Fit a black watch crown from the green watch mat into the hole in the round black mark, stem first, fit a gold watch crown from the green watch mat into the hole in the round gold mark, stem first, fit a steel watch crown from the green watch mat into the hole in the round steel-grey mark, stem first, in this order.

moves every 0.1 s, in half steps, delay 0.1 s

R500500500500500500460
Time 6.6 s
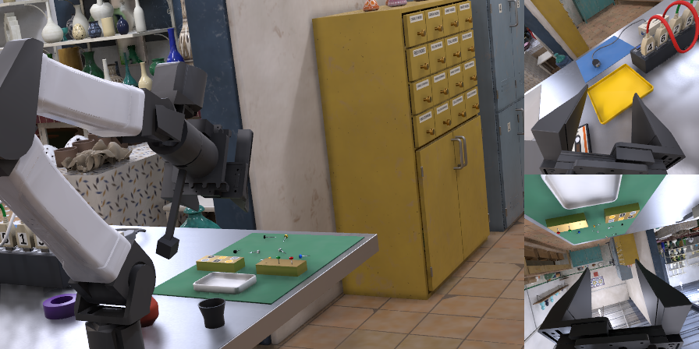C512 R481574559526549583406494533075 L326575609571541557536548420075

R503502508491494495460
R506506522477486487460
R511510544457474473479
R515516566438458458500
R518522580425446446500
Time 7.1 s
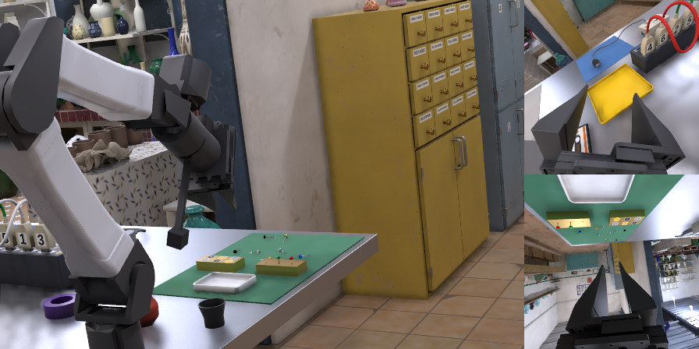C512 R483576563524560576403508524025 L326575609571541557536548420075

R520528584419438440500
R518532583419434440500
R518532583419430440500
R518532583418426442500
R520532584418424445500
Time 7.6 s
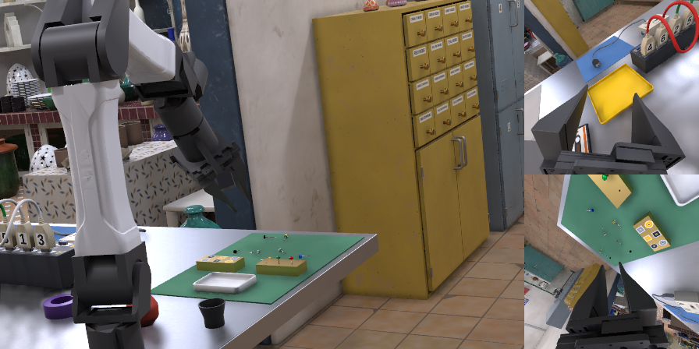C512 R488581581528585545419546463025 L326575609571541557536548420075

R521534586416424446500
R522536584416424449500
R521536580418428453500
R519536573424434461500
R516534559435446469500
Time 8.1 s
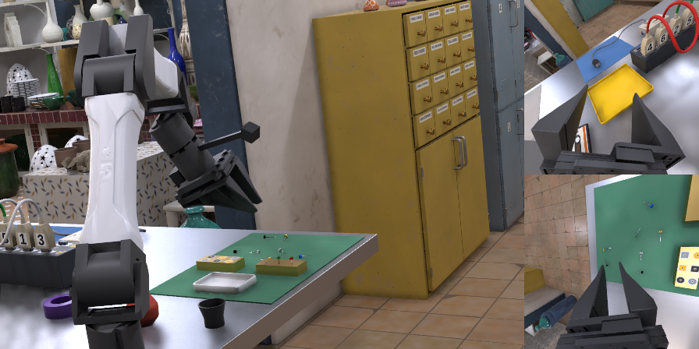C512 R493587600547587512473527408025 L326575609571541557536548420075

R511532544451460479500
R506526525468476487500
R503516514484488493500
hold
hold
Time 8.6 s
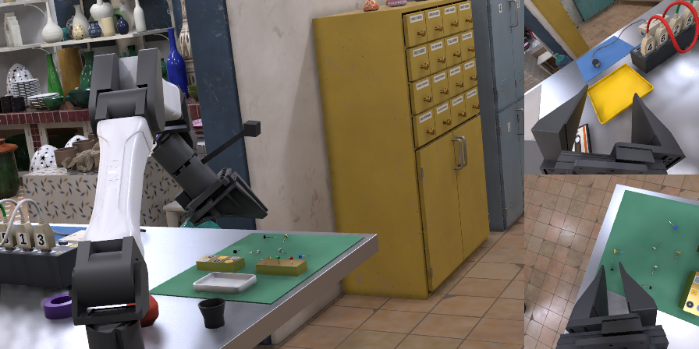C512 R495592607556583500497502400025 L326575609571541557536548420075

R497504503
R497514506497502500500
R496526507497504500500
R496536504497504500500
R496538502
R499528501
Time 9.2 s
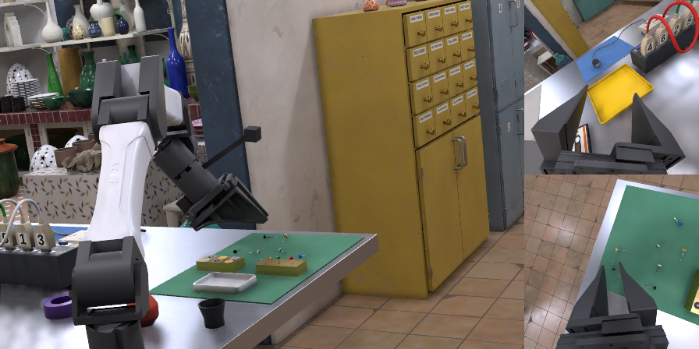C512 R495595608556583498495501400025 L326575609571541557536548420075

hold
hold
hold
R497516497499502501491
R497526497499504501500
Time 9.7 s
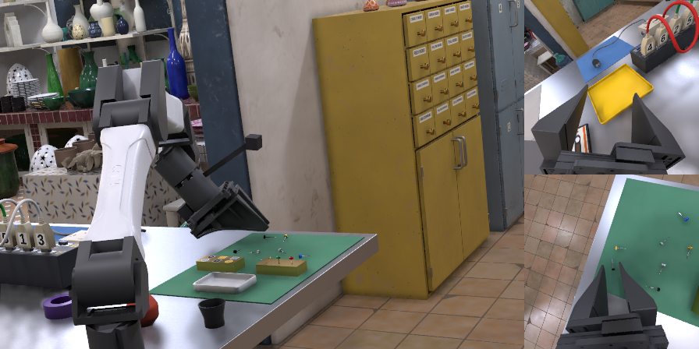C512 R495598608556583498494501400024 L326575609571541557536548420075

R494532500
R497530500
R499524501
R499520501
R496520502
hold
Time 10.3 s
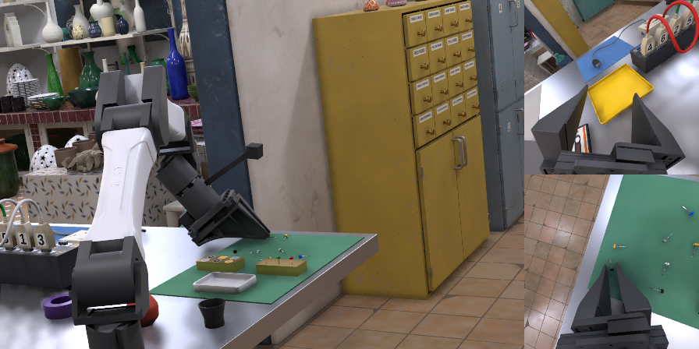C512 R495602608556583496493500400016 L326575609571541557536548420075

hold
R497516500
R496510502500500503497
hold
R497512500500502503497
R497510500
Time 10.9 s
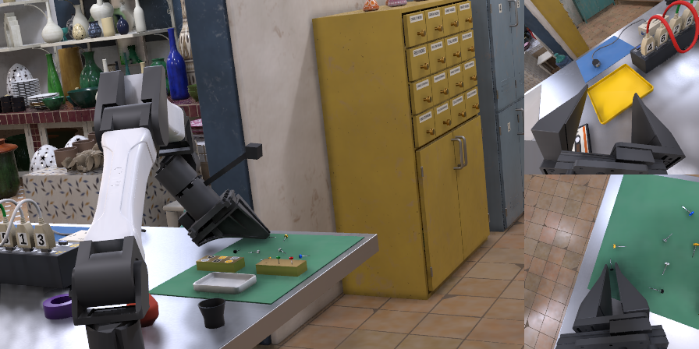C512 R495601608556582497493501400013 L326575609571541557536548420075

R499510501500500503497
hold
hold
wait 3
R497500500500500503497
R496490499502502504500
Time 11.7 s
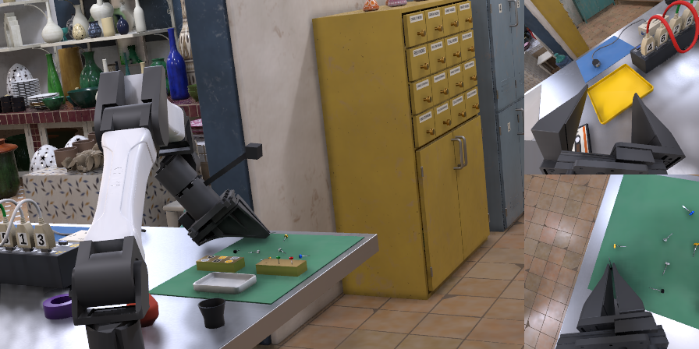C512 R495601608556583497493501400005 L326575609571541557536548420075

R487478490517512508500
R481466482534524513500
R474456470557542521500
R463454463572554529500
R459462456578564537500
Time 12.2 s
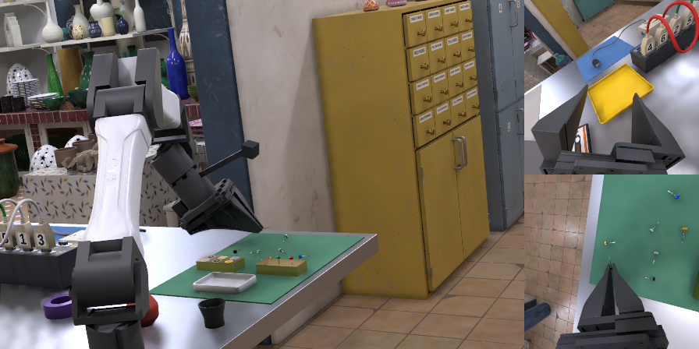C512 R492597604549587506475521405005 L326575609571541557536548420075

R460472452576566542500
R460478449574568547500
R462482445571566550500
R462482445570566554500
R463482446570564557500
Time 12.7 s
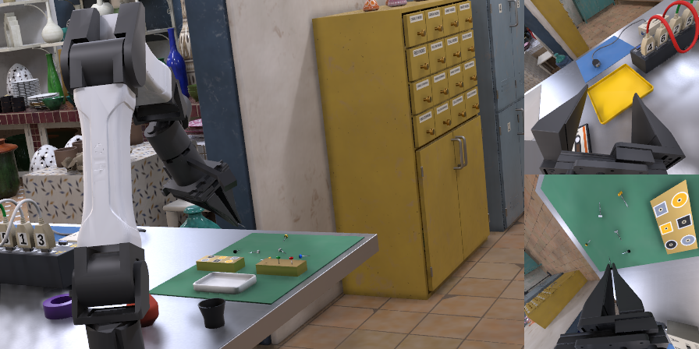C512 R483591594531588537426547452005 L326575609571541557536548420075

R462486447566564562500
R460490446563562565500
R460496449557556565500
R463504452547548561500
R471512461534536548500
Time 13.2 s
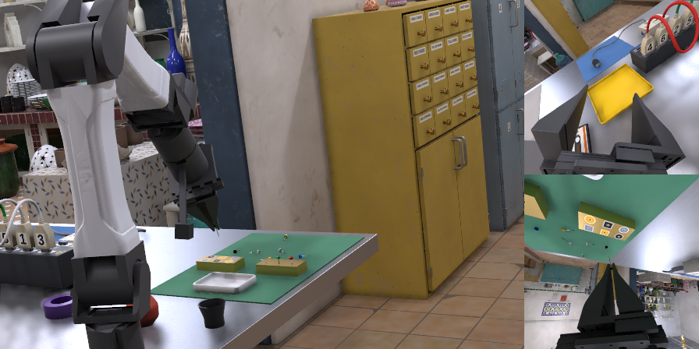C512 R475588583517574565402515509005 L326575609571541557536548420075

R479516472521524536500
R487512485511514521500
hold
hold
hold
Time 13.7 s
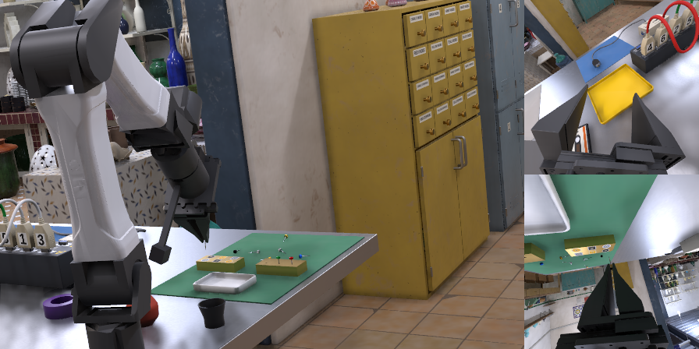C512 R471591578513569572403493524005 L326575609571541557536548420075

R503504497504502501500
R504510496
R504514496503502503500
R503512500503502503500
R501510501
R500514500
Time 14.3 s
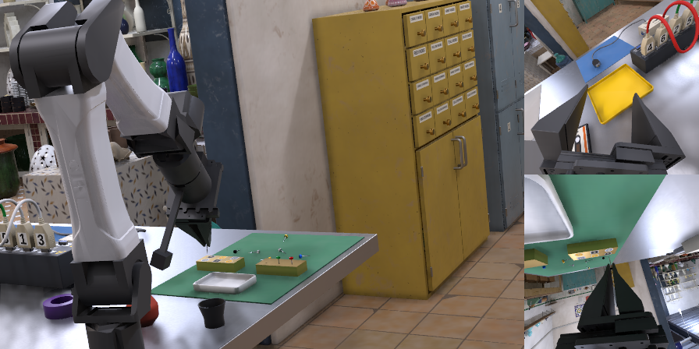C512 R472593578513567573404492525005 L326575609571541557536548420075

R500514497
R500514497
hold
hold
hold
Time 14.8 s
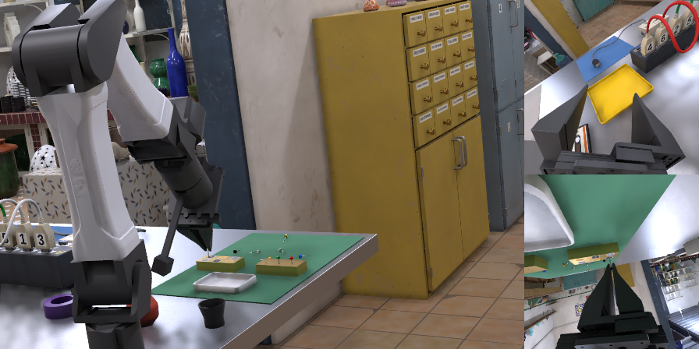C512 R472595578513567573404492525005 L326575609571541557536548420075

R503506500
hold
R503508500
R501510499
hold
hold
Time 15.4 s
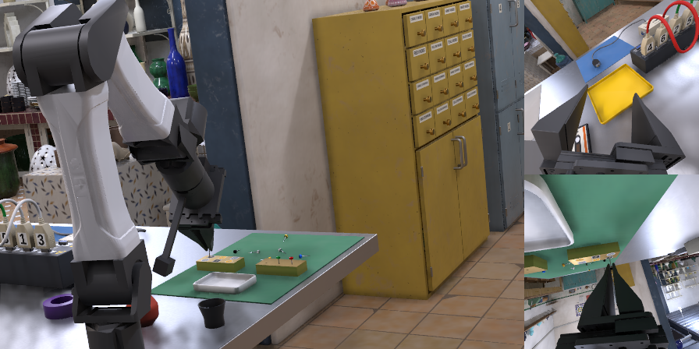C512 R473595578513566574404491525005 L326575609571541557536548420075

hold
R497498494
R494490495
hold
R501494499
R503498503
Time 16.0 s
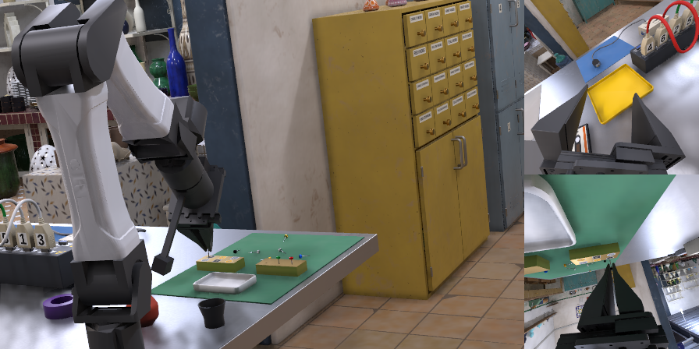C512 R472594577513568572404491526005 L326575609571541557536548420075

R500500506
R500502506
R503506503
R499508501
hold
hold
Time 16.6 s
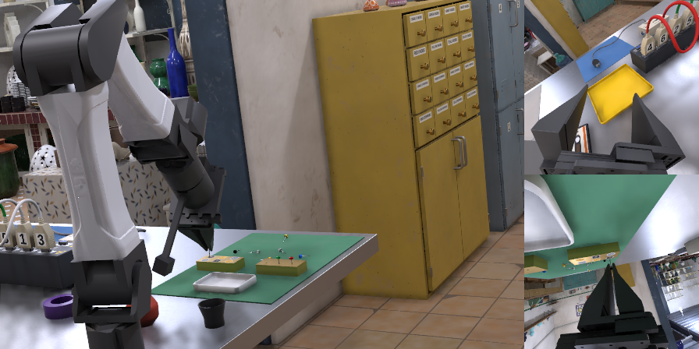C512 R472595578513567573404491525005 L326575609571541557536548420075

hold
R497498497
R493492496
R496492496
R499496499
R501500501
R500502503
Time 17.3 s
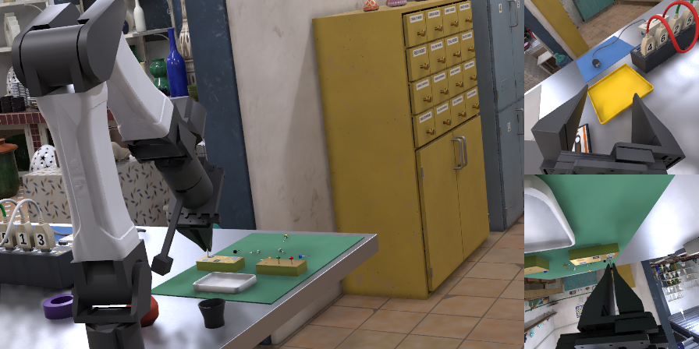C512 R472594578513568572404491526005 L326575609571541557536548420075

R500506503
R500510500
hold
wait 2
R498508493
R500508489
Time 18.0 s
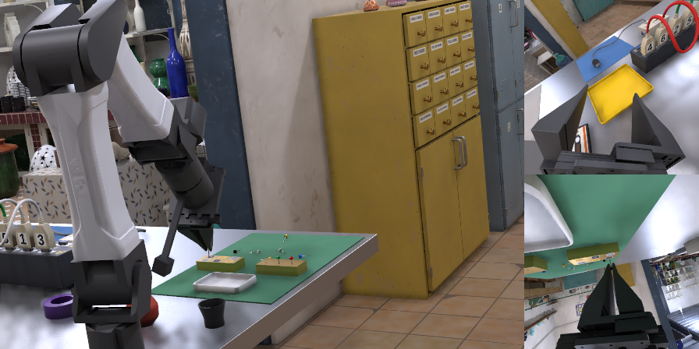C512 R472595578513567573404491526005 L326575609571541557536548420075

R500510489
R500512492
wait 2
R498502493
R496492496
R500494497
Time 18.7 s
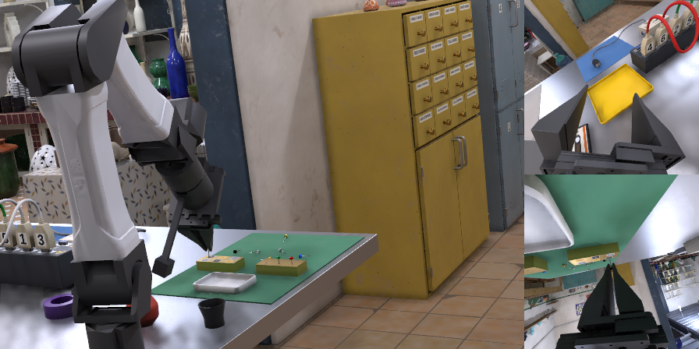C512 R472594578513566574404491525005 L326575609571541557536548420075

R503496500
R501500501
R501504501
R500506503
R500510503
hold
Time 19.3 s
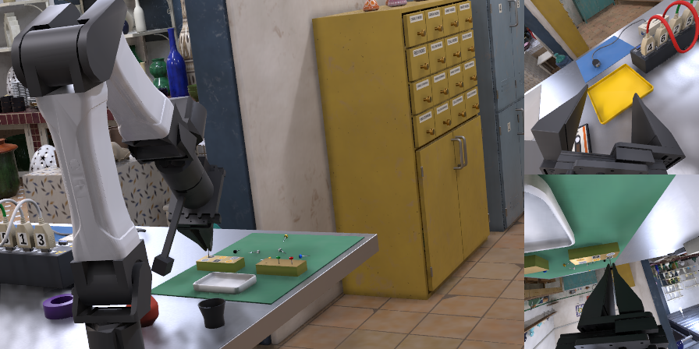C512 R472594578513567573404491525005 L326575609571541557536548420075

hold
hold
R497500494
R496492493
hold
R501496496
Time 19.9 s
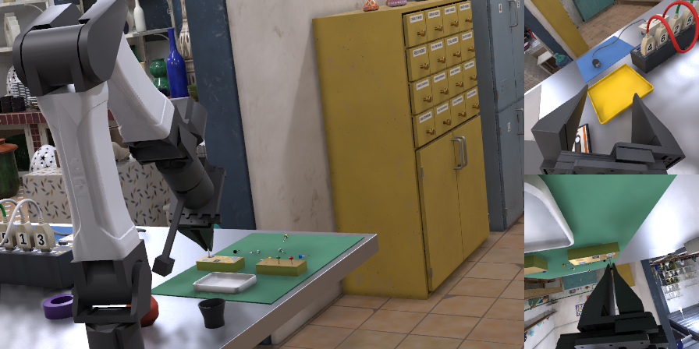C512 R472594578513567573404491525005 L326575609571541557536548420075

R503500500
R499502501
R499506501
R501510499
R500510497
hold
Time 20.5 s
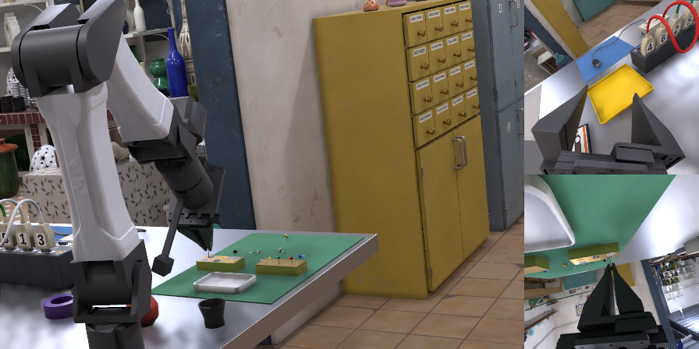C512 R472595578513567573404491525005 L326575609571541557536548420075

hold
R497508497
R497508500
R499510499
hold
R498510496
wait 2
R496500496
R496492496
hold
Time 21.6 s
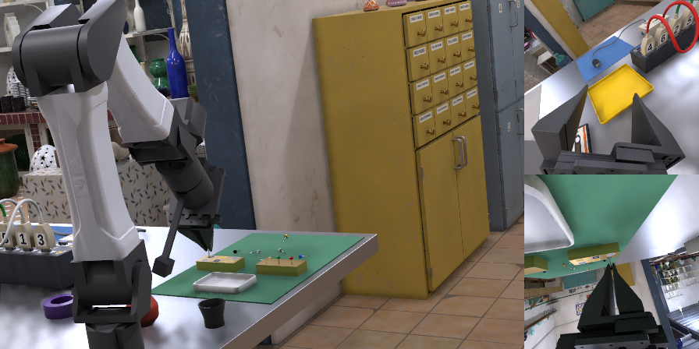C512 R472595578513566574404491525005 L326575609571541557536548420075

R500494497
R503498500
R501500501
R501504501
R501508501
hold
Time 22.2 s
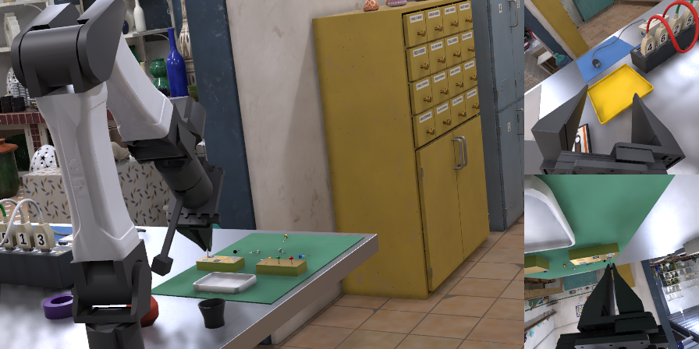C512 R472594578513567573404491526005 L326575609571541557536548420075

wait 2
R501508496
hold
R503510497
hold
R501512496
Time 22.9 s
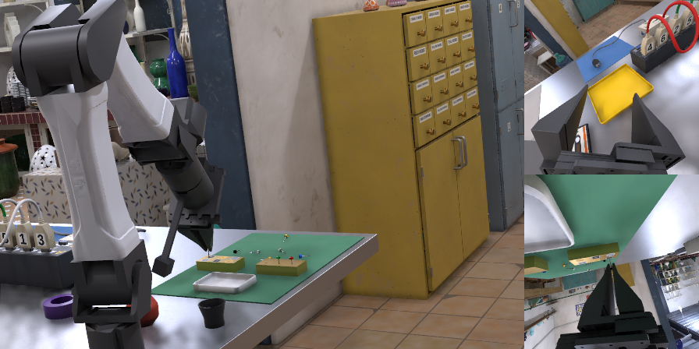C512 R473595578513566574404491525005 L326575609571541557536548420075

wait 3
R497502494
R494492495
R498494496
R501496499
R501498501
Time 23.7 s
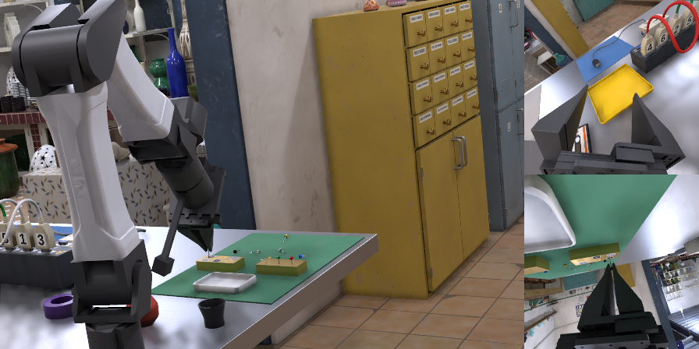C512 R472595578513567573404491525005 L326575609571541557536548420075

R500502503
R501504501
R500508503
hold
hold
hold
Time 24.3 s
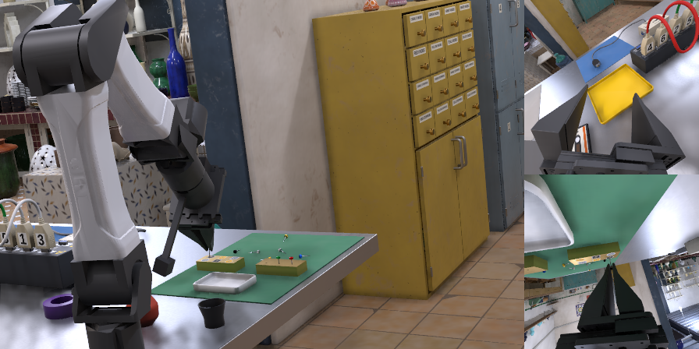C512 R473595578513567573404491525005 L326575609571541557536548420075

R497500494
R494492495
R496494493
R499498499
R501500501
R501504501
R499506501
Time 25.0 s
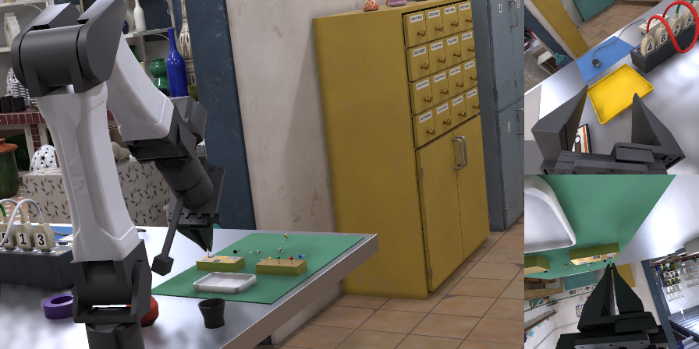C512 R472594578513567573404491526005 L326575609571541557536548420075

R499510499
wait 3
R496508499
R494508497
R496510496
R497512497
hold
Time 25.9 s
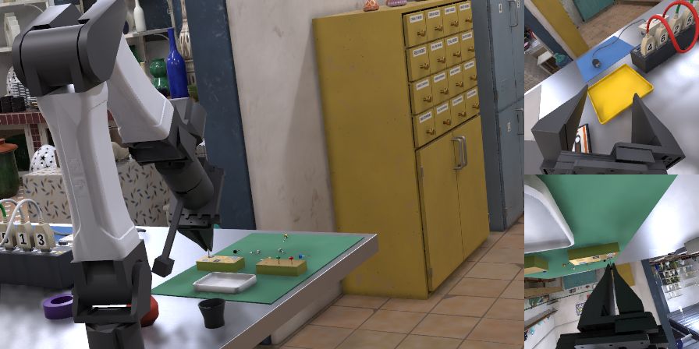C512 R472595578513566574404491525005 L326575609571541557536548420075

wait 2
R497502497
R497494500
R499494501
R503498503
R503502503
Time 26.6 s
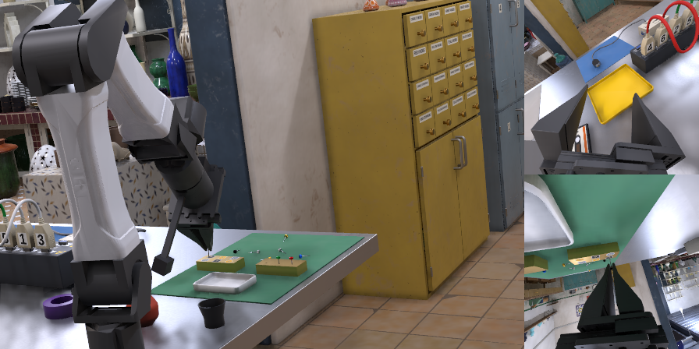C512 R472594578513567573404491525005 L326575609571541557536548420075

R500504503
R500506503
R500508503
R499510501
hold
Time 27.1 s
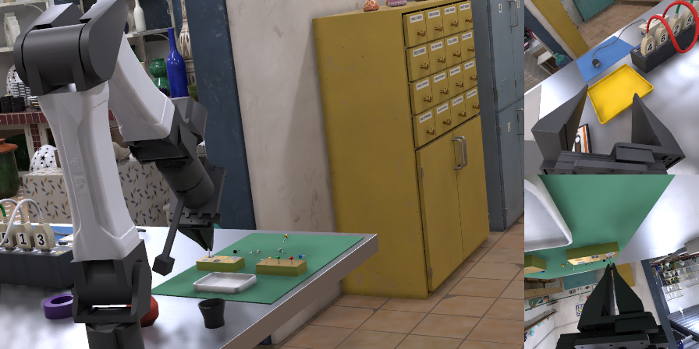C512 R472595579513567573404491525005 L326575609571541557536548420075

hold
hold
R496500493
R494494492
hold
R500498494
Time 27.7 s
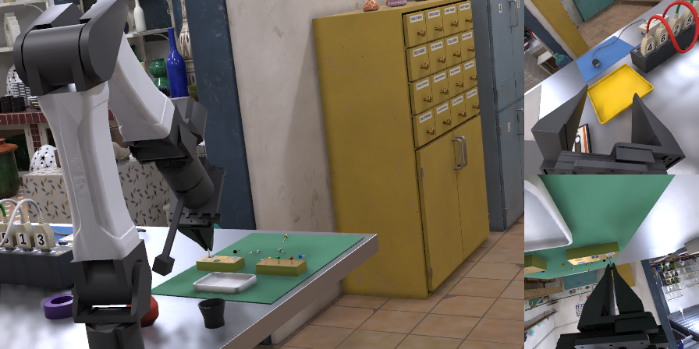C512 R472594578513567573404491525005 L326575609571541557536548420075

R503500500
R500502500
R500504500
R500508500
hold
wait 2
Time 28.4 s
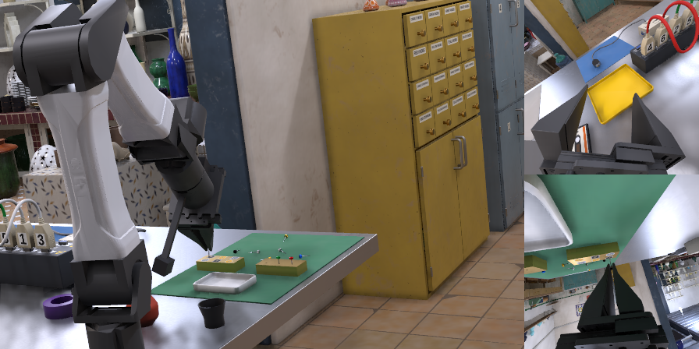C512 R472595579513567573404491526005 L326575609571541557536548420075

R500508497
R503508497
hold
R501510496
R500512497
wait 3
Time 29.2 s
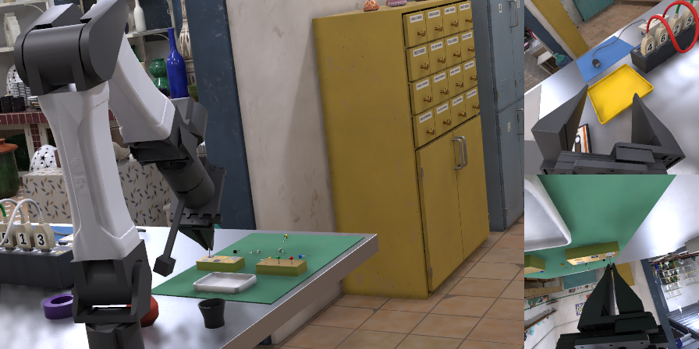C512 R473595579513566574404491525005 L326575609571541557536548420075

R498500493
R497492494
hold
R503496497
R504498501
R501502501
R501504501
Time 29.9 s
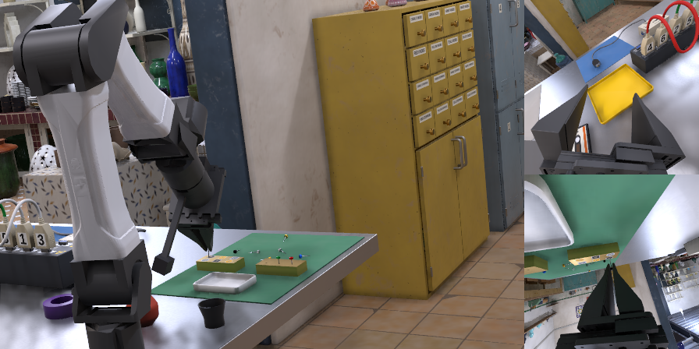C512 R473595578513568573404491525005 L326575609571541557536548420075

R501508501
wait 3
R498508493
R498508490
hold
R498510493
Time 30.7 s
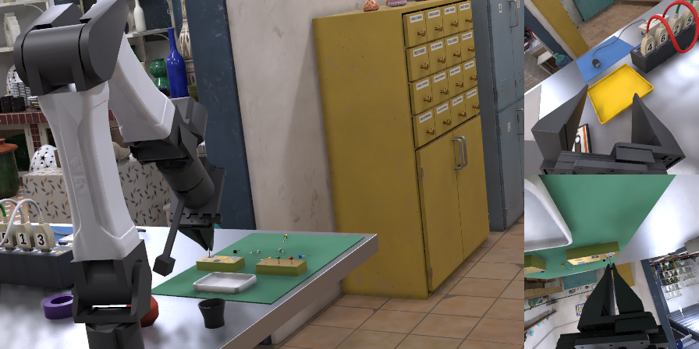C512 R473595579513566574404491525005 L326575609571541557536548420075

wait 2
R497500492
R494490492
R497492492
R500496497
R501500501
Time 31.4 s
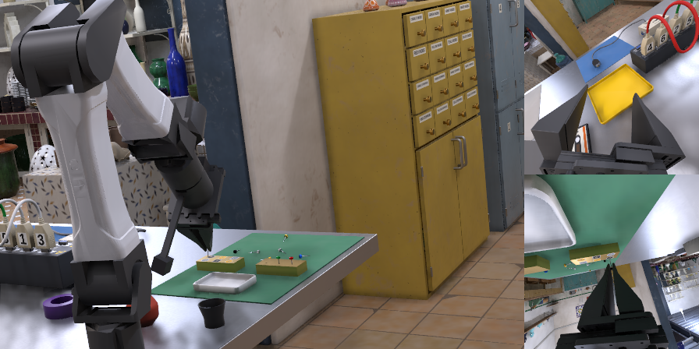C512 R472594577513568573404491526005 L326575609571541557536548420075

R500502503
R500504503
R499508501
R499510499
hold
hold
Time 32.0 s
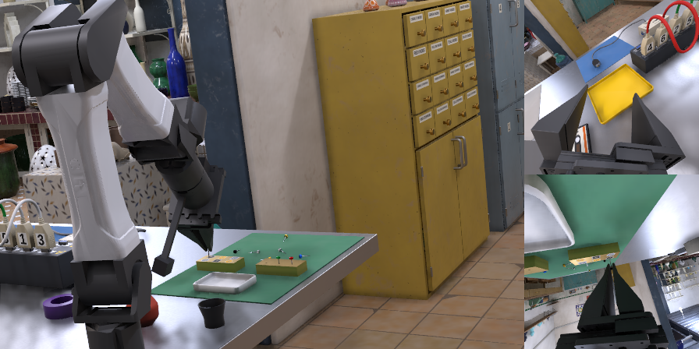C512 R472595578513567573404491525005 L326575609571541557536548420075

hold
R497506497
R494508497
hold
R497510494
R497510494
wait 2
R496500496
R494494497
hold
R499496499
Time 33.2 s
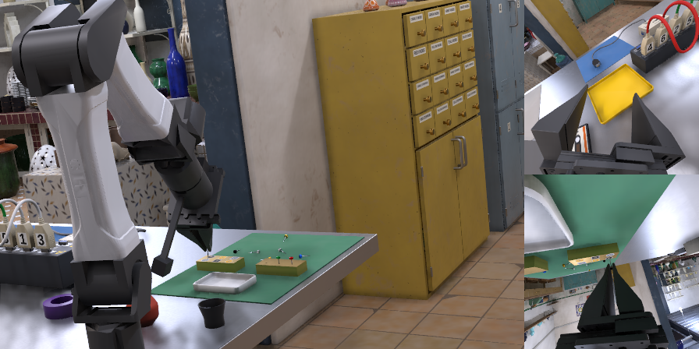C512 R472594578513567573404491525005 L326575609571541557536548420075

R501500501
R501502501
R500504503
R500508500
hold
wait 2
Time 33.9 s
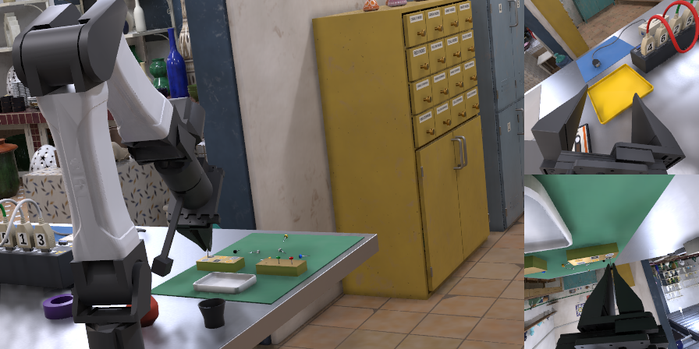C512 R472595578513567573404491526005 L326575609571541557536548420075

R497500497
R497492497
hold
R503496497
R503500500
R501502501
R501506501
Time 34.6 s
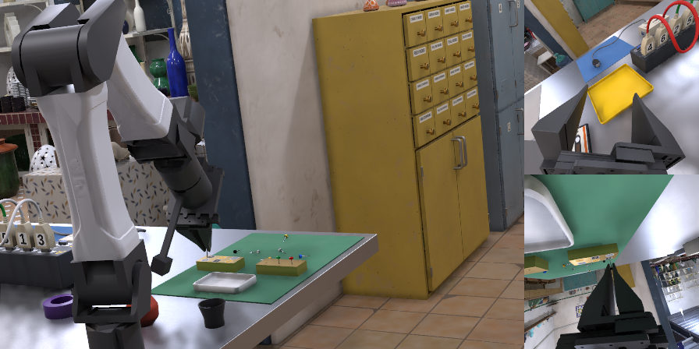C512 R472594578513567573404491526005 L326575609571541557536548420075

R500510500
hold
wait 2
R498500496
R498494496
R503494494
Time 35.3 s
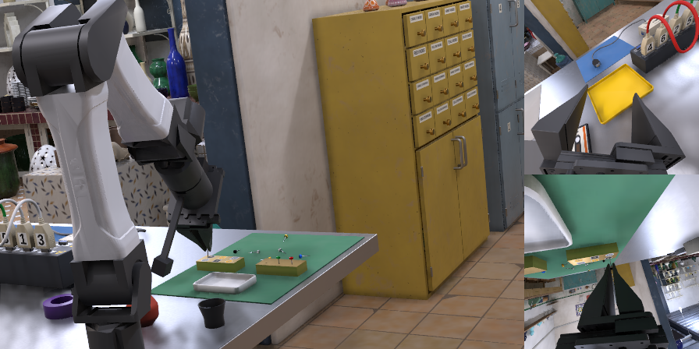C512 R472595578513567573404491525005 L326575609571541557536548420075

R503498497
R503500500
R503502500
R503506500
R501508499
R500510497
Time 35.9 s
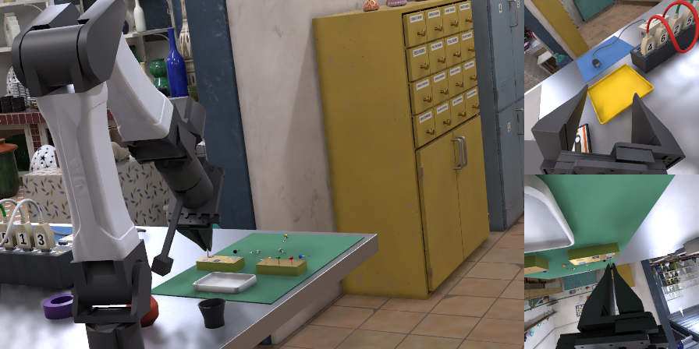C512 R472594578513567573404491526005 L326575609571541557536548420075

hold
hold
R500500500
R500494503
R504496504
R507498504
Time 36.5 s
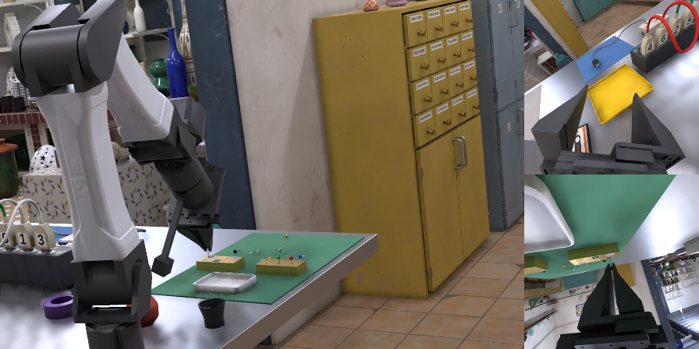C512 R472594578513567573404491525005 L326575609571541557536548420075

R503504503
R504504501
R503506503
R501506501
R500508500
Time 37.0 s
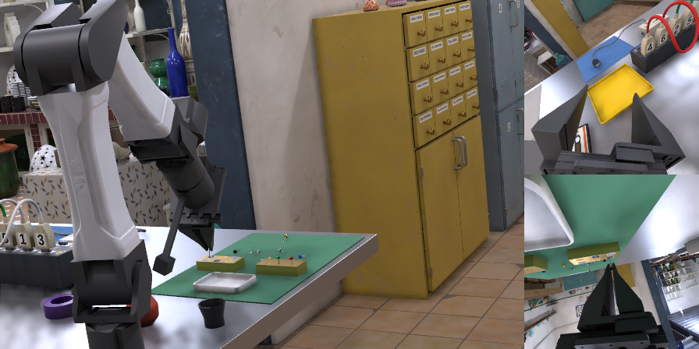C512 R473595579513567573404491525005 L326575609571541557536548420075

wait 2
R501508496
R500506497
R497498497
R497492494
hold
R501496499
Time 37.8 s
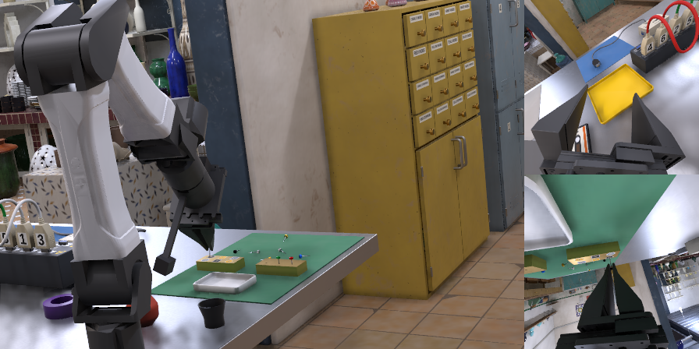C512 R472594579513567573404491525005 L326575609571541557536548420075

R503498503
R500502503
R500504503
R500508503
hold
hold
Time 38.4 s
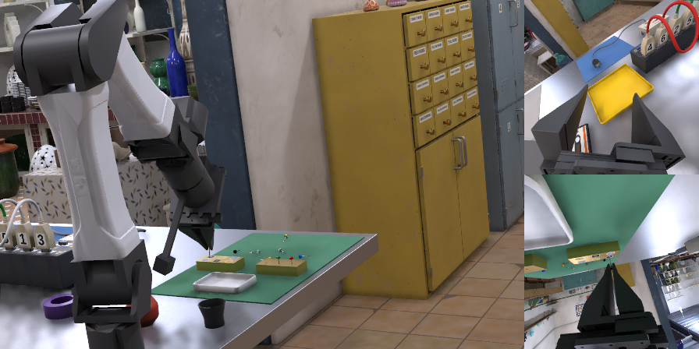C512 R473594579513567573404491525005 L326575609571541557536548420075

hold
R497498497
R494488497
R497486497
hold
R499490504
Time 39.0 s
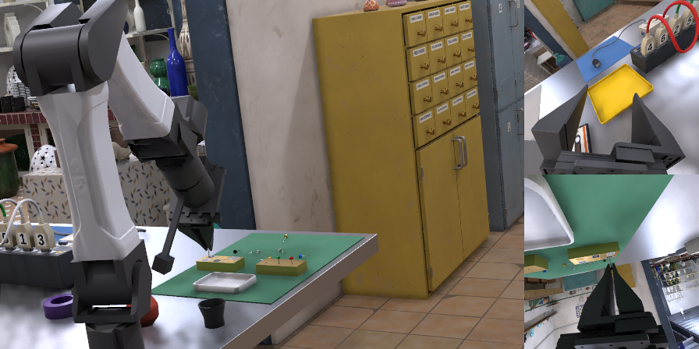C512 R472594578513568572404491525005 L326575609571541557536548420075

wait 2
R502496504
R504500504
R503504506
R503508503
R501512501
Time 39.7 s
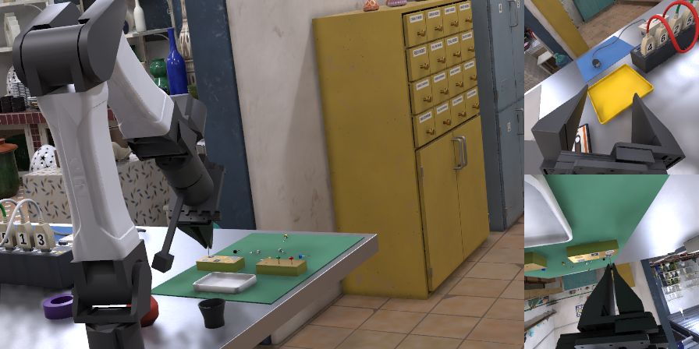C512 R473594579513567573404491526005 L326575609571541557536548420075

R500512497
R500510497
R503508497
hold
hold
R501506496
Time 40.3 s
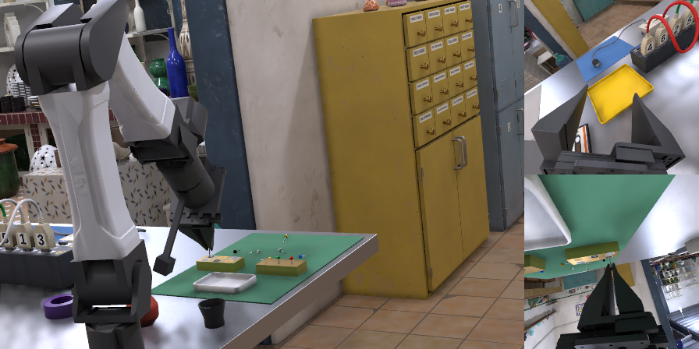C512 R473595579513567573404491525005 L326575609571541557536548420075

R504506496
R503508494
R503508494
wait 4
R500508497
hold
hold
R503510497
hold
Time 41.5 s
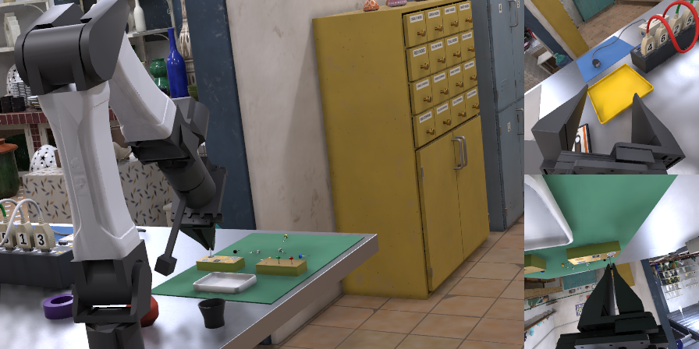C512 R473595579513566574404491525005 L326575609571541557536548420075

hold
hold
R498508496
R497508497
hold
R497508497
hold
R497510497
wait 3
R496508496
hold
R494510495
hold
hold
R494508495
R493506493
hold
R494506492
hold
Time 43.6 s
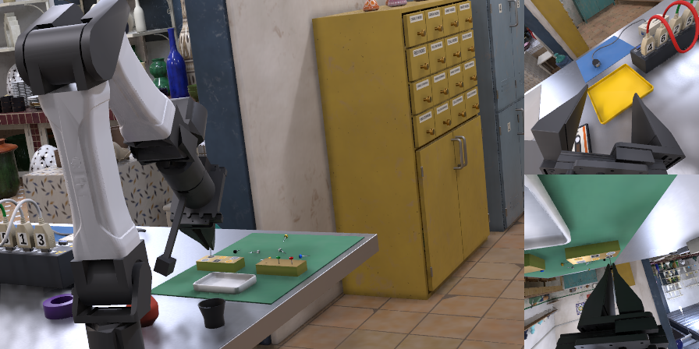C512 R473595580514566574404492526005 L326575609571541557536548420075

R494508492
hold
hold
hold
R495506490
hold
R493508490
R493508490
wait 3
R495510490
R494510489
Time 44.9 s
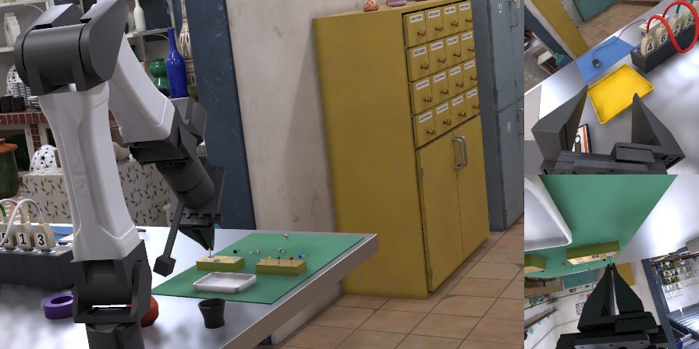C512 R473595579514566574404492526005 L326575609571541557536548420075

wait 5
R494510489
R494508489
hold
hold
R495508487
hold
hold
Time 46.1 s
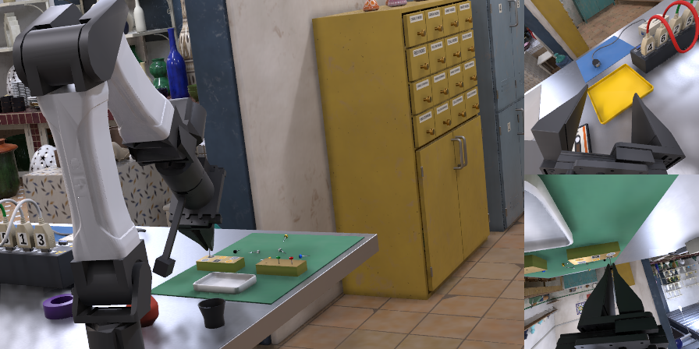C512 R473595579514566574404492526005 L326575609571541557536548420075

hold
R499498499
R502492504
R502492507
R503498506
R503504503
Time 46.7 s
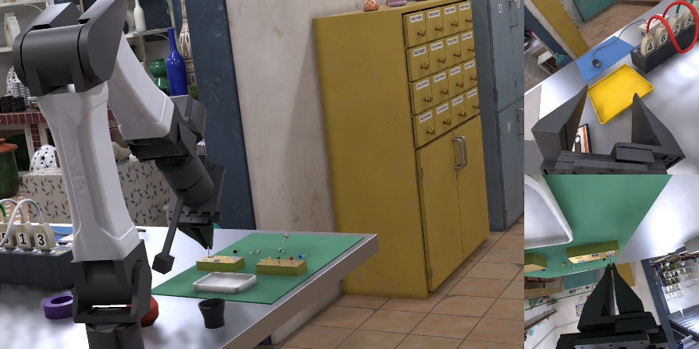C512 R473594579513567573404491526005 L326575609571541557536548420075

R503506503
R503508503
R503508503
hold
hold
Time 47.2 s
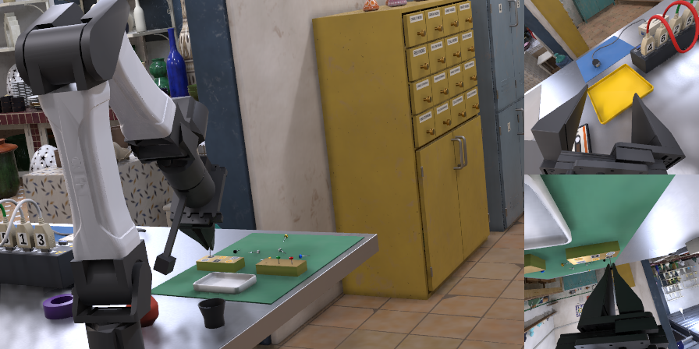C512 R473595579513567573404491526005 L326575609571541557536548420075

hold
hold
R503508497
R501508499
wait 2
R503508497
hold
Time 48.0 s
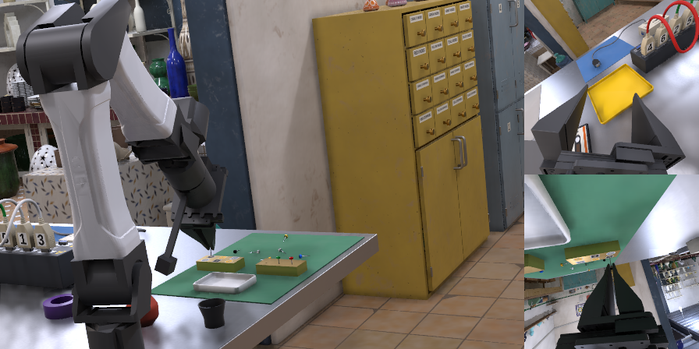C512 R473595580513566574404491525005 L326575609571541557536548420075

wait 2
R498506496
R500508494
R501512493
R498512493
R498512493
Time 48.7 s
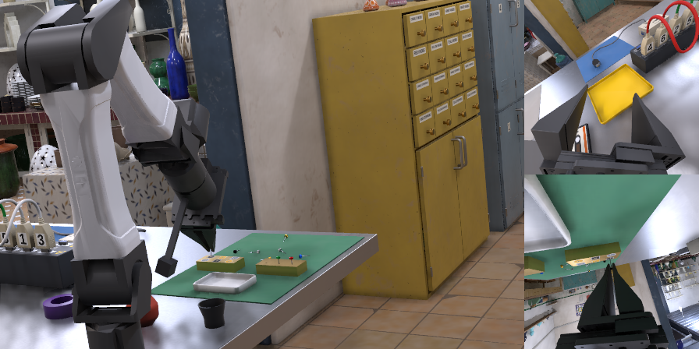C512 R473595580513566574404491525005 L326575609571541557536548420075

hold
hold
R500512492
R497514492
R498516490
R498518490
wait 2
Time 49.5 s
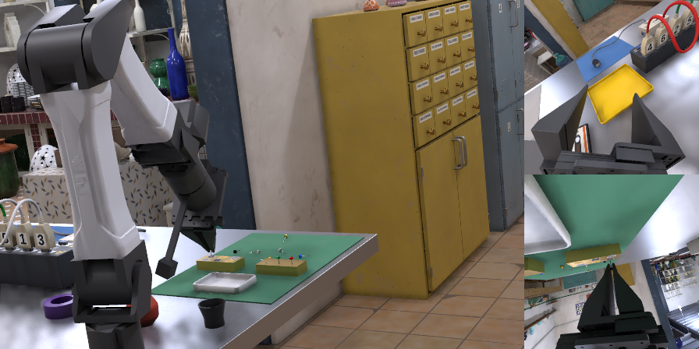C512 R473596580513566574404491525005 L326575609571541557536548420075

hold
R498514490494500500509
R498510490
hold
R498510487
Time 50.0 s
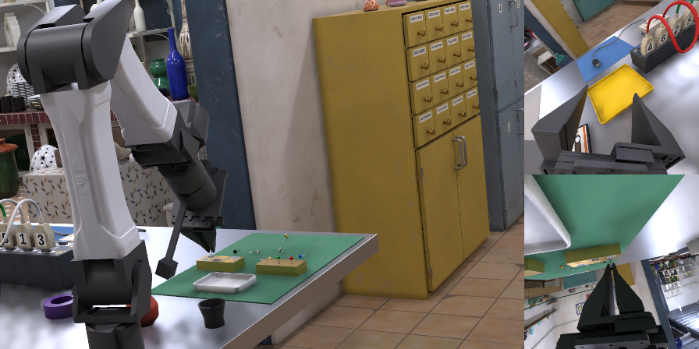C512 R473596580513566574404491525005 L326575609571541557536548420075

R497512489
R494514489
hold
R497516489
hold
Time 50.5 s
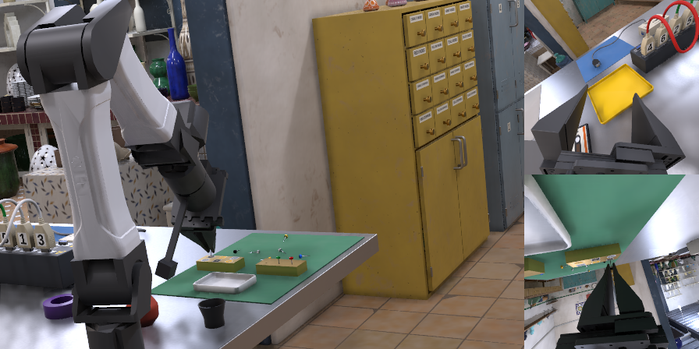C512 R473596580513566574404491525005 L326575609571541557536548420075

hold
R497512486
R497510486
R493510487
R494512489
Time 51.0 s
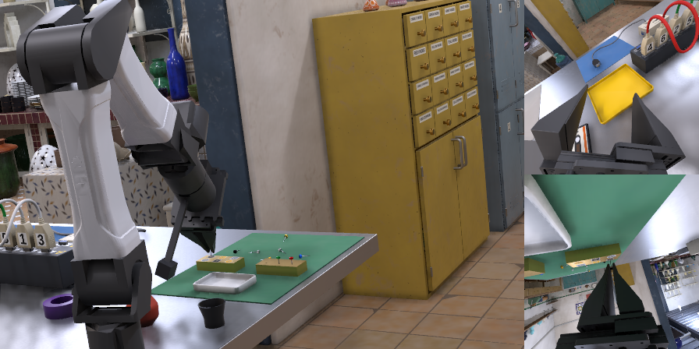C512 R473596580513566574404491525005 L326575609571541557536548420075

R497510489
R500510489
R497512489496500502500
R495514490
hold
hold
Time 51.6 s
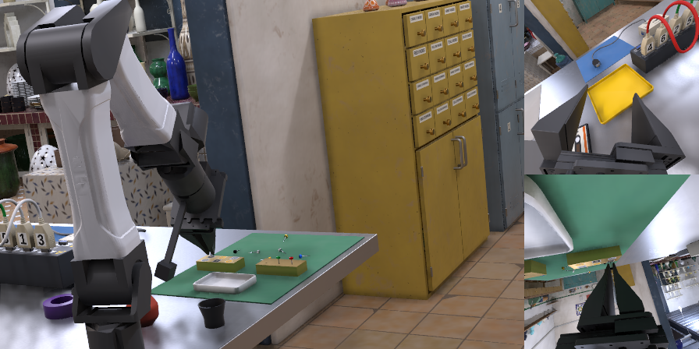C512 R473597579513566574404491525005 L326575609571541557536548420075

R498508493496500502510
R498508493496500502509
hold
hold
R497506497
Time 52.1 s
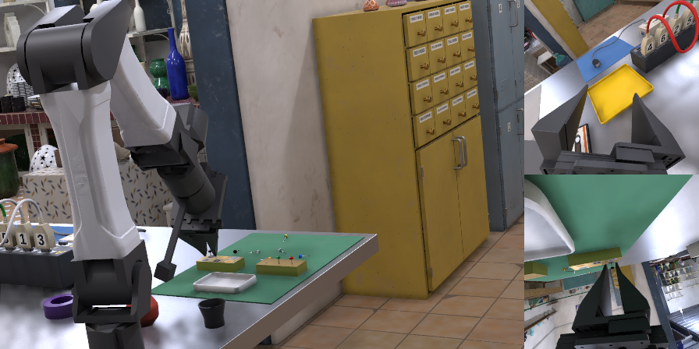C512 R473597579514567573404491526014 L326575609571541557536548420075

hold
hold
hold
R498490496
R500474497497502503500
R510466498493514519500
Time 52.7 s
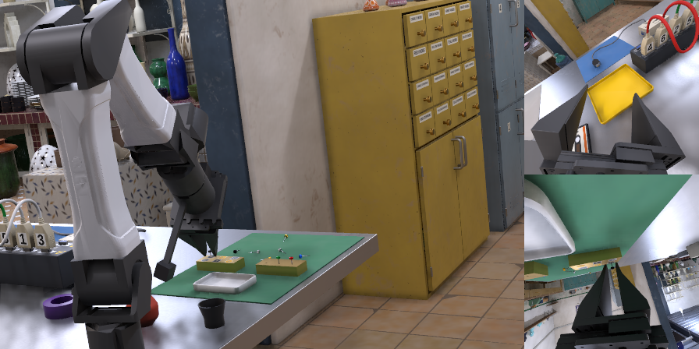C512 R473596578513567573404491526014 L326575609571541557536548420075

R523466499487530537511
R537476499478550559500
R544488497468562575500
R547500494462570585500
R546506492456574588500
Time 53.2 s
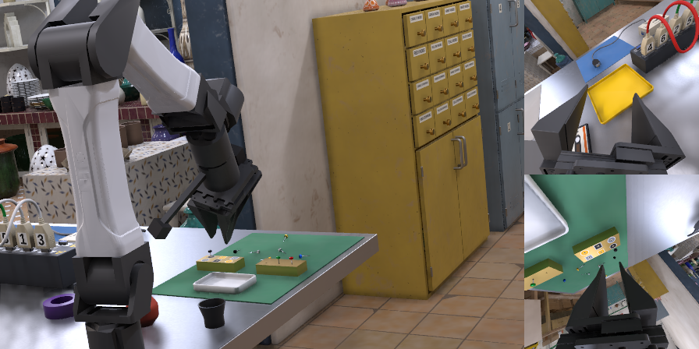C512 R479592578506581559424465555025 L326575609571541557536548420075

R544508492455578586500
R544510492453578585500
R541512492450578582500
R539512493449576581500
R534514493451570575500
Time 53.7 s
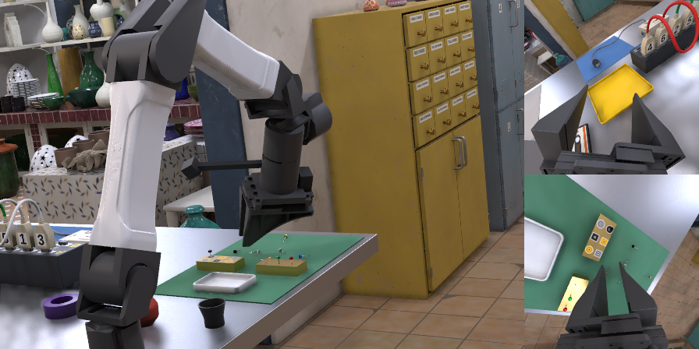C512 R488593576476591533493464593025 L326575609571541557536548420075

R529514492454562566500
R522516494463546551500
R516516498473532535500
R510512501484518520500
hold
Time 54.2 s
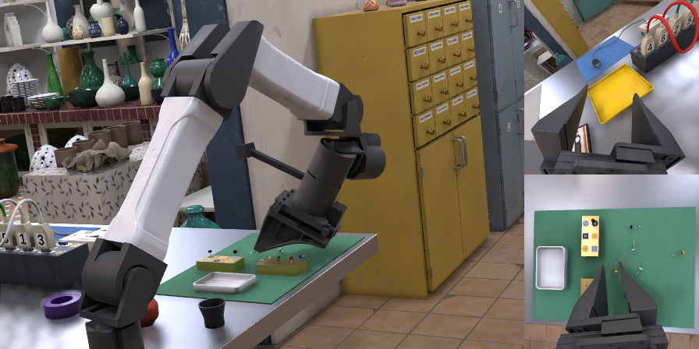C512 R493596575450584522537498593025 L326575609571541557536548420075

hold
R503502500500502503500
hold
R503504500500504503497
R506510503500508503496
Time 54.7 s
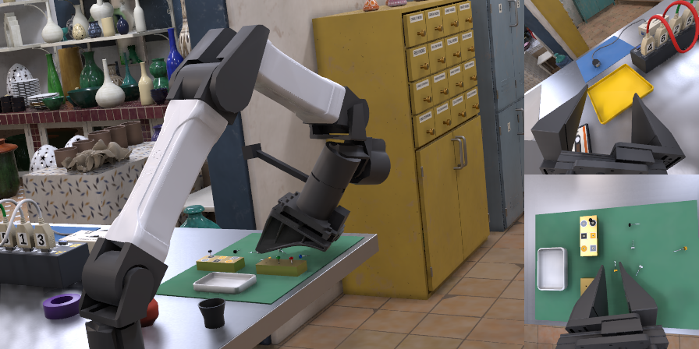C512 R493597575449583522539500592025 L326575609571541557536548420075

R509520503500512506500
R507526501500512506497
R504528501
R501522501500504503497
R501518501
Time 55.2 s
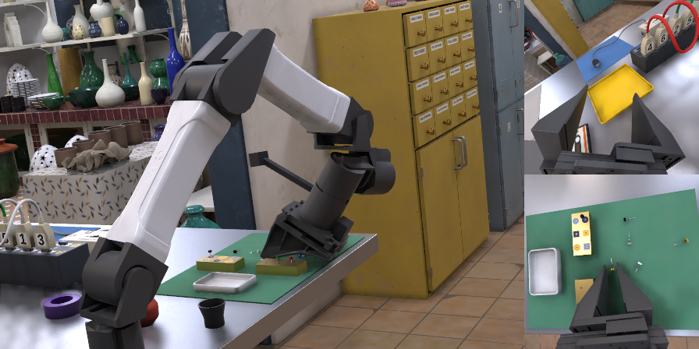C512 R494601576448582525544501590015 L326575609571541557536548420075

R500512500
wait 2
R500510500
R500510500499500501497
hold
R504510498499502501497
R501508499
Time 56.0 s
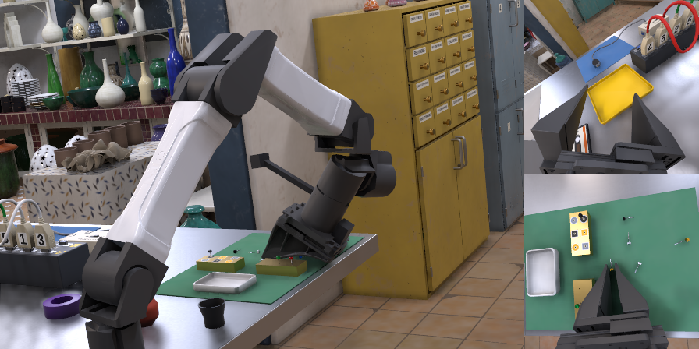C512 R494601576448582525545500590009 L326575609571541557536548420075

R500510500499500501497
hold
hold
hold
R501500499497500500497
R501490499500500497500
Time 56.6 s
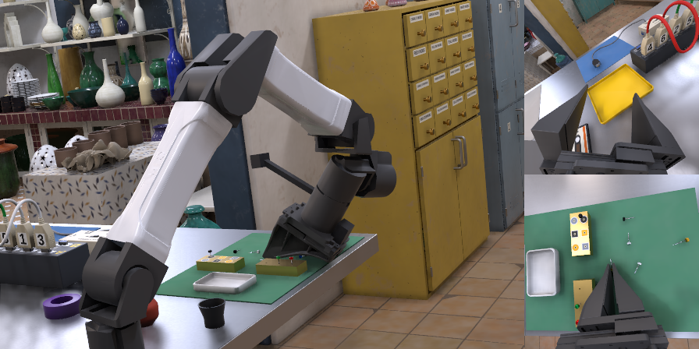C512 R494601576448582525544501590005 L326575609571541557536548420075

R500478497505492483500
R496464496513480463500
R487456493519462441500
R481458493523450423500
R476466491523442414500
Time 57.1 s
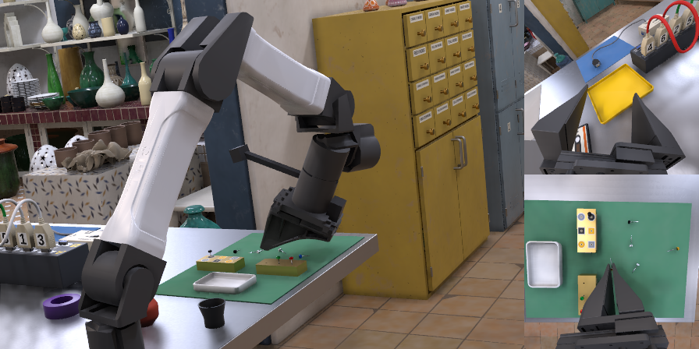C512 R493595575465590525530485594005 L326575609571541557536548420075

R475474485520442412500
R474480481518442410500
R472482480517444409500
R471484481514444406500
R470486483513446408500
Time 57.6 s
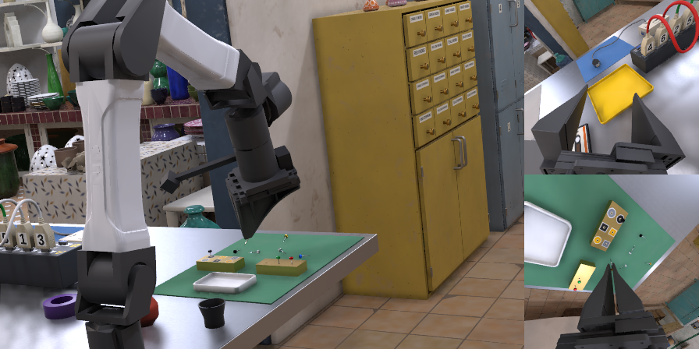C512 R487590573515593535471471591005 L326575609571541557536548420075

R470492483510452413500
R470498483506460423500
R475508485501470441500
R481514488497480459500
R490512493498488476500
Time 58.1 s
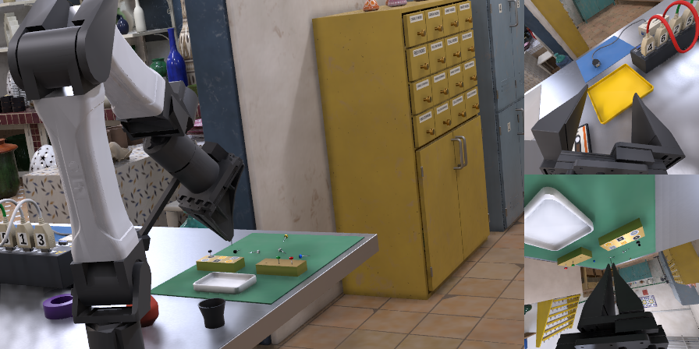C512 R481590570549572549434495575005 L326575609571541557536548420075

R496506496
hold
hold
R496506499
R493512496500498497500
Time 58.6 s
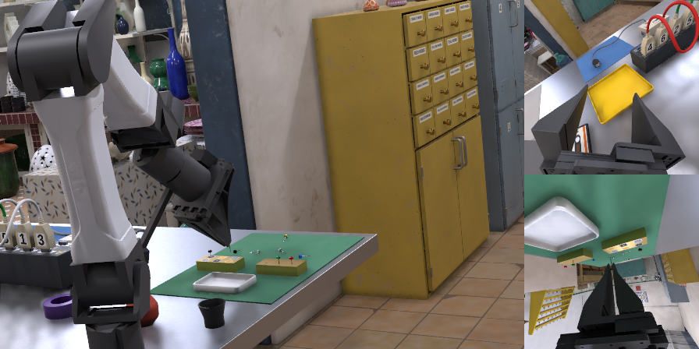C512 R480591569553569550431500572005 L326575609571541557536548420075

R493514496
R496514499500500497500
R499512501
R499514501
R499514501
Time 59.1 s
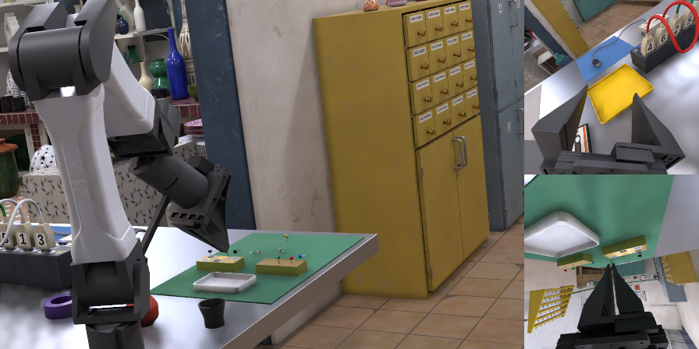C512 R479594569553568551430501572005 L326575609571541557536548420075

R499514501
hold
R499506499
hold
hold
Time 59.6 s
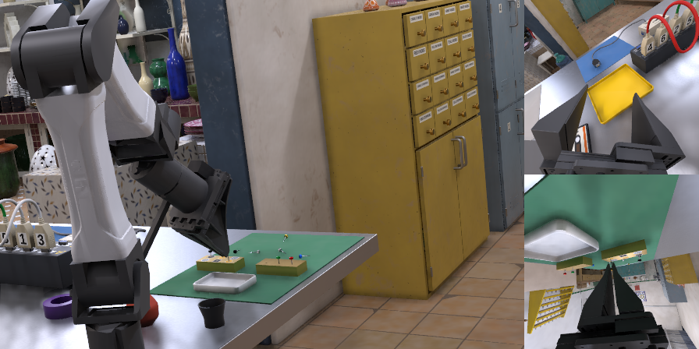C512 R479595569553568550430501572005 L326575609571541557536548420075

R503504500
hold
R500506500
R499508499
hold
R501506499
hold
hold
R499508499
R500510497
R501512496
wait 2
R497510494
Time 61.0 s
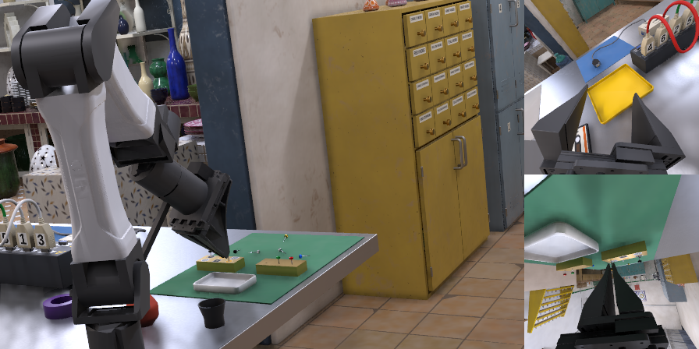C512 R480596569554568551431501572005 L326575609571541557536548420075

R496508493
hold
R497508494
R500510494
R503510491
R500510494
R496510496
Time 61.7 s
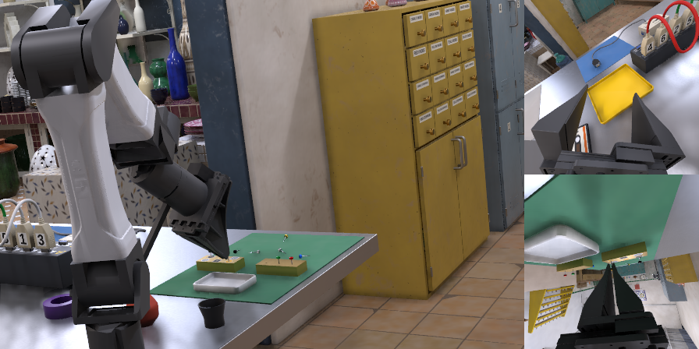C512 R480596569554567551431501572005 L326575609571541557536548420075

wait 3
R497508494
R497510494
R498512496
hold
hold
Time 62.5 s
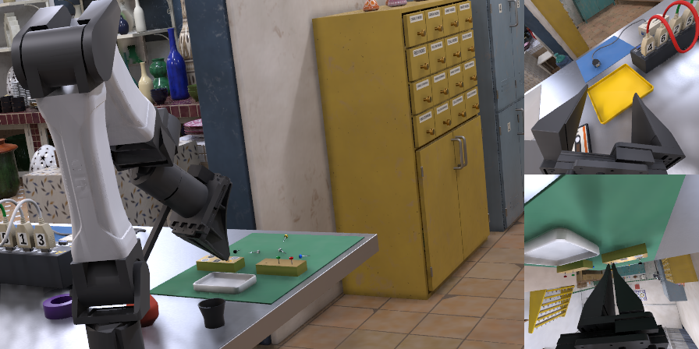C512 R479597569554567551431501572005 L326575609571541557536548420075

R497508494
hold
hold
R498508496497500500510
hold
R497506494
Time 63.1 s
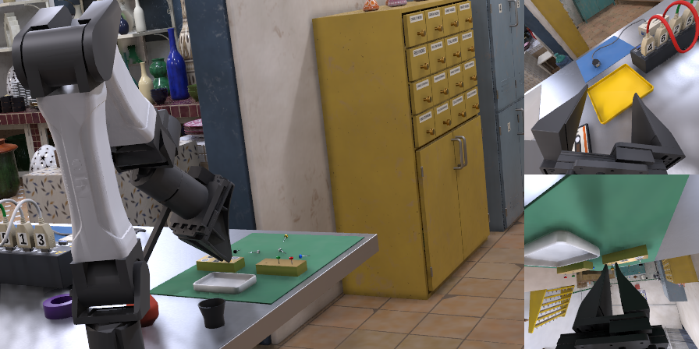C512 R479597569554567551431501572015 L326575609571541557536548420075

hold
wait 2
R498490496
R500476497499502504500
R503468508502510521500
R509466522508522541510
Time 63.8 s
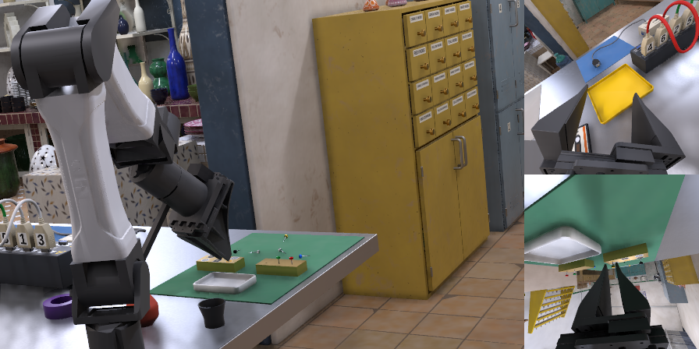C512 R479596568553569550431501573015 L326575609571541557536548420075

R518472533509538563500
R522482540505548582500
R525496540500556593500
R524502539494560596500
R524504536490562595500
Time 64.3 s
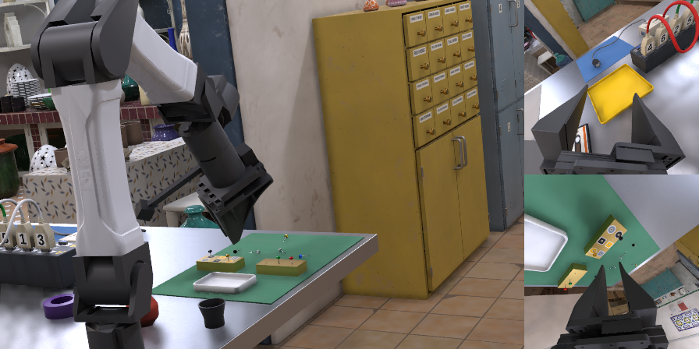C512 R483591576525588541465469588025 L326575609571541557536548420075

R521506536489562594500
R522508535486562594500
R522512535482562593500
R522514532480558586500
R518516528478550576500
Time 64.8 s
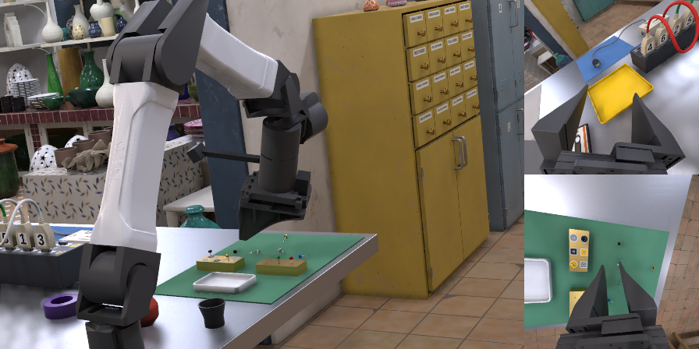C512 R487593584476592532529476593025 L326575609571541557536548420075

R513518521481538559500
R510518515486526541500
R506514508491516524500
hold
hold
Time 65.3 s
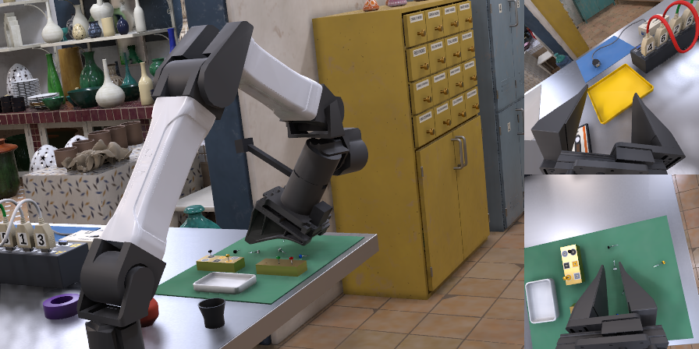C512 R489596587452583530554501584025 L326575609571541557536548420075

hold
R506512503500502503491
R507522504500504503500
R506528503
R503526503
R501522499
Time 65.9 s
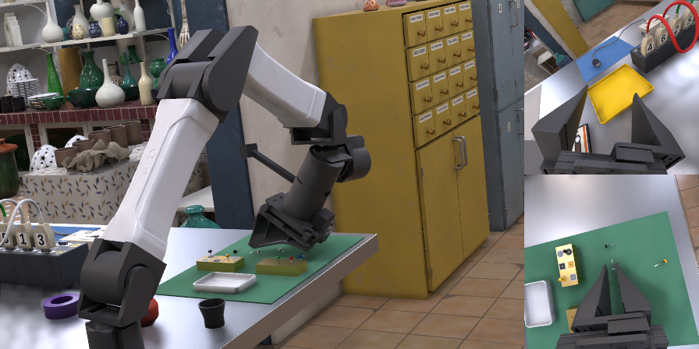C512 R490599588452582530555501583016 L326575609571541557536548420075

R501518499500502503500
hold
R499510499
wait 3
R499508499499500501497
hold
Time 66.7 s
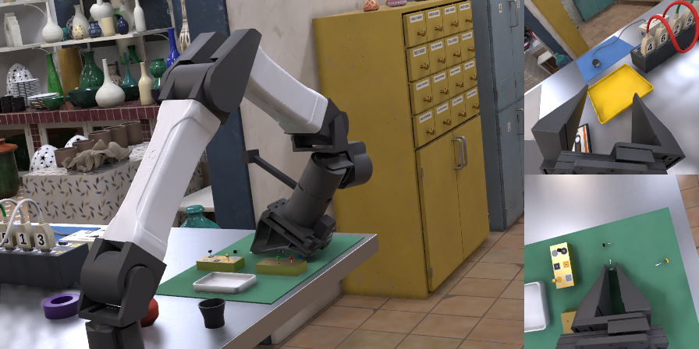C512 R490601588452582531555500583016 L326575609571541557536548420075

R503508497
R501508499499502501497
hold
R501508499499502501497
hold
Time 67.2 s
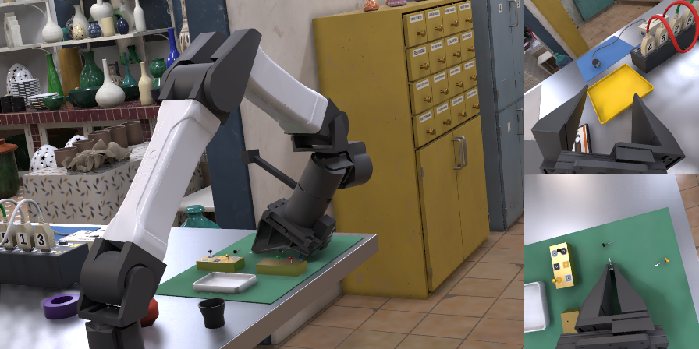C512 R490601588452582532556500583005 L326575609571541557536548420075

hold
R500508497499500501500
R500508497
R499508499499500501496
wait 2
R503498497
R500490497499498499500
R494478495505490483500
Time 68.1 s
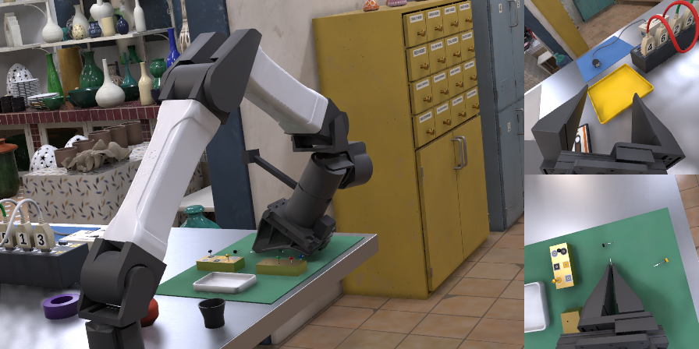C512 R490601588452582531556501583005 L326575609571541557536548420075

R493466490513478463500
R481458485519460439500
R471460481523446420500
R464468477521440410500
R462476473518438407500
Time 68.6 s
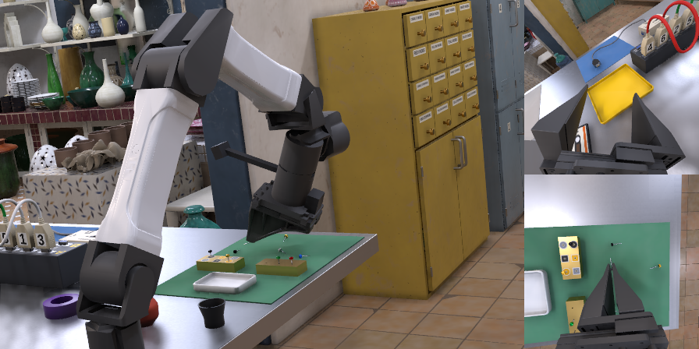C512 R487595586472591531535479591005 L326575609571541557536548420075

R464480471514438406500
R465482470513438405500
R462484470510438405500
R458486469507440405500
R458492469504444411500
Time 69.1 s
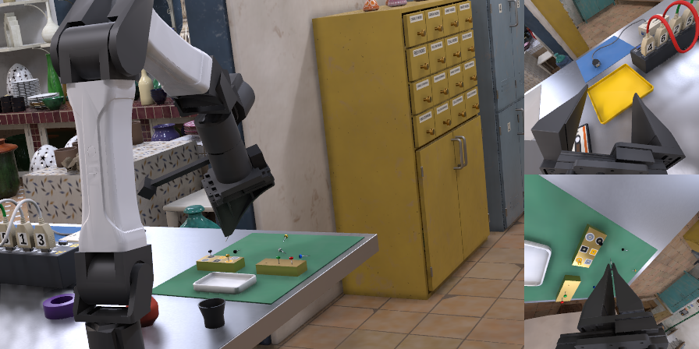C512 R479590580521589541469467589005 L326575609571541557536548420075

R461498471500452421500
R470508477497464439500
R478512485494476456500
R487510490496486475500
hold
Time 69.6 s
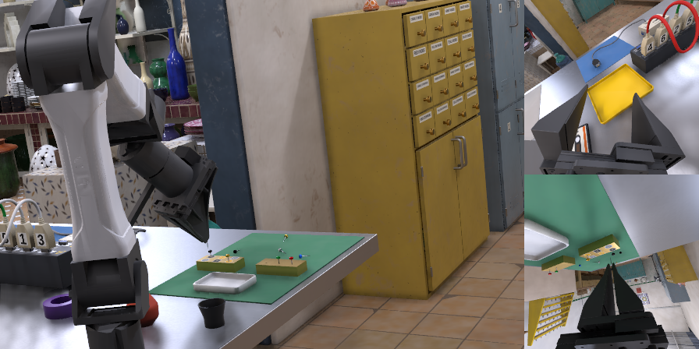C512 R471591575549570552430495572005 L326575609571541557536548420075

R499500499
hold
hold
R497506497
R494510497499498499500
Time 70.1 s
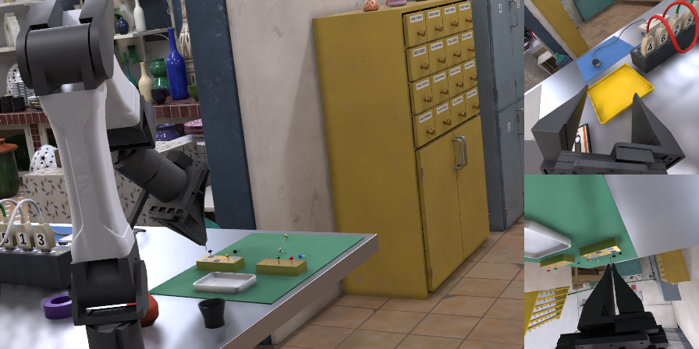C512 R471591575551568553428499570005 L326575609571541557536548420075

R494514497
R496514499
R499516499
R499516499499500499500
R499514499
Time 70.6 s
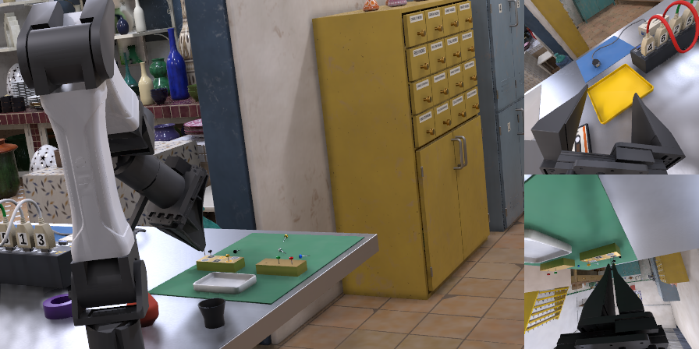C512 R470594575551568553428500569005 L326575609571541557536548420075

R499514499
hold
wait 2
R503504500
R503506500
hold
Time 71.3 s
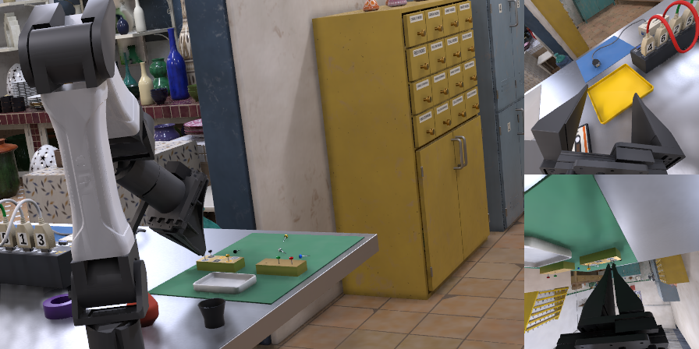C512 R470595575551568553428500569005 L326575609571541557536548420075

R500506500
hold
hold
R499508499
R500510497
hold
R498512496
hold
R501512496
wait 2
R498510496
R498508493
R497508494
hold
R501508496
R505508494
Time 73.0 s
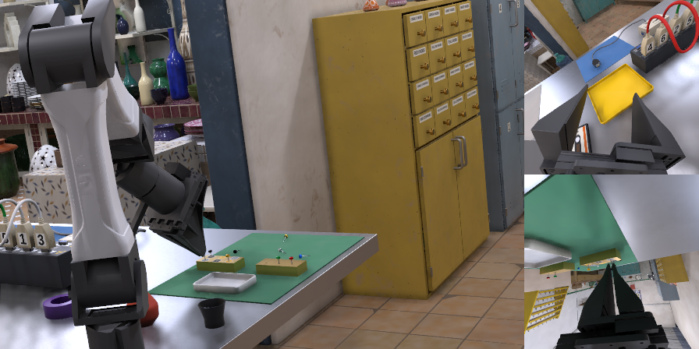C512 R470596575551567554428500569005 L326575609571541557536548420075

R501510496
R498510496
hold
hold
R500508494
R496506496
R498506496
R500506497
R503506497
R503506497
R503508494
R503510491
R500512492
R498514493
hold
hold
R500510492
R498508493
R500508492
R498510493
R501510493
R505510491
R501512493
hold
R500512494
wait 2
R501510493
R500508492
R501508493
R504508493
R500508494
R496510496
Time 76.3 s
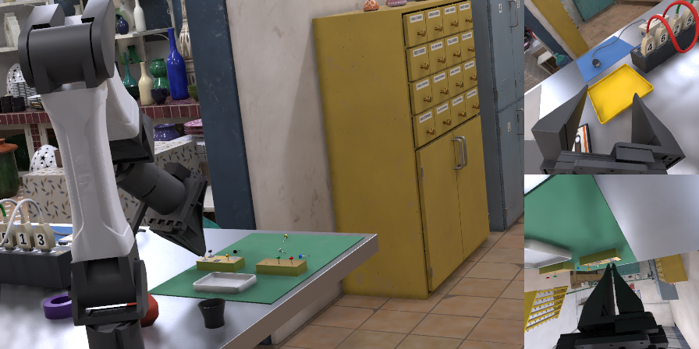C512 R470596575551567554428499569005 L326575609571541557536548420075

R497510494
R501512493
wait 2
R497510494
R494506495
R498508496
R500508500
R503506500
R504504498
R504502496
R501504493
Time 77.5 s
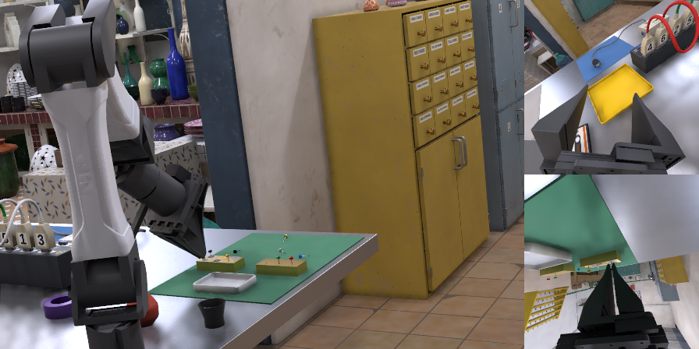C512 R470596575551567553428500569005 L326575609571541557536548420075

hold
R500506494
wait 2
R501506496
R498508496
R501510496
R501510496
hold
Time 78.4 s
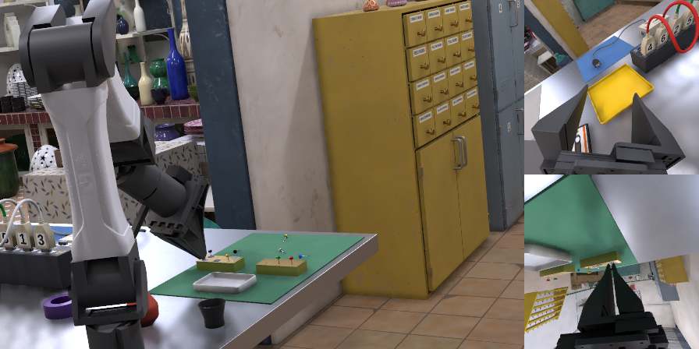C512 R470597575551567554428499569005 L326575609571541557536548420075

hold
hold
R501506496499502499510
hold
hold
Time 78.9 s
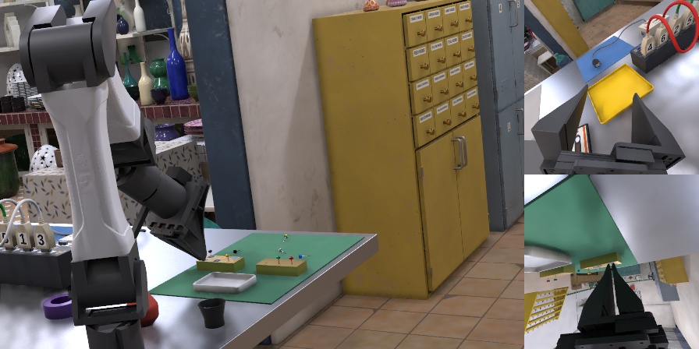C512 R470597575551567554428499569011 L326575609571541557536548420075

R498508496
hold
hold
R500492494
R498476493496500502500
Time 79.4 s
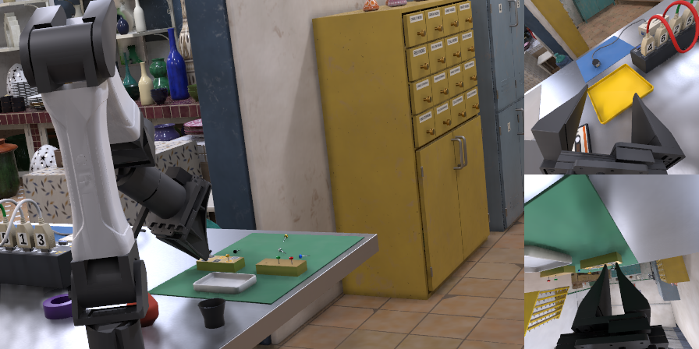C512 R470597575551567554428500569015 L326575609571541557536548420075

R491454489495498509500
R481436488491498519500
R475430482480500528500
R471436475467502532500
R475450474467502529500
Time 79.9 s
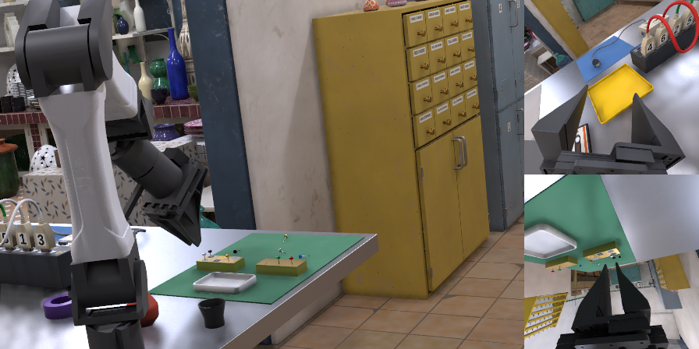C512 R468589572545575548428499569015 L326575609571541557536548420075

R481468477474504522500
R490486485482502513500
R496494493492502506500
hold
hold
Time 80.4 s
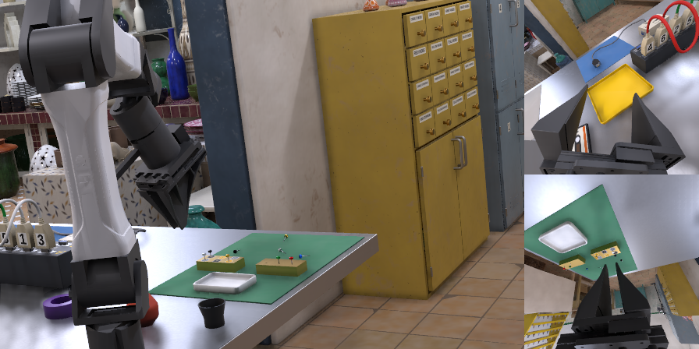C512 R464582568533588534428500570015 L326575609571541557536548420075

hold
hold
hold
hold
hold
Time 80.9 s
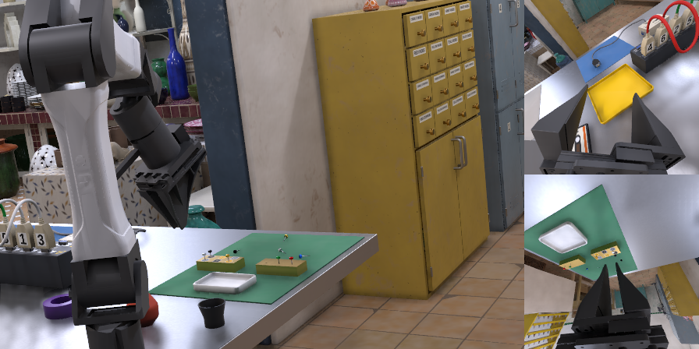C512 R464582568533588534429500570015 L326575609571541557536548420075

hold
hold
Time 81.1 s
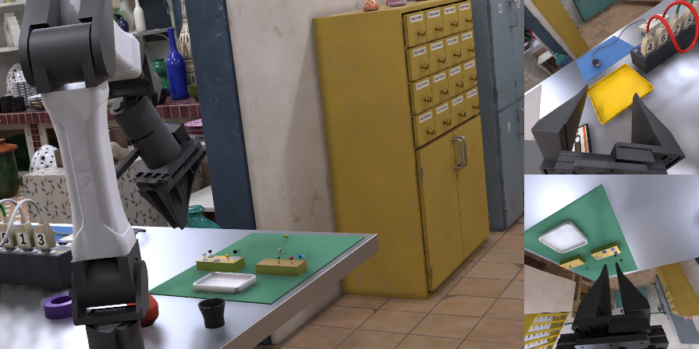C512 R464582568533588534429500570015 L326575609571541557536548420075

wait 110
R500500500
hold
hold
hold
hold
hold
hold
hold
hold
hold
hold
hold
hold
hold
hold
hold
hold
hold
hold
hold
hold
hold
hold
hold
hold
hold
hold
hold
hold
hold
hold
hold
hold
done
